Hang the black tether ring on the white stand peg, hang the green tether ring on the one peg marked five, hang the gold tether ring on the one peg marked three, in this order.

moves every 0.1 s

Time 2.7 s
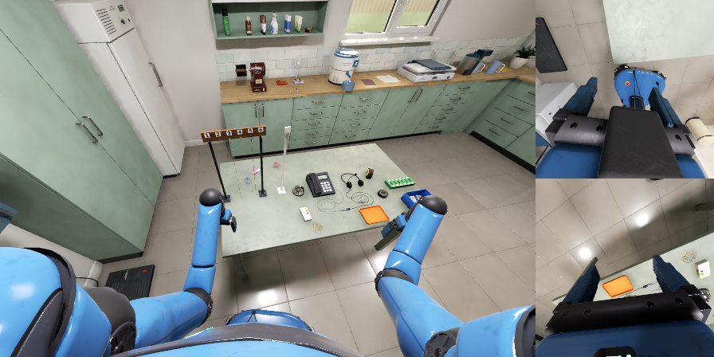C548 R638690331500600500401500511094e585643273 L448690343500600500599500489094e445655267

hold
B502497502
B507490508
B514481516
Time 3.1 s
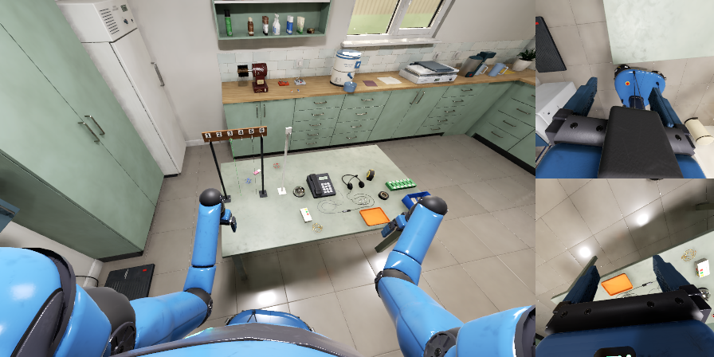C548 R639689332500600500401500511094e585643273 L449690344500600500599500489094e445655268

B520473524
R504504503 B526465530
B530459534
B533456538
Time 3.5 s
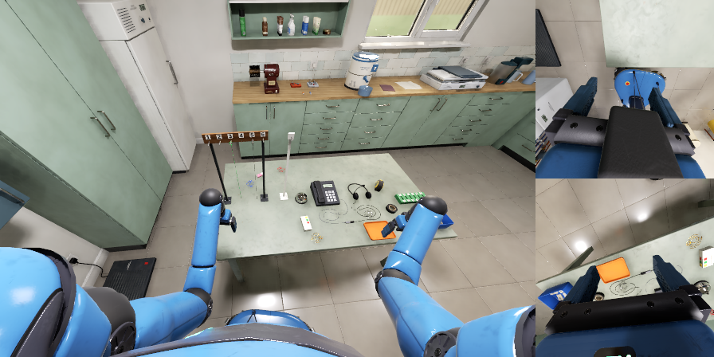C548 R638690332500600500401500511094e582643271 L448690343500600500599500489094e442655267

B534455540
B534456539
B531458536
B528462533
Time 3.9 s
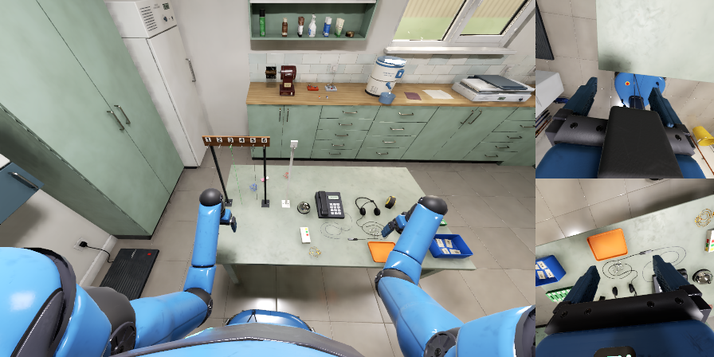C548 R638690331500600500401500511094e583643271 L448690343500600500599500489094e443655266

B524468528
B518476521
B511485513
B504494506
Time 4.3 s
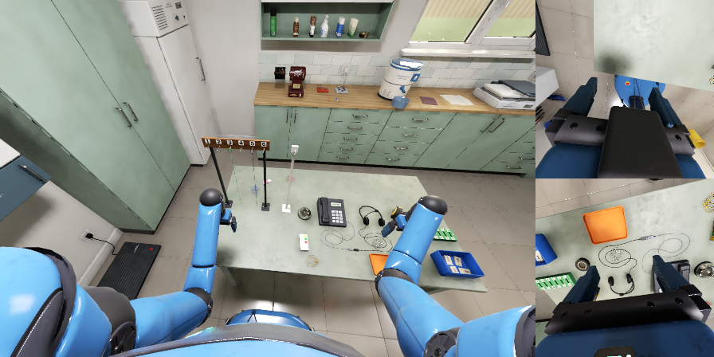C548 R638690331500600499401500511094e583642272 L448690343500600500599500489094e443655266

hold
hold
hold
hold
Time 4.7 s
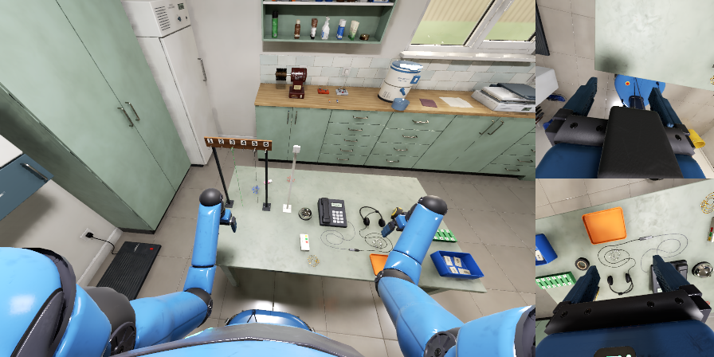C548 R639689332500600500401500511094e586643274 L449690344500600500599500489094e446655268

hold
hold
hold
hold
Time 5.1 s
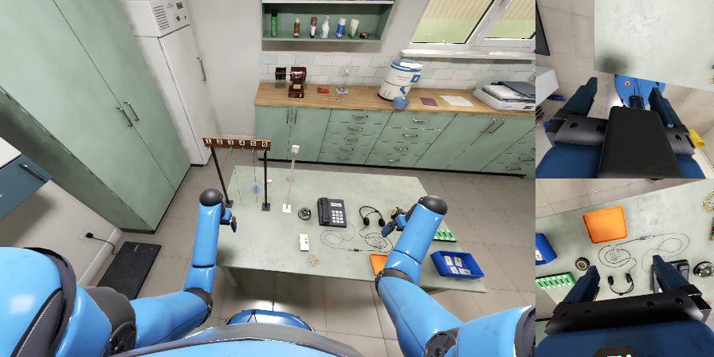C548 R638690331500600500401500511094e584643273 L448690343500600500599500489094e444655267

hold
R498499501500499499500 L497500500501499500500
R496499504500497498497 L494502502502498500500
R491498507499494496500 L488504504505497500500
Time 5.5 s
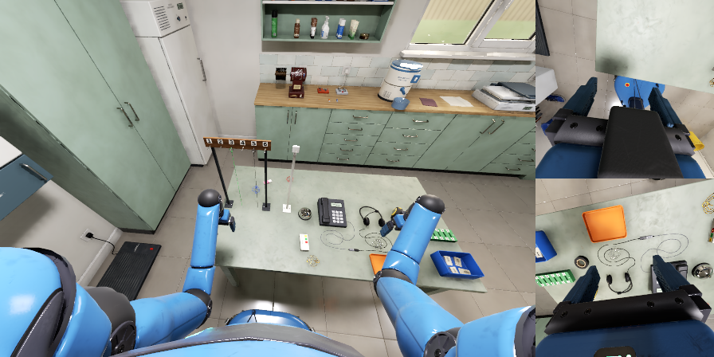C548 R637689333502600500400502508094e584643274 L446690344500600503600500491094e444655267

R487496509498492494500 L481505506507495501500
R481493512498489492494 L471505505508492501500
R478492514498487490491 L462505504508490501500
R476492516498486489500 L455503503507488502500
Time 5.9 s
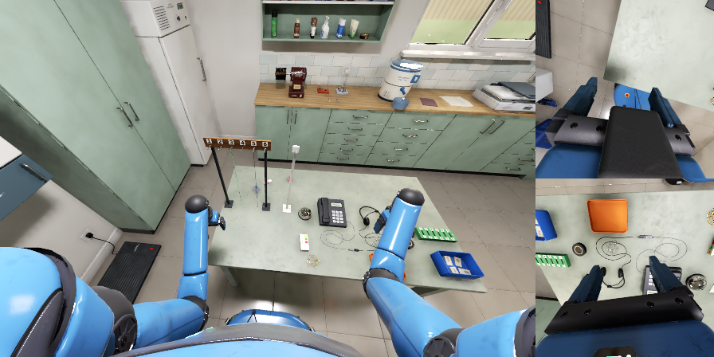C548 R629687339516599498402515490082e577645275 L432693347498599514600502504094e443656262

R475491517499485489496 L452500501506487502500
R475491516499485490500 L452497499505486502500
R475492515499486489496 L451495498505486502500
R475491515499486489500 L451494497505487502500
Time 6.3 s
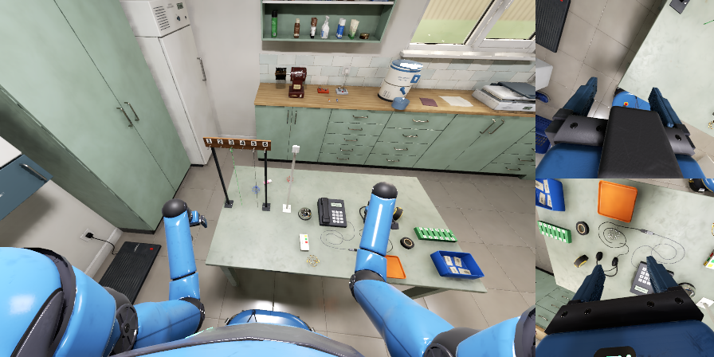C548 R618683346532595501410531468074e568647274 L411691346492598521597502525094e440656261

R474490515499485489496 L452493496504487502500
R473489515499485489500 L455492495503488501500
R473489514499485490495 L459492495503489501500
R473489514500485490500 L467494496503491502500
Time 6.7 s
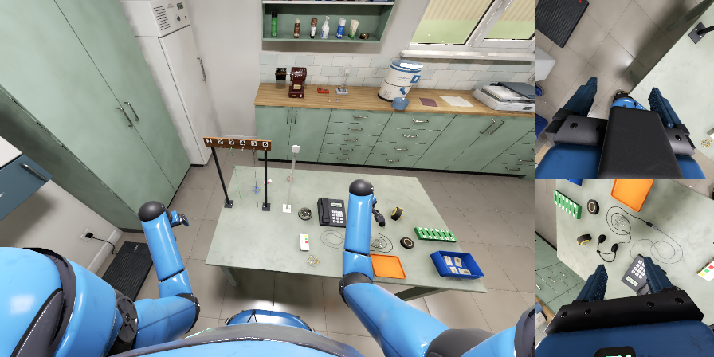C548 R606678353546588509426544449065e561649273 L392688345487596524591502542094e436656264

R473489514500486489496 L475495497503493502500
R472489513500486489500 L483496497502495501500
R472488512500485489496 L490498498
R472487512500485489500 L495499499500499500500
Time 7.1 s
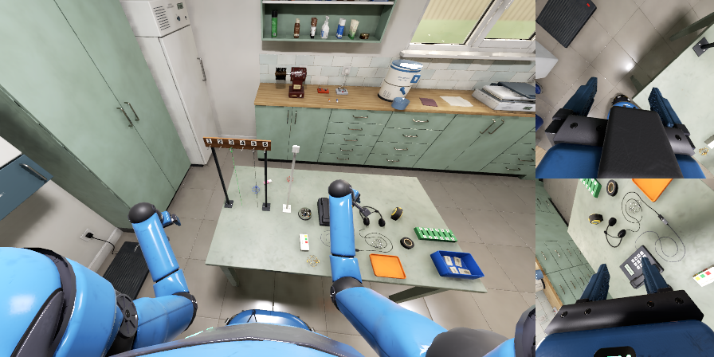C548 R594673359557579520448554434057e554651271 L385687344485596525588502547094e434655264

R471488512499485490496
R471488513500485490500
R471487512500486489496
R470486511500486489500
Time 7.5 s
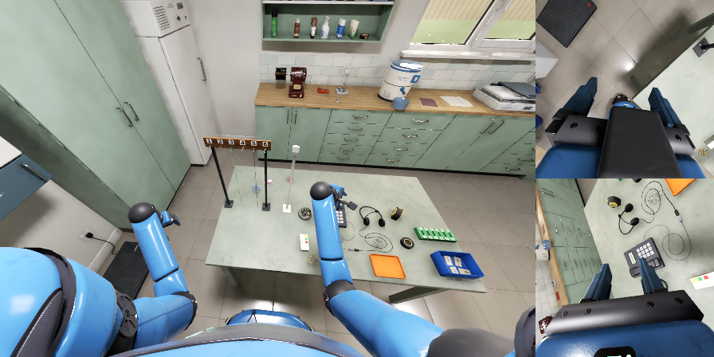C548 R581667364564570533473560425049e549651269 L385687344485596525588502547094e434655265

R469486511500485489495
R469487511501485489500
R468487510501486489496
R468486510501486489500
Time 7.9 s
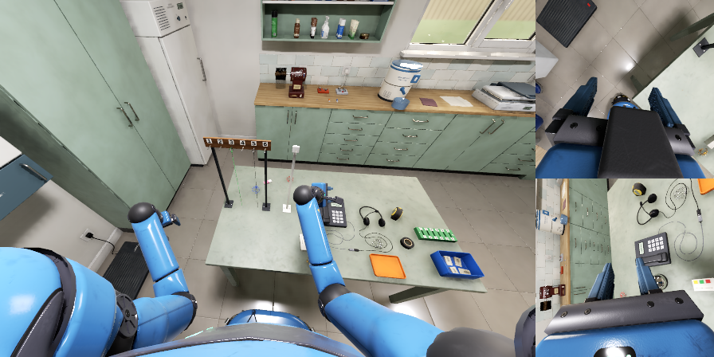C548 R567661369566558548501563422040e545652267 L385687344485596525588502547094e434655265

R468486510501485489496
R468486510500485489500
R467485510500486488497
R467485509501486488500
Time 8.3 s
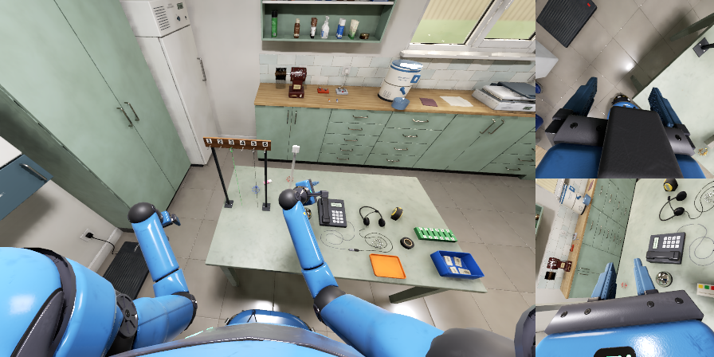C548 R552655374563547562529560425033e541652266 L385687344485596525588502547094e434655265

R466485509501486488500
R466485509501486488500
R465485509502486488497
R465486508502487488500
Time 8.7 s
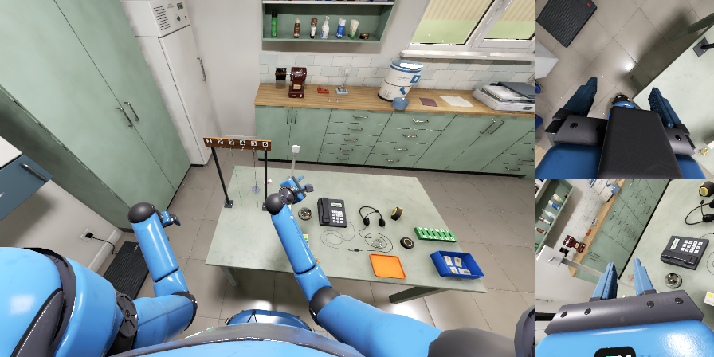C548 R537648378556534575555553435030e538652265 L385687344485596525588502547094e434655265

R465485508501487488500
R464485508501486488500
R463485508502486488500
R463485508502487487500
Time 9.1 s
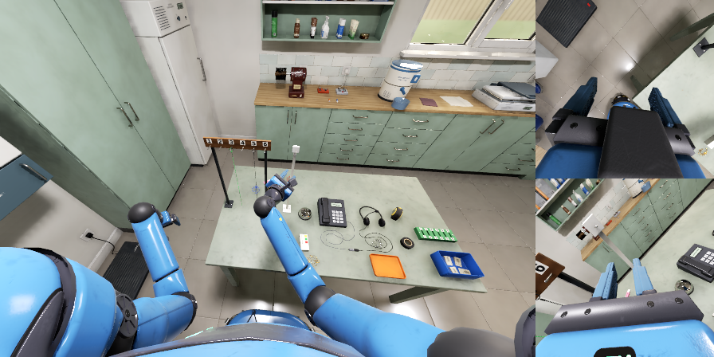C548 R521642382545523586575541449030e534651266 L385687344485596525588502547094e434655265

R463484508502487487500
R463484508503487487500
R463485508503488487500
R462484509503488487500
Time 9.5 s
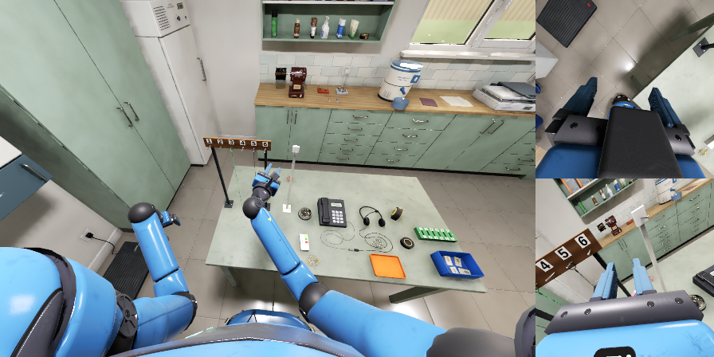C548 R504635386532512594590526466030e530649267 L385687344485596525588502547094e434655265

R462484509503488487500
R462484509503488487500
R465485509503489487500
R470487507503490489500
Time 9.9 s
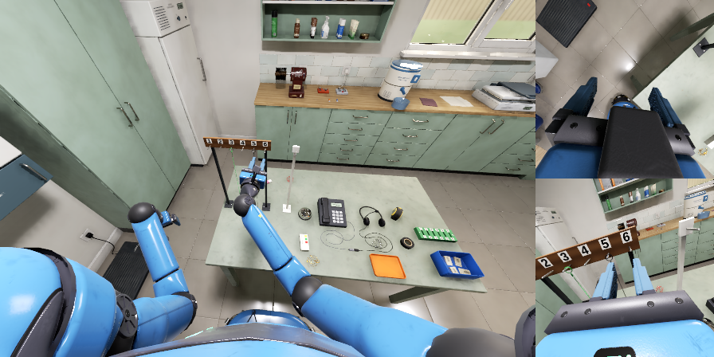C548 R488628390517504598598508482030e526647271 L385687344485596525588502547094e434655265

R476489506503492492500
R483492504502495494500
R490495502501497496500
R495498501
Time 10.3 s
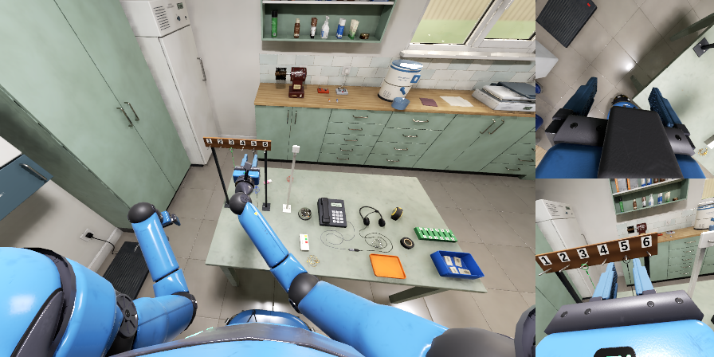C548 R482625392511500599599500489030e523645273 L385687344485596525588502547094e434655265

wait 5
R501500500
hold
hold
hold
R501501503
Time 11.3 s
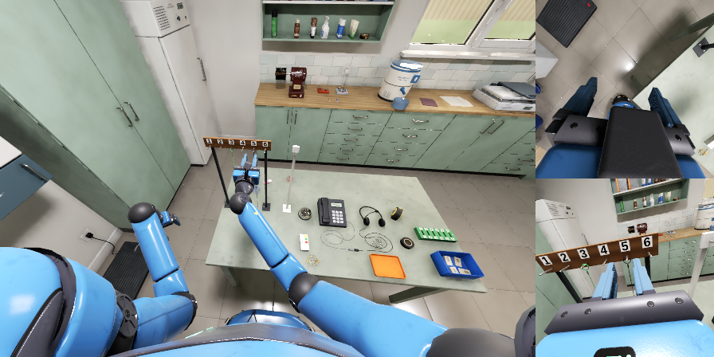C548 R482625392510500599599500490030e523645273 L385687344485596525588502547094e434655265

R502503508
R503504515
R504505520
R504505521
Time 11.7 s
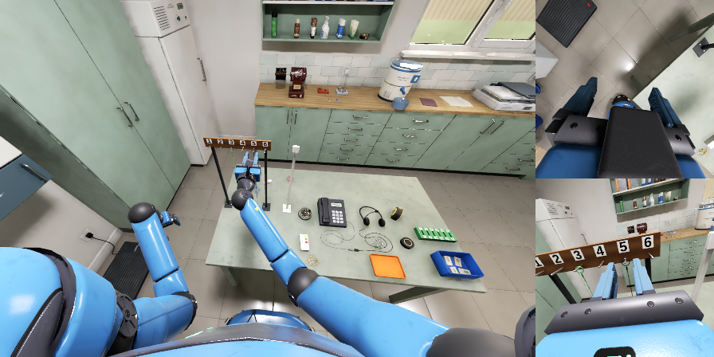C548 R483627398511500599599500489030e523643277 L385687344485596525588502547094e434655265

R503503520500500500497
R502501515
R501499510
hold
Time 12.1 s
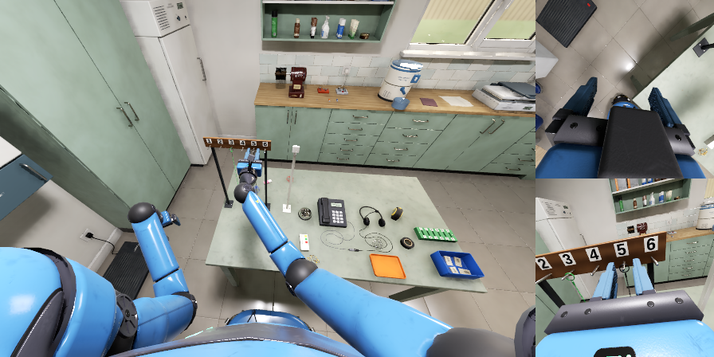C548 R484628405511500599599500489027e522640281 L385687344485596525588502547094e434655264

R500499501
R500500500500500500486
hold
hold
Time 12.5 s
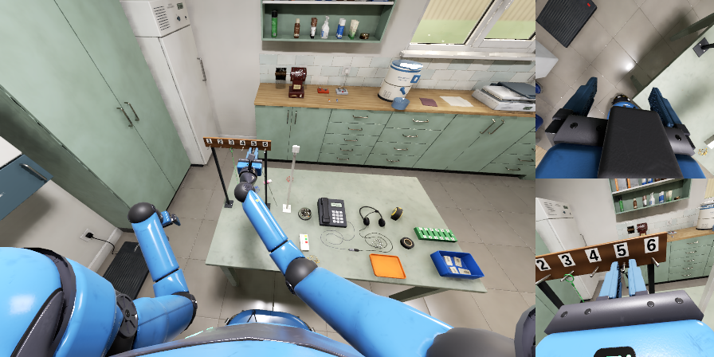C548 R484628406511500599599500489017e522640282 L385687344485596525588502547094e434655265

hold
hold
hold
hold
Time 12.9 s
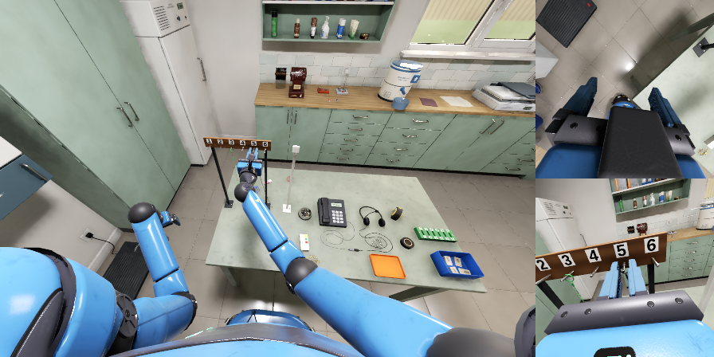C548 R484628406511500599599500489017e522640282 L385687344485596525588502547094e434655265

hold
R499498497
R498496493500501500500
R497494486
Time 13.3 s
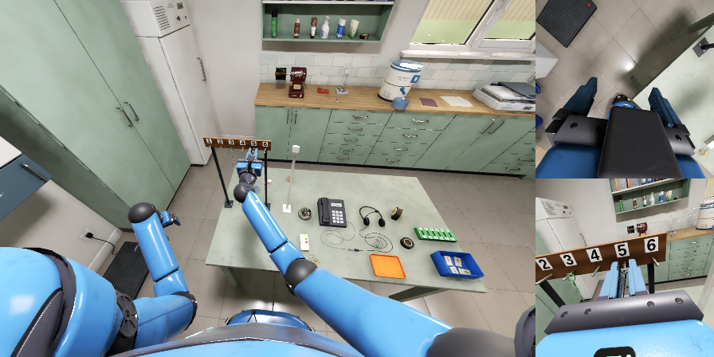C548 R484627404511500599599500489017e521640281 L385687344485596525588502547094e434655264

R498495480
R502496475
R509496474
R524498482
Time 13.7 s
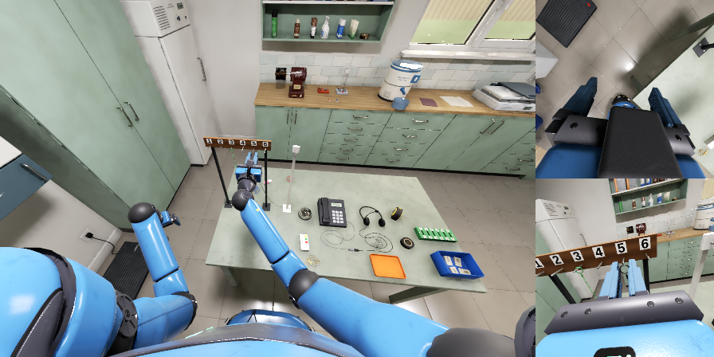C548 R485625394511500599599500489017e524645274 L385687344485596525588502547094e434655265

R537499490
R544500495
R547500496
R546499496
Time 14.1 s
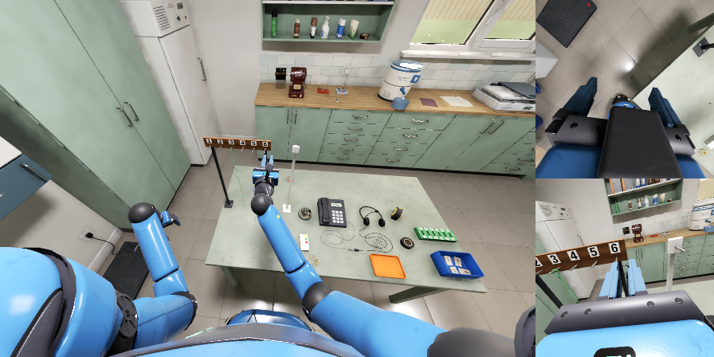C548 R503625391511500599599500489017e534651267 L385687344485596525588502547094e434655264

R545499496
R544500496
R541500497
R533500502
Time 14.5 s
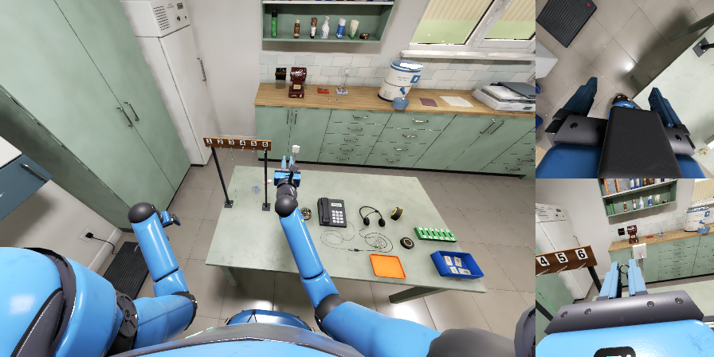C548 R522625389511500599599500489017e542654261 L385687344485596525588502547094e434655265

R524501508
R513501510
R504501509
R501500505
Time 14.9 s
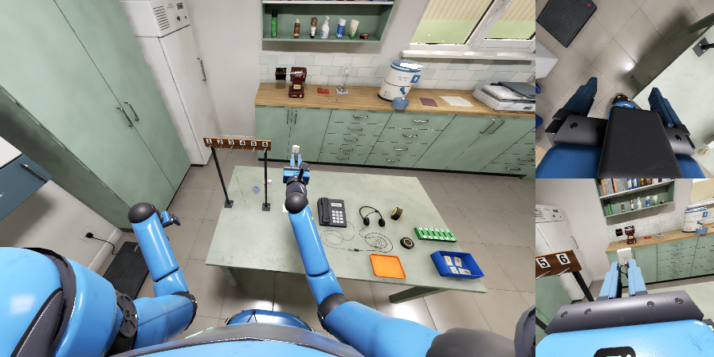C548 R529626392512500599599500488017e543653262 L385687344485596525588502547094e434655264

hold
hold
hold
hold
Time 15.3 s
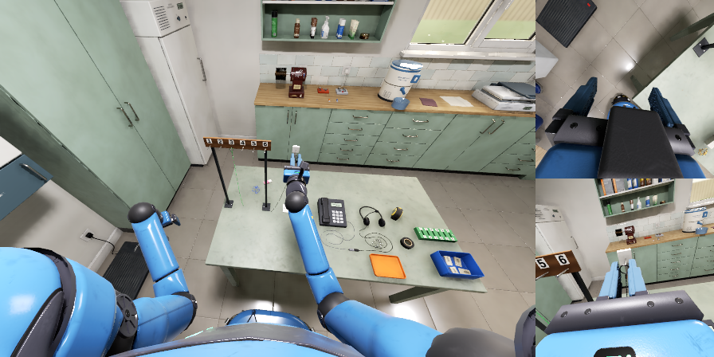C548 R529626393512500599599500488017e544653262 L385687344485596525588502547094e434655265

hold
hold
hold
hold
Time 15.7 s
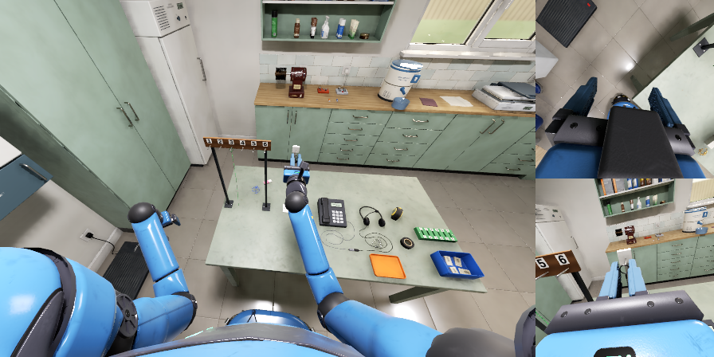C548 R529626393512500599599500488017e544653262 L385687344485596525588502547094e434655264

R500500503
R501500507
R501500511
R501501513
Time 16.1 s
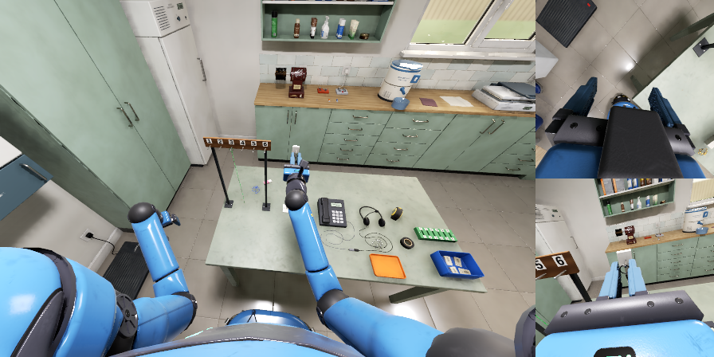C548 R529626396512500599599500488017e543653265 L385687344485596525588502547094e434655265

R502502513
R502502511
R501502508
R500503504500500500513
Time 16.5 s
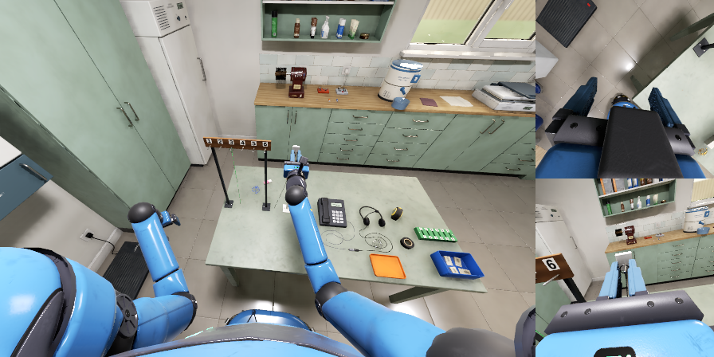C548 R530627400512500599599500488017e543651268 L385687344485596525588502547094e434655264

R500502502
hold
hold
hold
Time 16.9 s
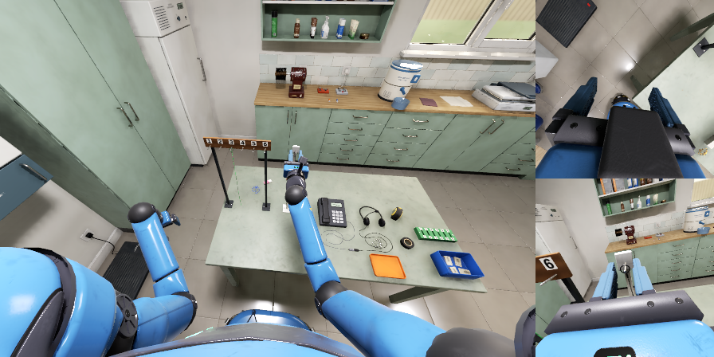C548 R530628401512500599599500488030e543651269 L385687344485596525588502547094e434655265

hold
hold
hold
hold
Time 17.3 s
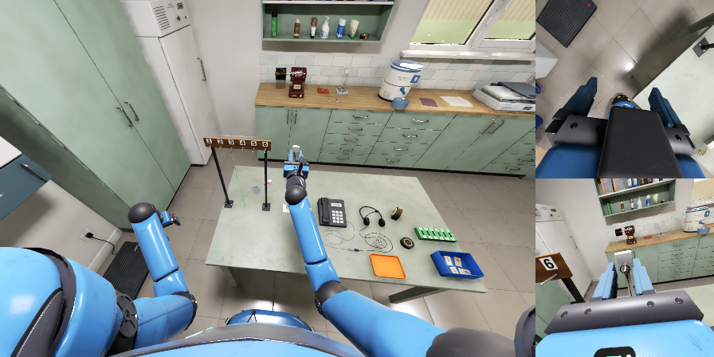C548 R530628401512500599599500488030e543651269 L385687344485596525588502547094e434655265

hold
R500500499
R500499496
R499498491
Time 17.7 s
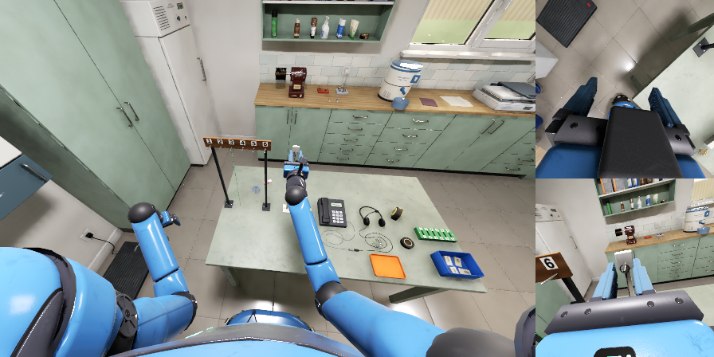C548 R530628400512500599599500488030e543651268 L385687344485596525588502547094e434655264

R498498484
R497497478
R492496474
R485497475
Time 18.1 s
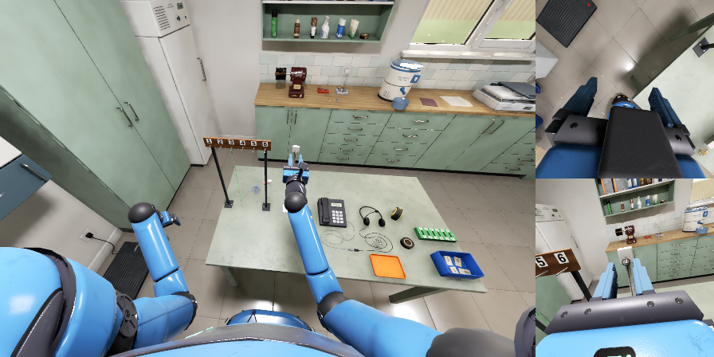C548 R527627392512500599599500488030e543654261 L385687344485596525588502547094e434655265

R470498485500499500500
R458499497 L500500500
R452500504
R450500505
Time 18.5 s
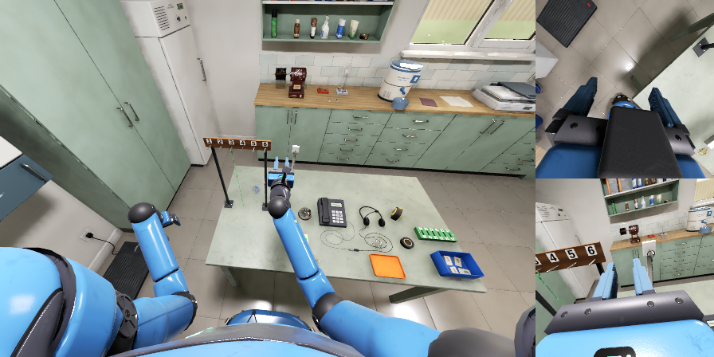C548 R511626389511500599599500489030e538653263 L385687344485596525588502547094e434655265

R450500504
R450500504
R450499503
R451499503
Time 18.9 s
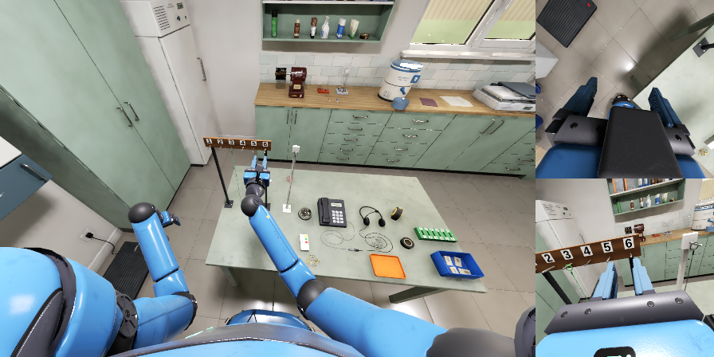C548 R489626391511500599599500489030e527648270 L385687344485596525588502547094e434655265

R451500504
R451500504
R453500504
R458500504
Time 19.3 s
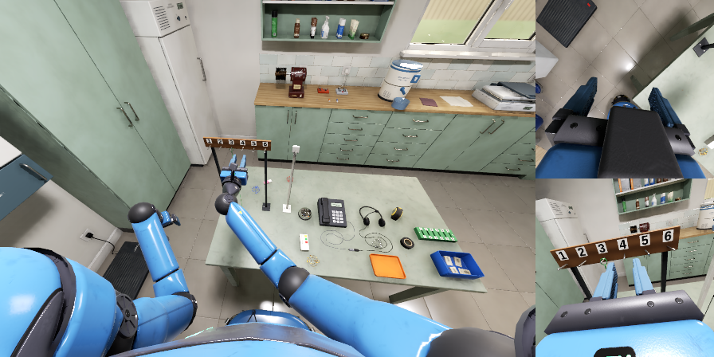C548 R468626393511500599599500489030e515640277 L385687344485596525588502547094e434655264

R468500508
R480501512
R491501512
R498501509
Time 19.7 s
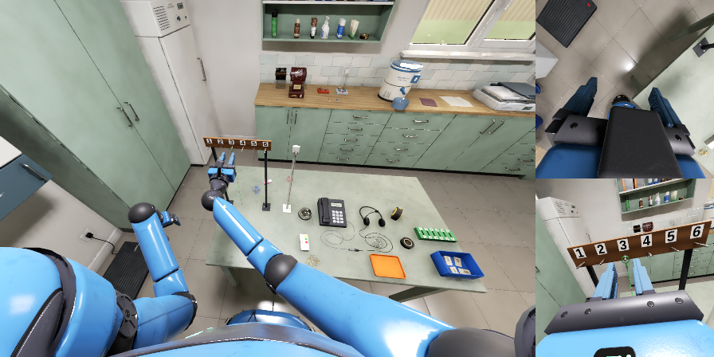C548 R458627398511500599599500489030e507632282 L385687344485596525588502547094e434655265

R501501505
hold
hold
R499499499
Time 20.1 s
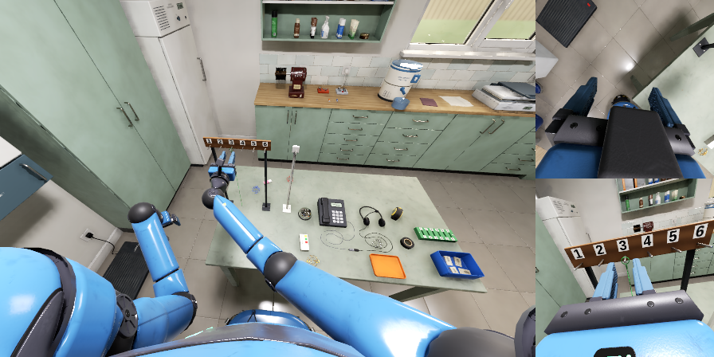C548 R458627399511500599599500489030e507631283 L385687344485596525588502547094e434655264

hold
hold
hold
R500499500
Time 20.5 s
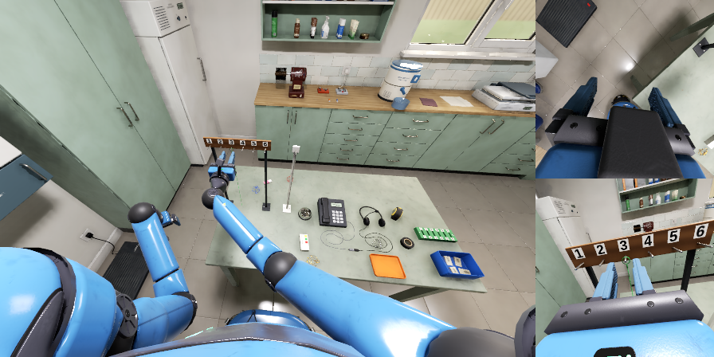C548 R458627399511500599599500489030e507631283 L385687344485596525588502547094e434655264

hold
hold
hold
hold
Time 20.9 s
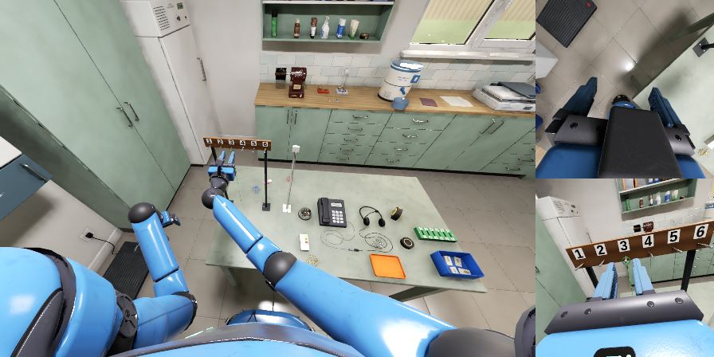C548 R458627399511500599599500489030e507631283 L385687344485596525588502547094e434655265

R500500500
hold
hold
R500500502
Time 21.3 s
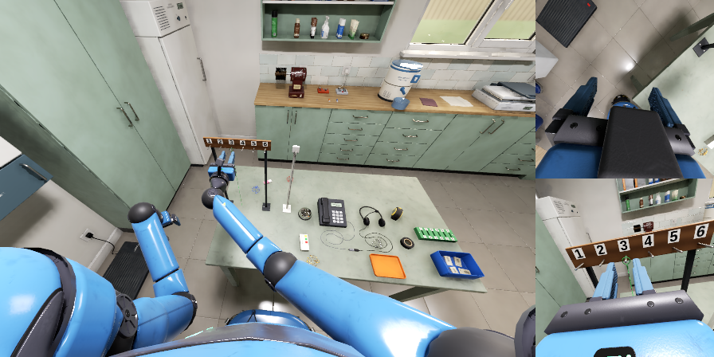C548 R458627399511500599599500489030e507631283 L385687344485596525588502547094e434655264

R501501506
R502502511500501500500
R503503515
R503502516
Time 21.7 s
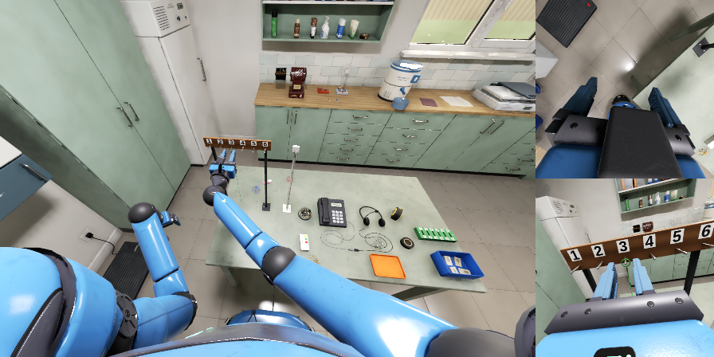C548 R458628404512500599599500488030e506628287 L385687344485596525588502547094e434655265

R503501514
R501500511
R501500507
R501499503
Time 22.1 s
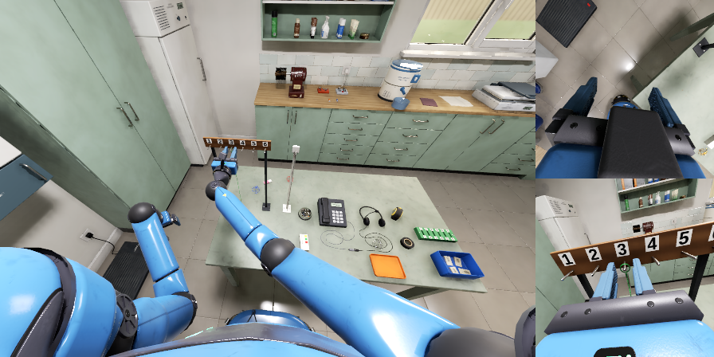C548 R459628409512500599599500488030e505624290 L385687344485596525588502547094e434655264

hold
hold
R500500500500500500484
hold
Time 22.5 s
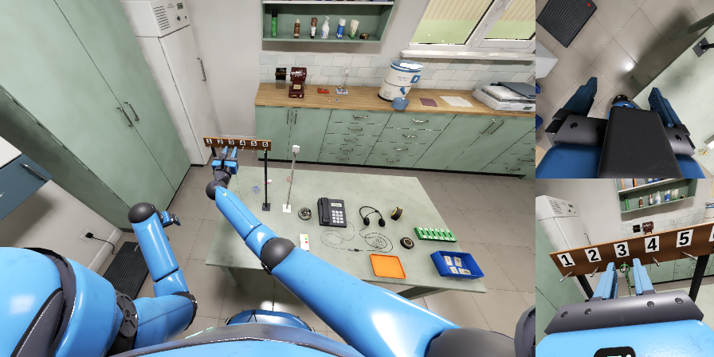C548 R459628409512500599599500488030e505624290 L385687344485596525588502547094e434655265

hold
hold
hold
hold
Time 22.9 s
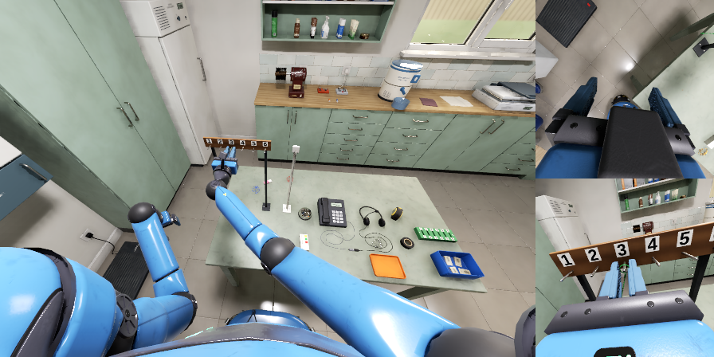C548 R459628409512500599599500488017e505624290 L385687344485596525588502547094e434655265

hold
hold
hold
R499497497
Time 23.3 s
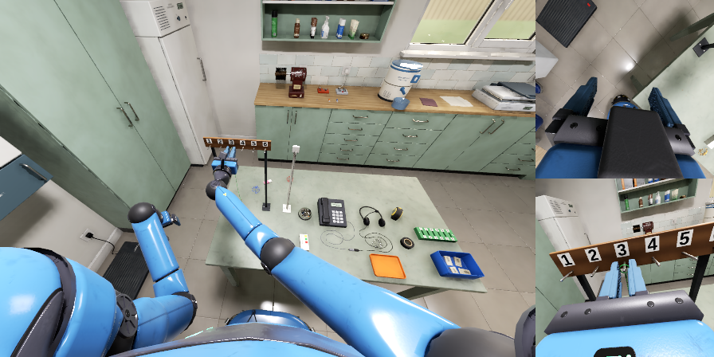C548 R459628409512500599599500488017e505624290 L385687344485596525588502547094e434655264

R499495493
R499495487
R499495480
R501496475
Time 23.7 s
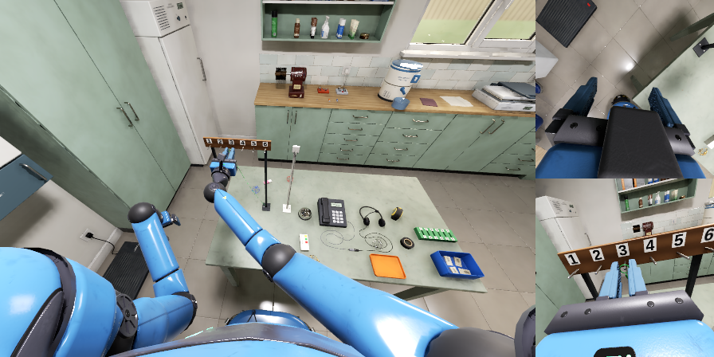C548 R458626403511500599599500489017e506628286 L385687344485596525588502547094e434655264

R506496474
R521497481
R535499488
R542500493
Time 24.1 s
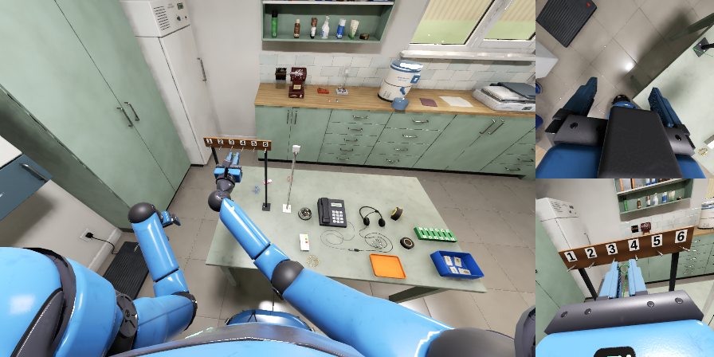C548 R467625395511500599599500489017e514638278 L385687344485596525588501547094e435655265

R542499497
R534500503
R524501508500500501500
R512501510
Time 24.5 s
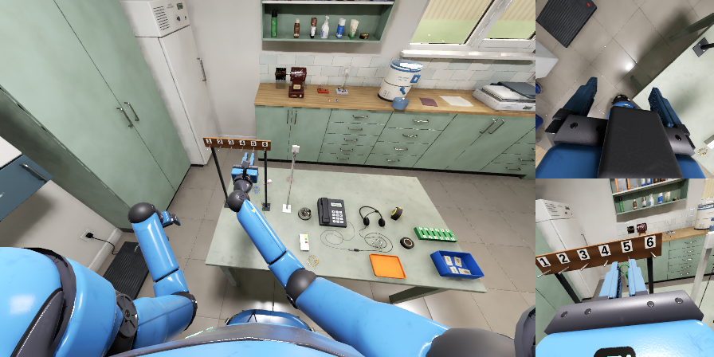C548 R481625395511500599599500489017e522644275 L385687344485596525588502547094e434655265

R504501509500500500500
R500500505
hold
hold
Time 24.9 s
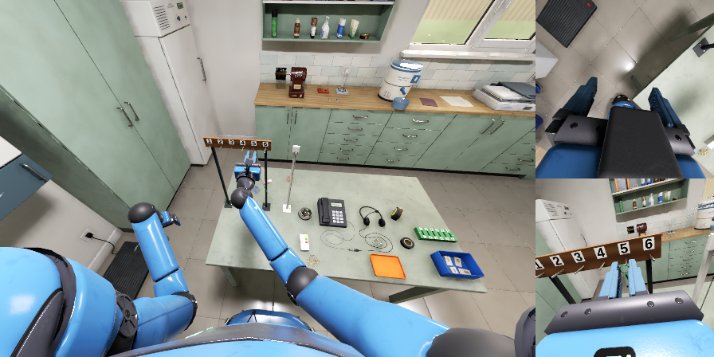C548 R483626398511500599599500489017e522643276 L385687344485596525588502547094e434655264

hold
hold
hold
hold
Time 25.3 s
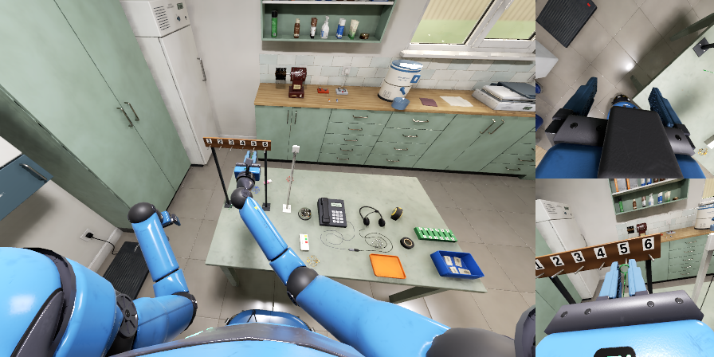C548 R483626398511500599599500489017e522643276 L385687344485596525588502547094e434655265

hold
hold
hold
R501500503
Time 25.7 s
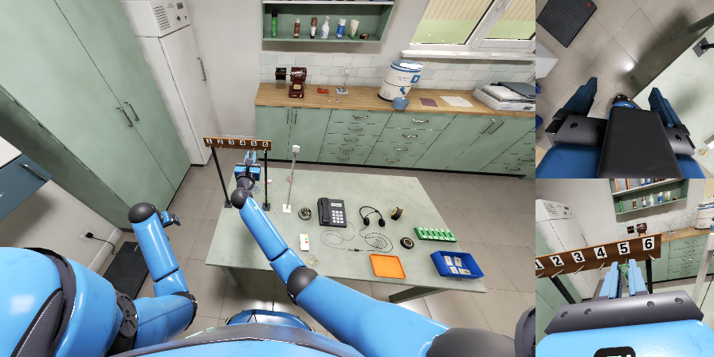C548 R483626398511500599599500489017e522643276 L385687344485596525588502547094e434655265

R502501507
R502501511500500499500
R502502513
R502502513
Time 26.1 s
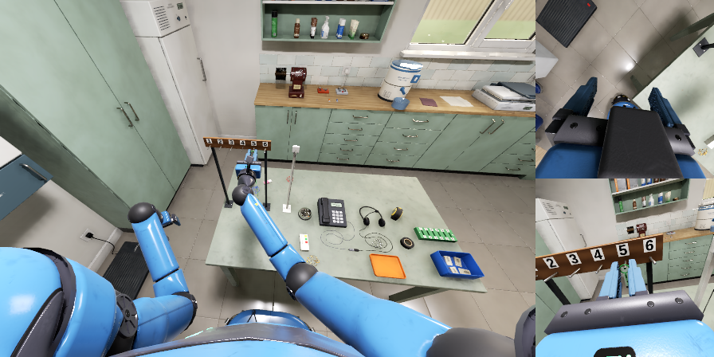C548 R484626402511500599599500489017e522641279 L385687344485596525588502547094e434655265

R501502511
R501503507
R501503504500500500513
hold
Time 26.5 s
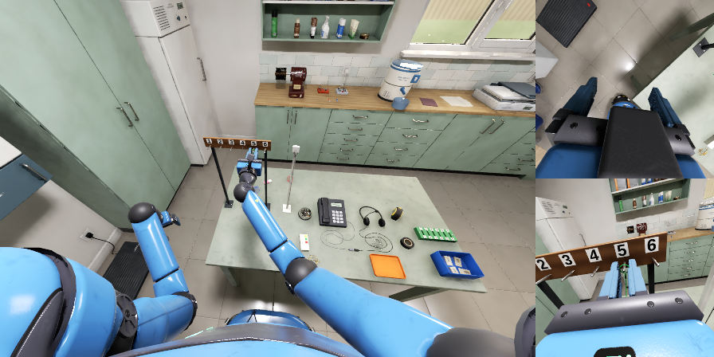C548 R484628406511500599599500489017e521640282 L385687344485596525588502547094e434655264

R500500501
hold
hold
hold
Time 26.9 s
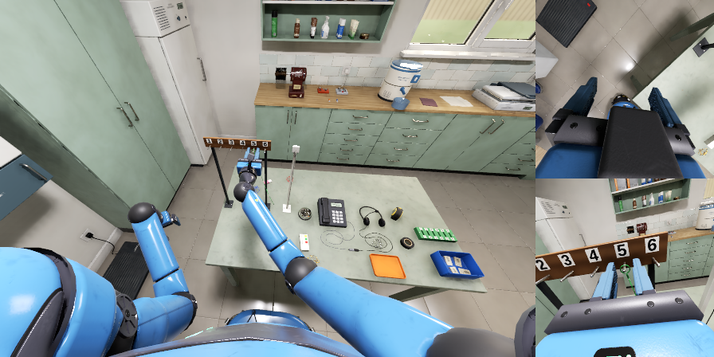C548 R484628406511500599599500489030e521640282 L385687344485596525588502547094e434655265

hold
hold
hold
hold
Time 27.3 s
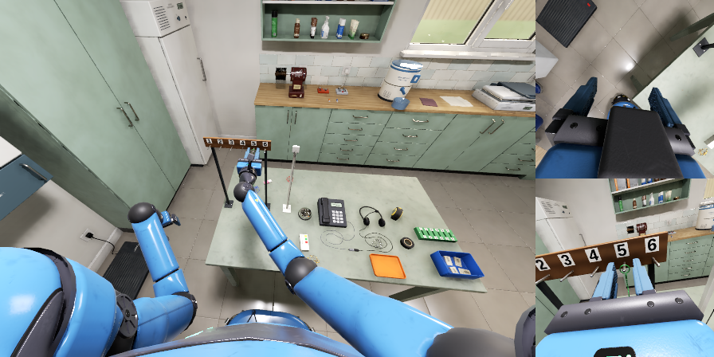C548 R484628406511500599599500489030e521640282 L385687344485596525588502547094e434655265

hold
hold
hold
hold
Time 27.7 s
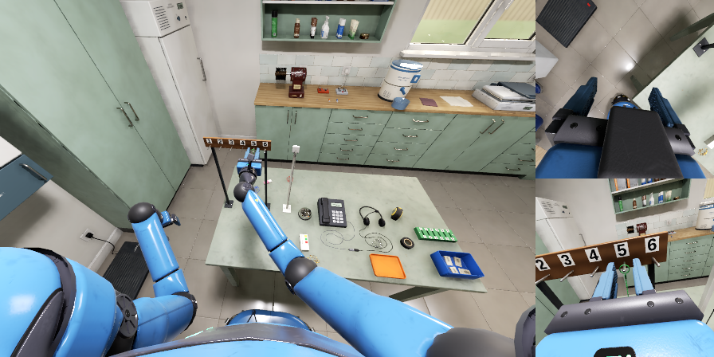C548 R484628406511500599599500489030e521640282 L385687344485596525588502547094e434655264

hold
hold
hold
hold
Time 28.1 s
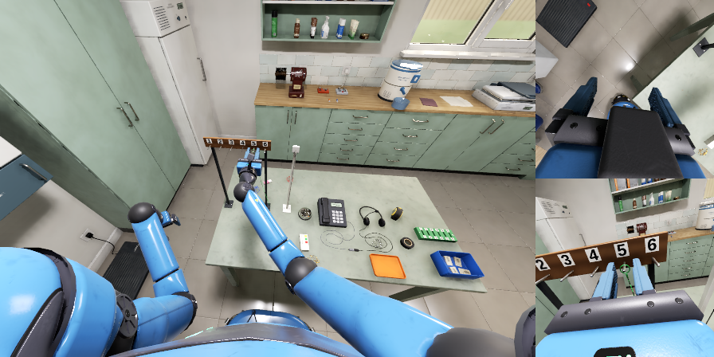C548 R484628406511500599599500489030e521640282 L385687344485596525588502547094e434655265

hold
hold
hold
hold
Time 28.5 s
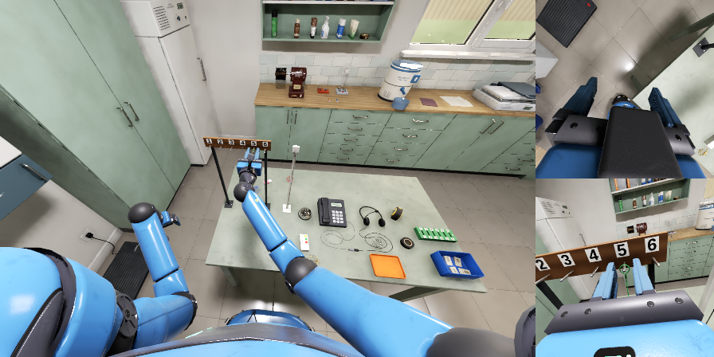C548 R484628406511500599599500489030e521640282 L385687344485596525588502547094e434655265

hold
hold
R500499495
R499498490
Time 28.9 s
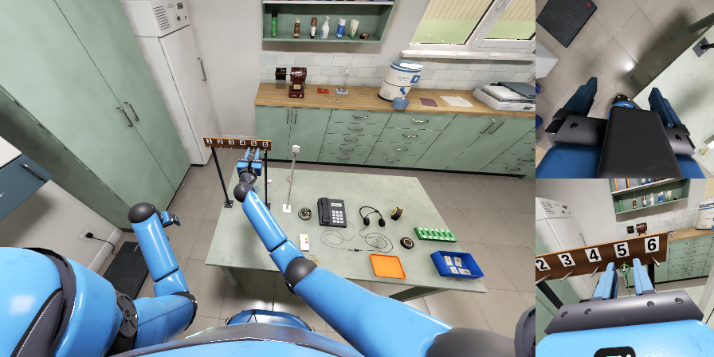C548 R484628405511500599599500489030e521640281 L385687344485596525588502547094e434655264

R498498482
R498498475500500501500
R503505470498501503500
R510514471496503505500
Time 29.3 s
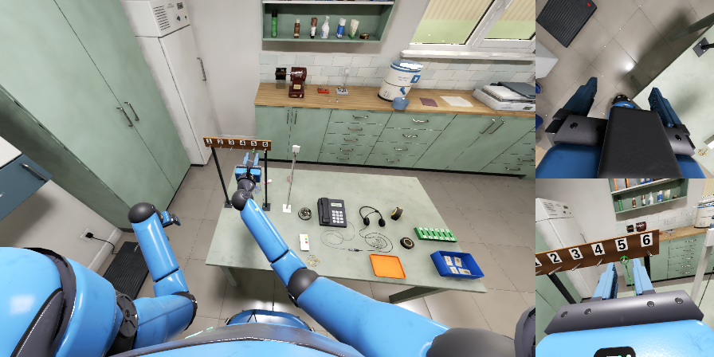C548 R484628395512502599599502488030e524645274 L385687344485596525588502547094e434655265

R519527477493506509500
R527538484490508512500
R531542488489509512500
R531541488489509512500
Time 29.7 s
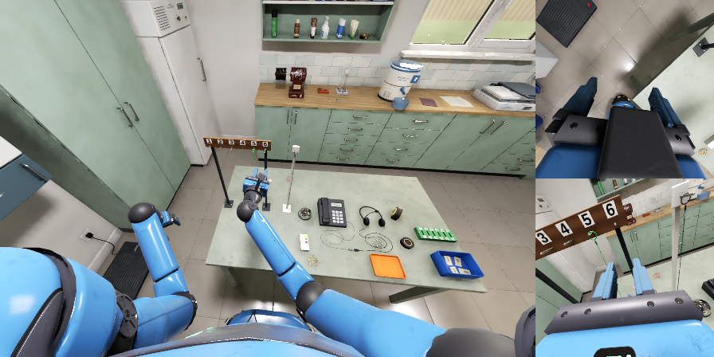C548 R494643387521517596596515477030e529649267 L385687344485596525588502547094e434655265

R530540486489509512500
R530540485489509512500
R529539485489510512500
R528538485490510512500
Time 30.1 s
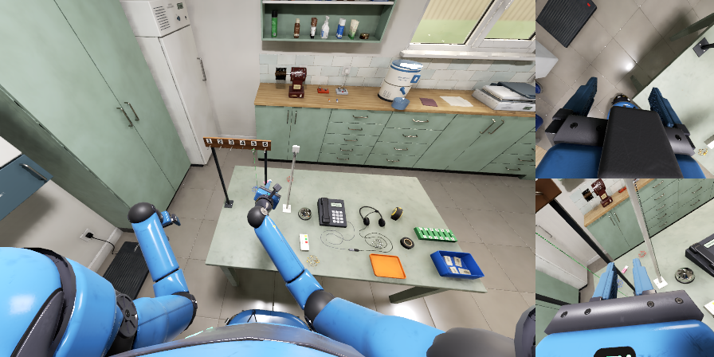C548 R507661380528537588588528461030e534652263 L385687344485596525588502547094e434655265

R529537485490510511500
R528537484489511511500
R528537483489511511500
R527537483489511511500
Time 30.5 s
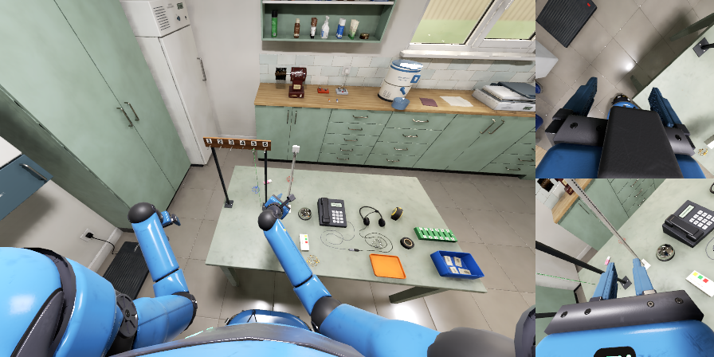C548 R519678373533555576574535443030e539654259 L385687344485596525588502547094e434655264

R526536482489511511500
R526534481490511511500
R525534481490511511500
R524533480490511510500
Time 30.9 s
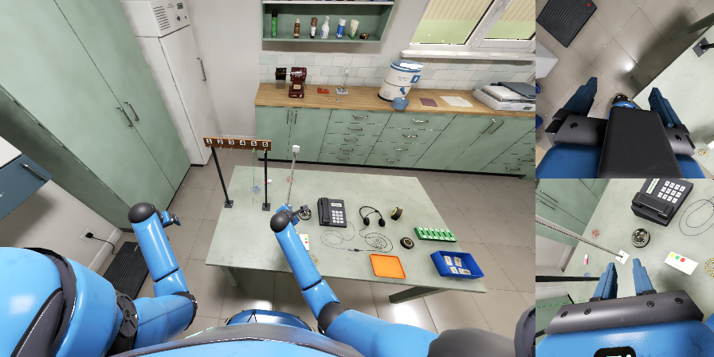C548 R531693365534572561557536426030e543655256 L385687344485596525588502547094e434655265

R524533479490512510500
R524532479489512510500
R523531479490512510500
R522531477490512510500
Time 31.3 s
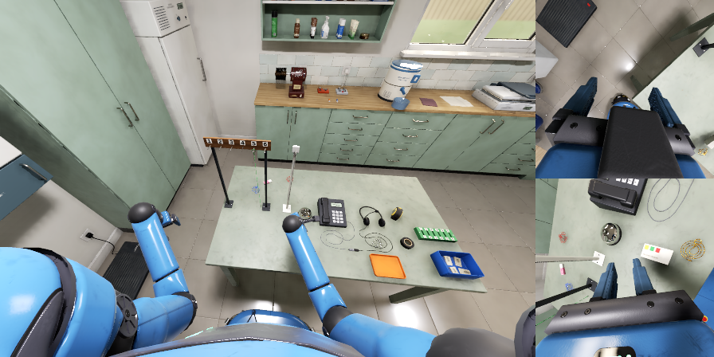C548 R541708355531585543537531412030e546656253 L385687344485596525588502547094e434655265

R522530477490512510500
R521529477491513511500
R521528476491513510500
R520527475491512510500
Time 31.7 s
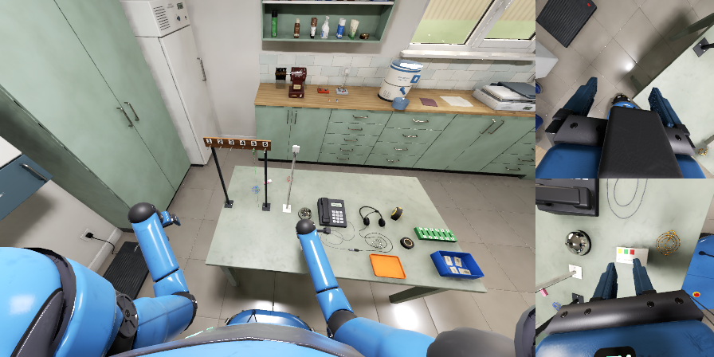C548 R550721345523594525515522404030e549656251 L385687344485596525588502547094e434655265

R519526475491513510500
R518525475491513510500
R517524476492513510500
R516522476493513509500
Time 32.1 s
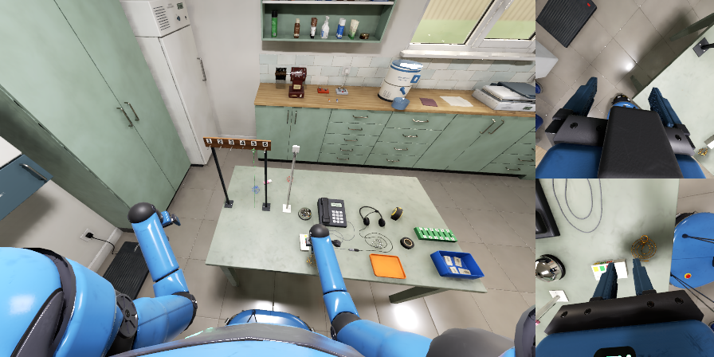C548 R558732334510599509492510401030e551656250 L385687344485596525588502547094e434655265

R514519479494511508500
R511515482495509506500
R508510488496506504500
R504505493497503502500
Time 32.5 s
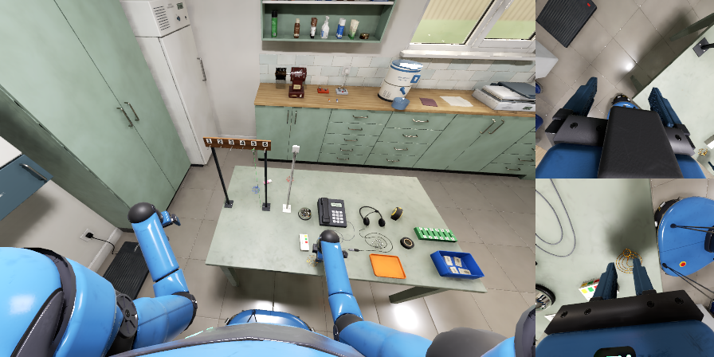C548 R563739326501600501478501402030e553656250 L385687344485596525588502547094e434655265

R502502497499502501500
hold
hold
hold
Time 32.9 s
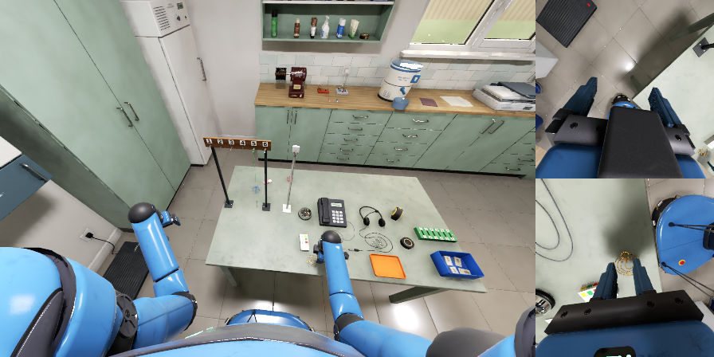C548 R563740325500600500476500403030e553656250 L385687344485596525588502547094e434655264

hold
hold
R500503500500499500500
R501506500500498500497
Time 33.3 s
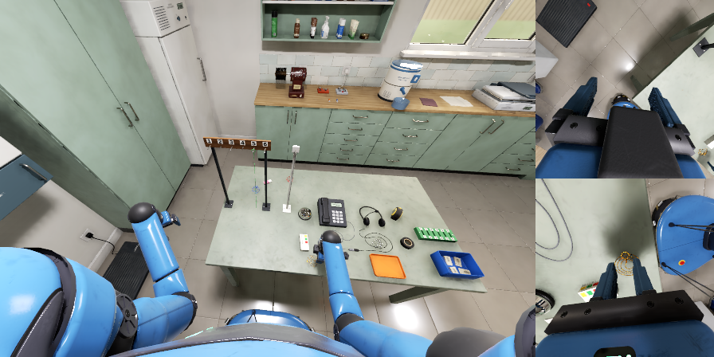C548 R563741325500600500477500403030e553656250 L385687344485596525588502547094e434655265

R501511499500496500500
R501516499500496500500
R501516499500497500500
R501513499500498500500
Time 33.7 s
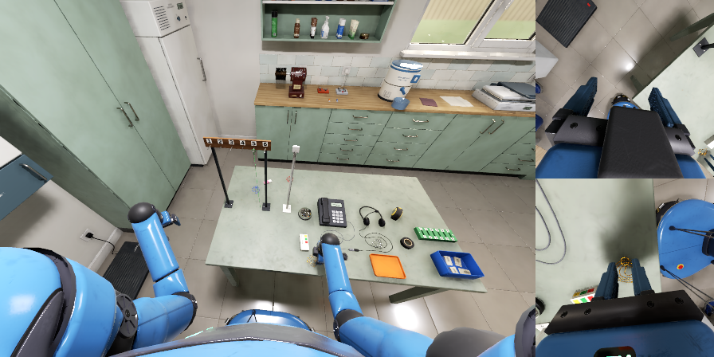C548 R564747325500600500482500402027e553656252 L385687344485596525588502547094e434655265

R501511499
R500509500
R500507500
R500504500
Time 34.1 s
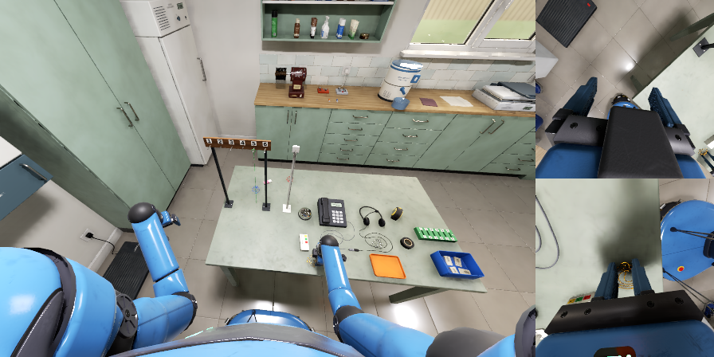C548 R564751325500600500483500401027e554655254 L385687344485596525588502547094e434655265

R500502500
hold
hold
R500501500500500500490
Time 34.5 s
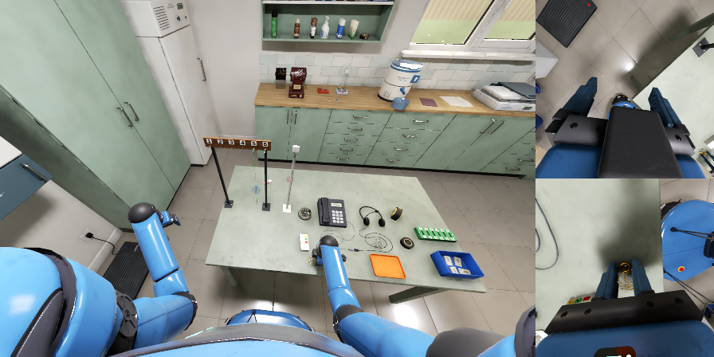C548 R564751325500600500483500401027e554655255 L385687344485596525588502547094e434655265

R500500500500500500490
R500500500500500500490
hold
hold
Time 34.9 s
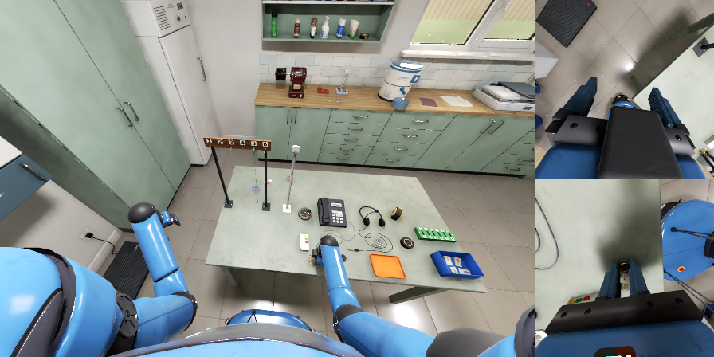C548 R564751325500600500483500401017e554655255 L385687344485596525588502547094e434655265

R500501500500500500496
hold
hold
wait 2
R500496499
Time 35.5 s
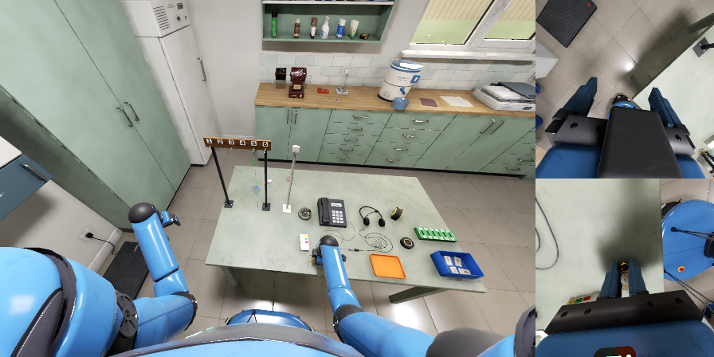C548 R564751325500600500483500401017e554655255 L385687344485596525588502547094e434655265

R499491499500499499500
R497482500500498498500
R494473501500496497500
R488465501500493493500
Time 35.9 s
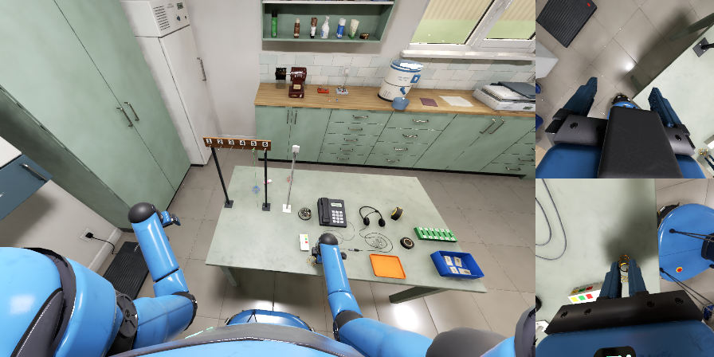C548 R563744325503600500486501401017e552656250 L385687344485596525588502547094e434655264

R482460501501490490500
R479455500502489489500
R478453500502489489500
R479452501503489489500
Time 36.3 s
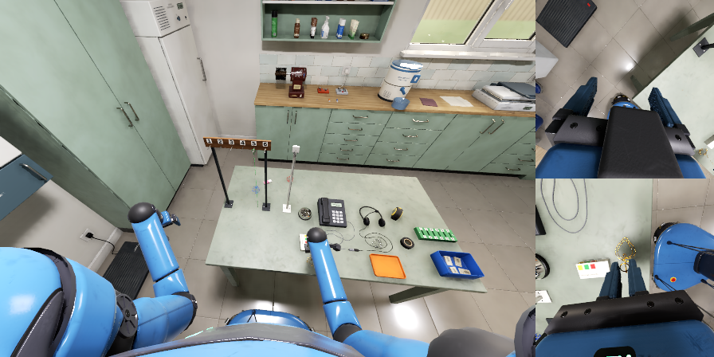C548 R554725325519598505502504400017e551657244 L385687344485596525588502547094e434655265

R479451502504489489500
R479451502506490489500
R480450504507491489500
R480450506508492490500
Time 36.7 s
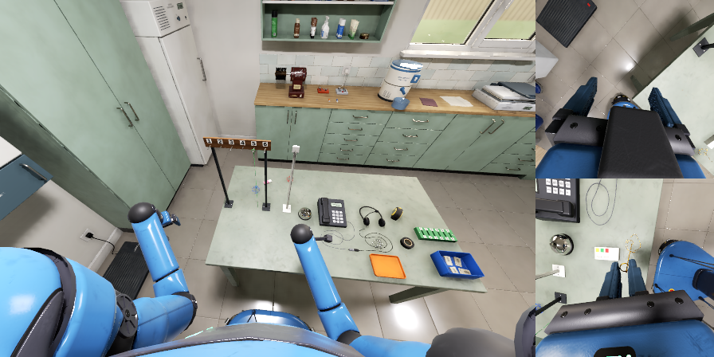C548 R545703326533593517519511402017e550657241 L385687344485596525588502547094e434655265

R480450508508492491500
R480450511509492491500
R480449513511493491500
R481449516512493492500
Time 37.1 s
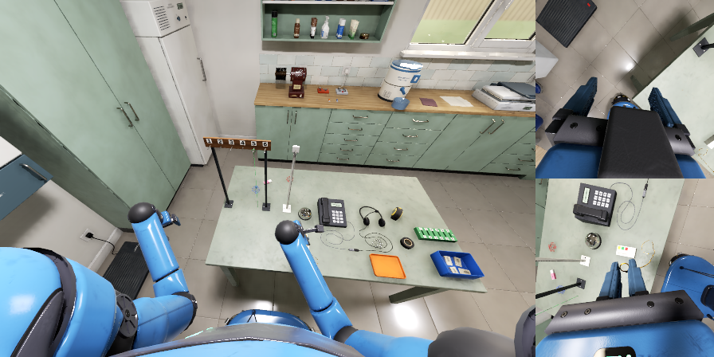C548 R536681331543584534532521408017e547657244 L385687344485596525588502547094e434655265

R482449518513493492500
R482450520513494492500
R480450522514494492500
R479451523514494492500
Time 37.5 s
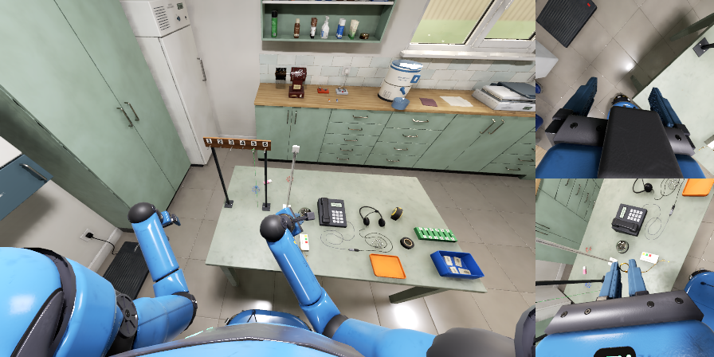C548 R528659340548570553544534417017e541656251 L385687344485596525588502547094e434655265

R479452524513494491500
R477454525513493490500
R474457526513492490500
R470462528512492489500
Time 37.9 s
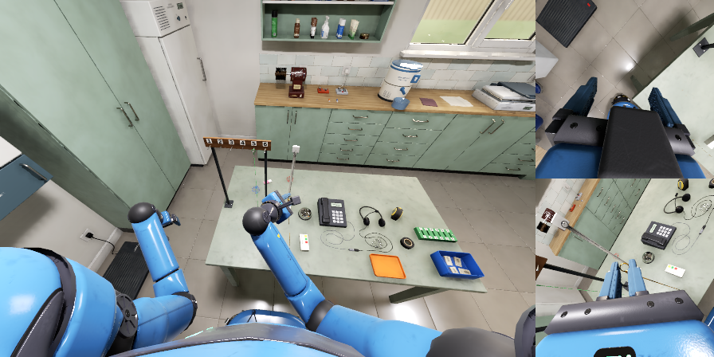C548 R518639351550551570557541429017e532653259 L385687344485596525588502547094e434655264

R466468530511491488500
R463475531510490487500
R462481531509490486500
R460486532507489486500
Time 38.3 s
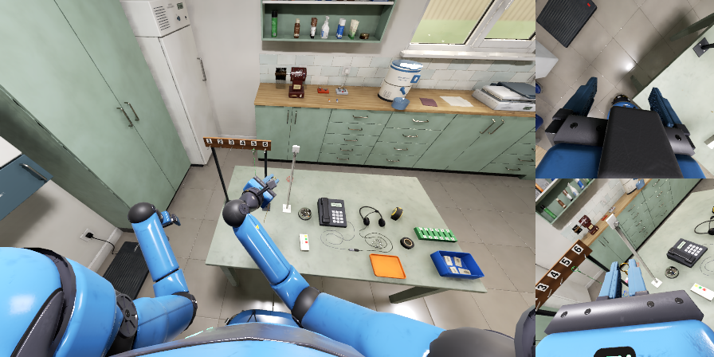C548 R503627364548530582574537444017e523648266 L385687344485596525588502547094e434655265

R458490532506488487500
R458495532506488487500
R458498532506488487500
R457500532505487487500
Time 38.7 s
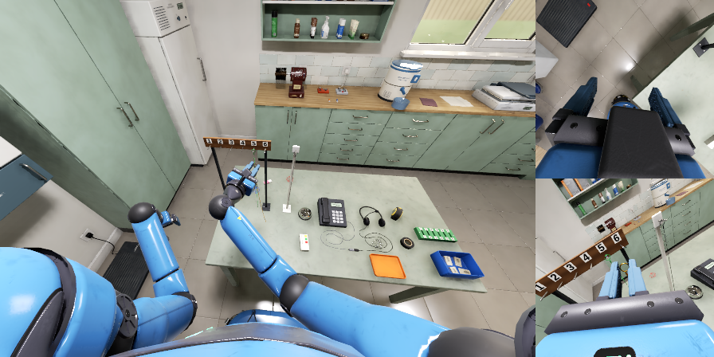C548 R484624379538513592588524460017e516642272 L385687344485596525588502547094e434655265

R457502531504487487500
R459504528503487488500
R463504525502487490500
R468504522502489491500
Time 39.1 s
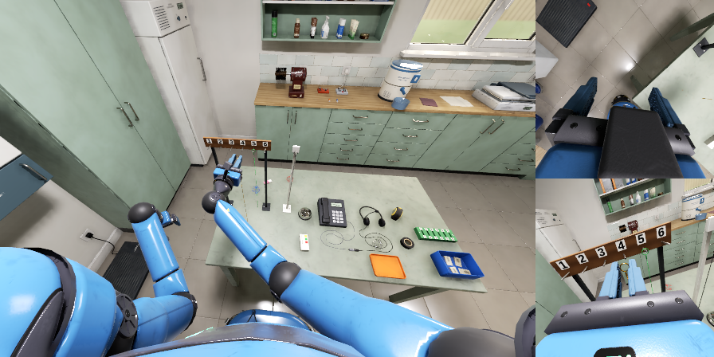C548 R466625392522503598597508478017e510636279 L385687344485596525588502547094e434655264

R474504518501491493500
R483503512501493495500
R490502508500496497500
R496502503500498499500
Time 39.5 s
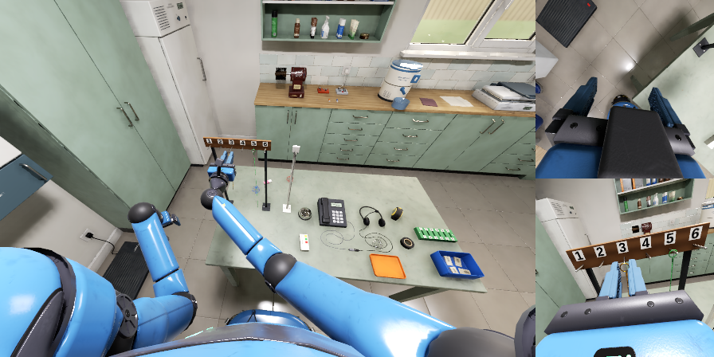C548 R458626398512500599599500488017e507631283 L385687344485596525588502547094e434655264

hold
hold
R501500500
hold
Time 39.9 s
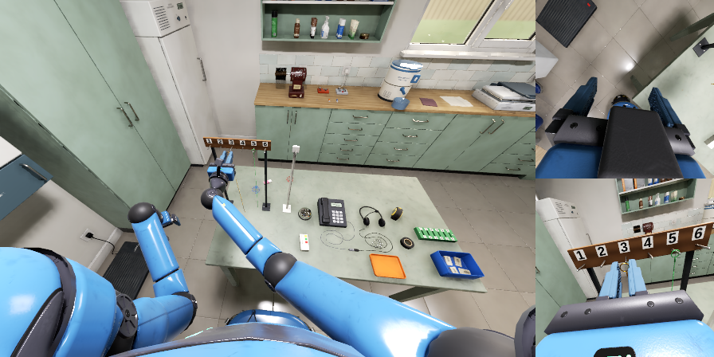C548 R457626398511500599599500489017e507631283 L385687344485596525588502547094e434655265

hold
hold
R501500500
hold
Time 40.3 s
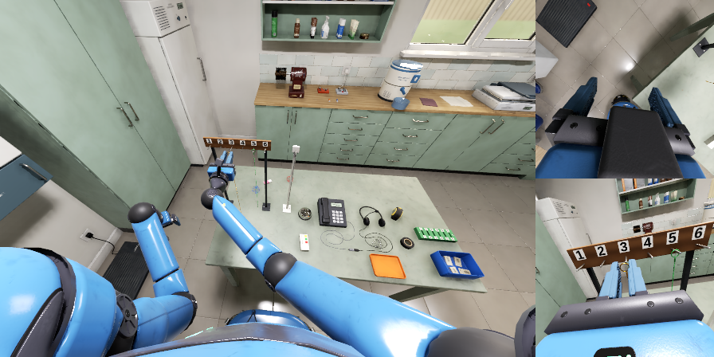C548 R458626398511500599599500489017e507631283 L385687344485596525588502547094e434655264

hold
hold
hold
hold
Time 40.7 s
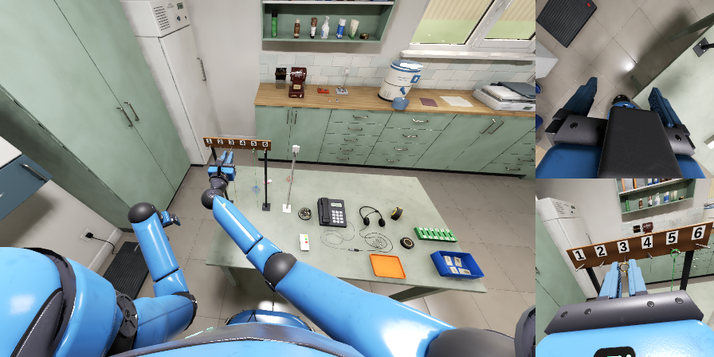C548 R458626398511500599599500489017e507631283 L385687344485596525588502547094e434655265

hold
hold
R501499504
R501499508
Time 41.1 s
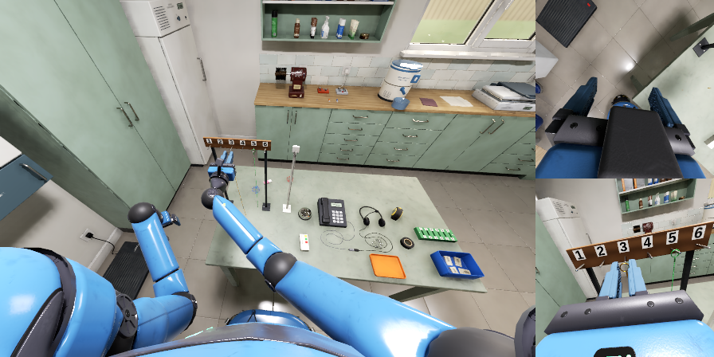C548 R458626399511500599599500489017e507631283 L385687344485596525588502547094e434655265

R501500512499500499500
R501501514
R502502514
R502502512
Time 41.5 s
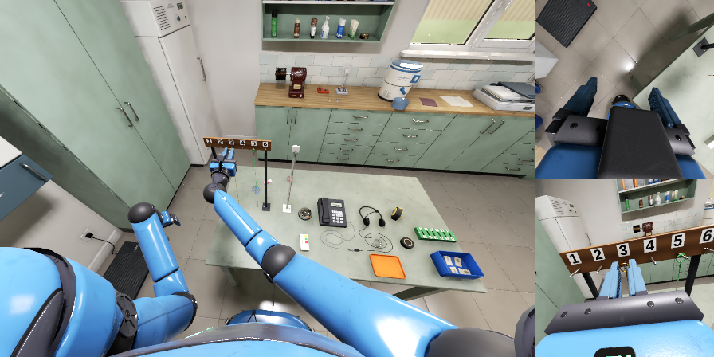C548 R459626405511500599599499489017e506627287 L385687344485596525588502547094e434655264

R501503508
R500503505500500501513
hold
hold
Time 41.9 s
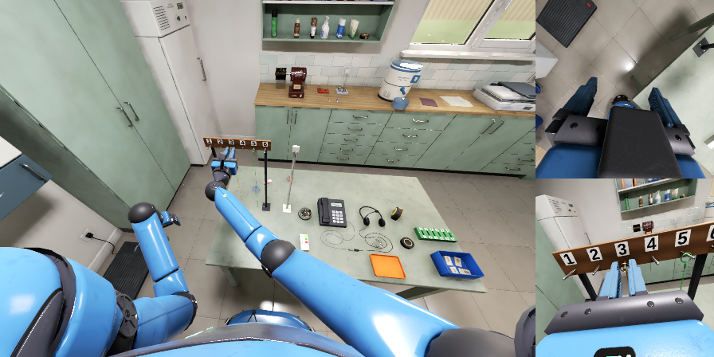C548 R459628407511500599599500489017e505625289 L385687344485596525588502547094e434655264

hold
hold
hold
hold
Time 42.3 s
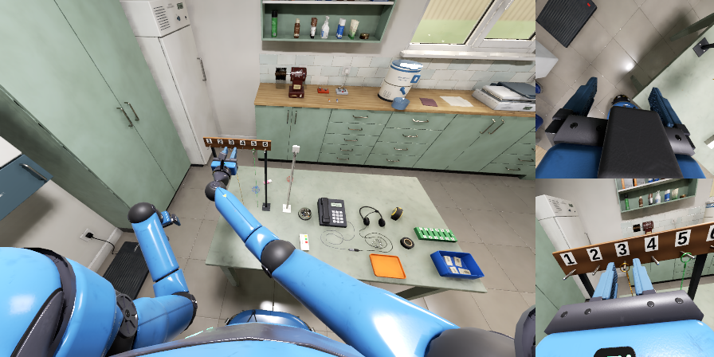C548 R459628407511500599599500489030e505625289 L385687344485596525588502547094e434655265

hold
hold
R500499496
R500499491
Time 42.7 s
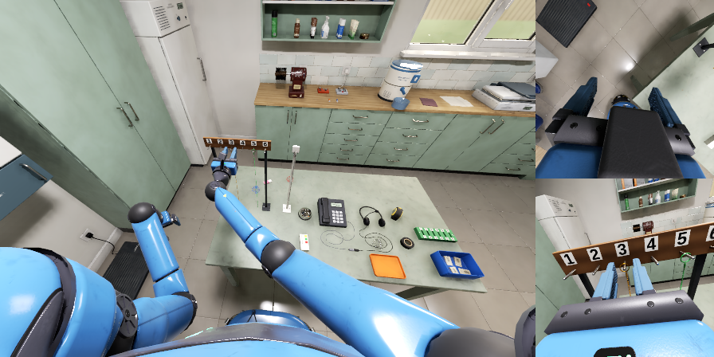C548 R459627407511500599599500489030e505626289 L385687344485596525588502547094e434655264

R499498483
R497497476501500499505
R497497471
R497497469501500500522
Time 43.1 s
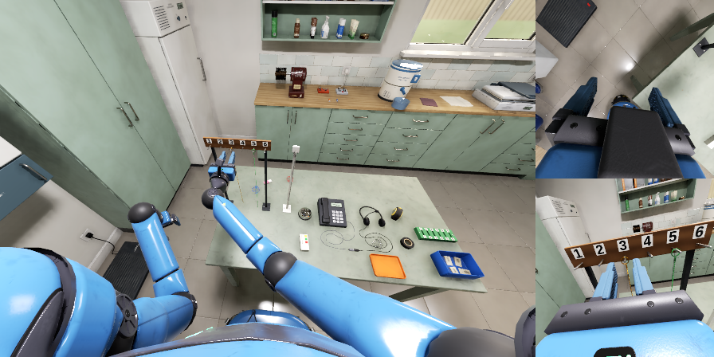C548 R458627397511500599599499489030e507632282 L385687344485596525588502547094e434655264

R497498466
R497499464500500500523
R497499468
R498499476
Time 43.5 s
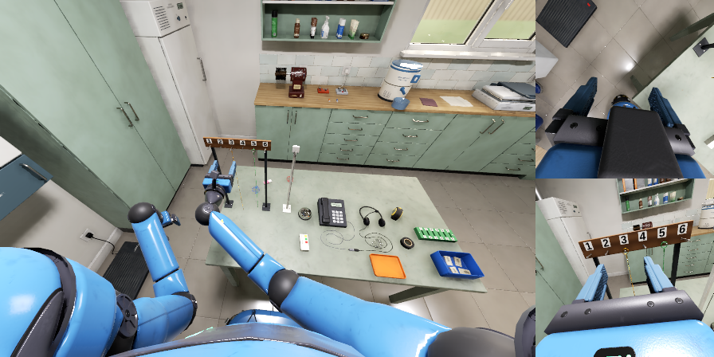C548 R456626382511500599599499489065e510639273 L385687344485596525588502547094e434655265

R499499487
hold
hold
hold
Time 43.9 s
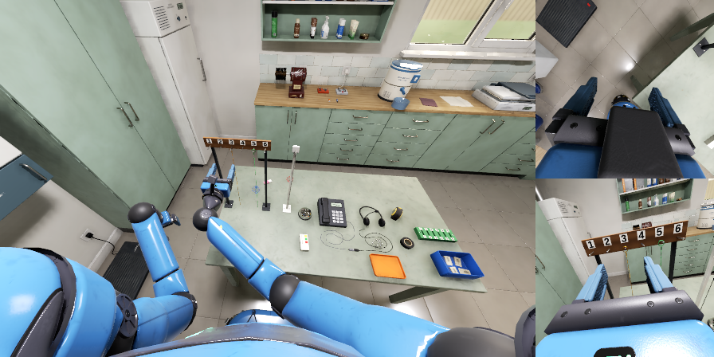C548 R456626379511500599599499489065e510640271 L385687344485596525588502547094e434655265

R500500500
hold
hold
hold
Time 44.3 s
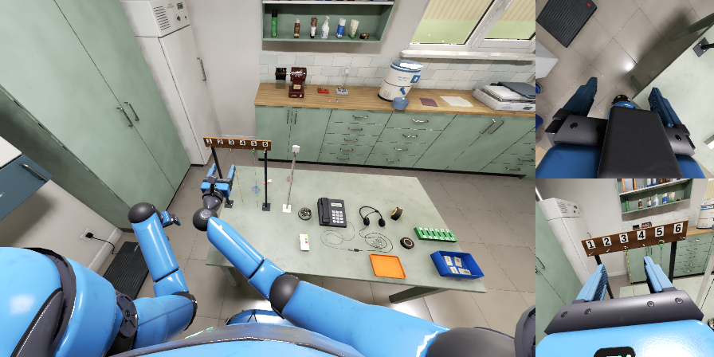C548 R456626379511500599599499489065e510640271 L385687344485596525588502547094e434655265

hold
hold
hold
hold
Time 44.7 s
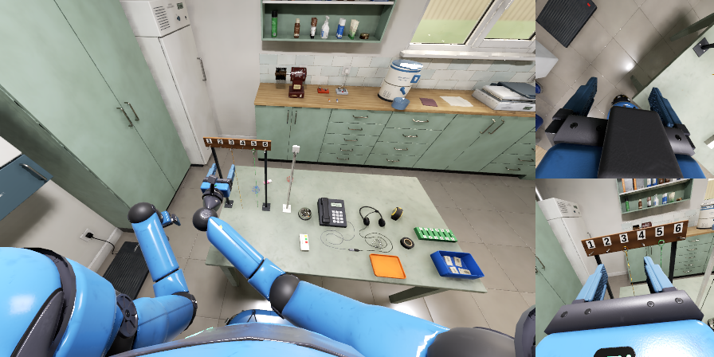C548 R456626379511500599599499489065e510640271 L385687344485596525588502547094e434655264

hold
hold
hold
hold
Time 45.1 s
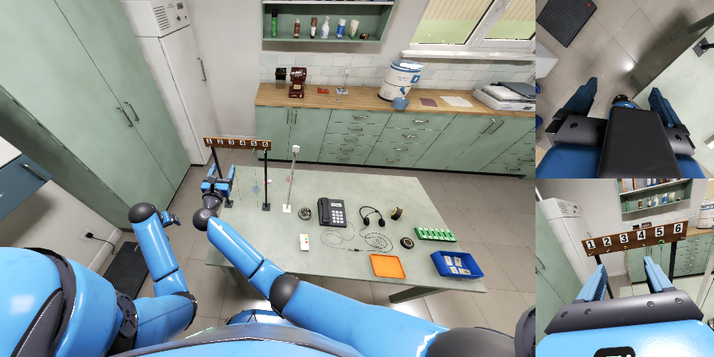C548 R456626379511500599599499489065e510640271 L385687344485596525588502547094e434655265

hold
hold
hold
hold
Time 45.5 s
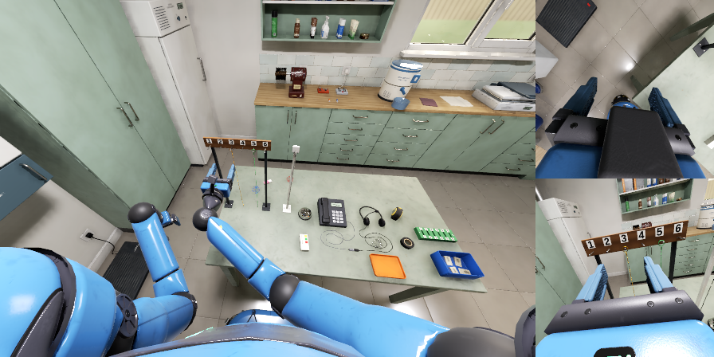C548 R456626379511500599599499489065e510640271 L385687344485596525588502547094e434655265

hold
hold
hold
hold
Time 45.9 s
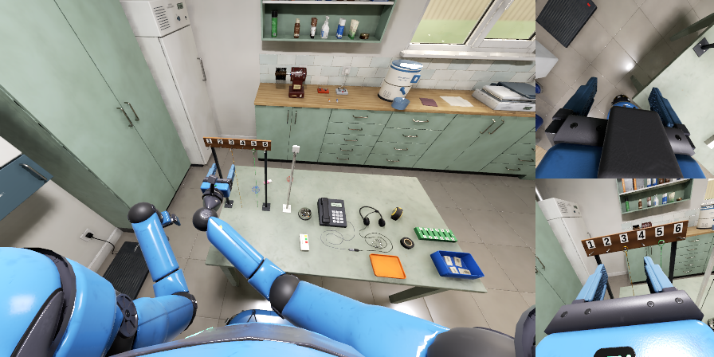C548 R456626379511500599599499489065e510640271 L385687344485596525588502547094e434655265

hold
hold
hold
hold
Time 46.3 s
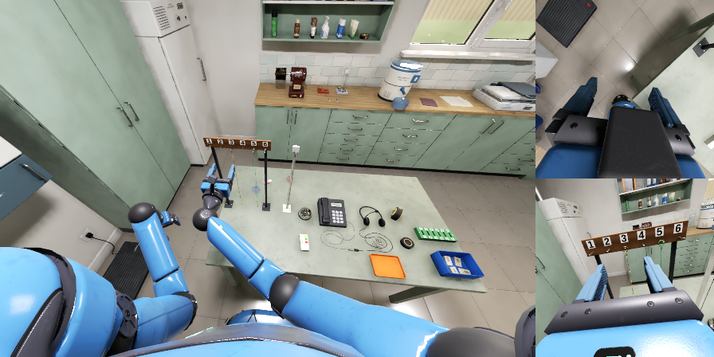C548 R456626379511500599599499489065e510640271 L385687344485596525588502547094e434655265

hold
hold
hold
hold
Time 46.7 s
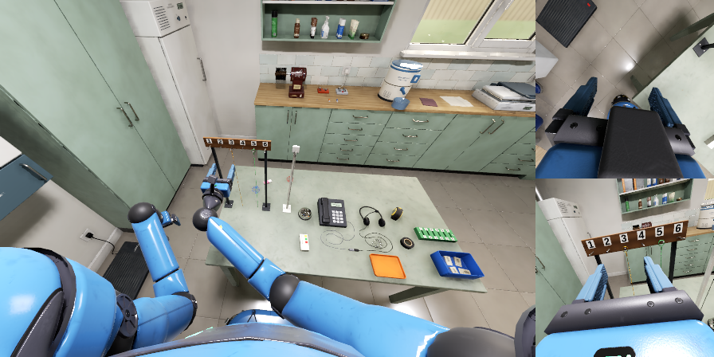C548 R456626379511500599599499489065e510640271 L385687344485596525588502547094e434655265

hold
hold
hold
hold
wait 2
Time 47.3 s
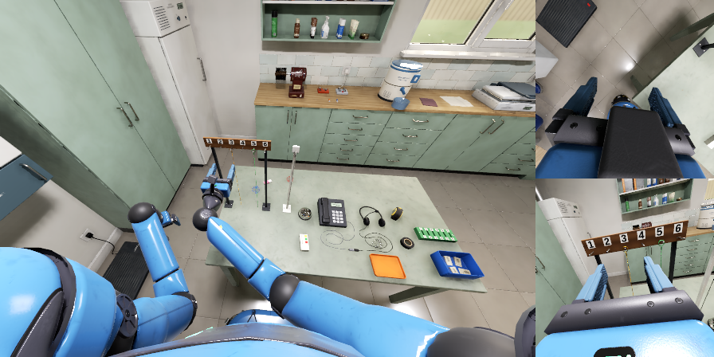C548 R456626379511500599599499489065e510640271 L385687344485596525588502547094e434655265

hold
hold
hold
hold
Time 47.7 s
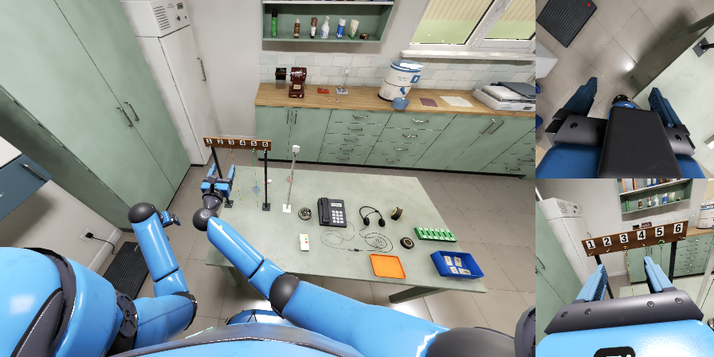C548 R456626379511500599599499489065e510640271 L385687344485596525588502547094e434655265

hold
hold
hold
hold
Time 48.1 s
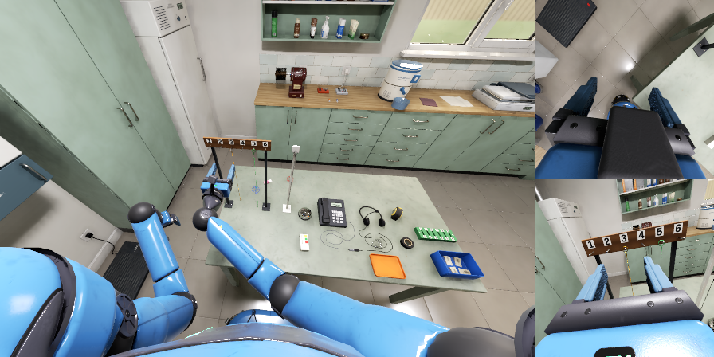C548 R456626379511500599599499489065e510640271 L385687344485596525588502547094e434655265

done
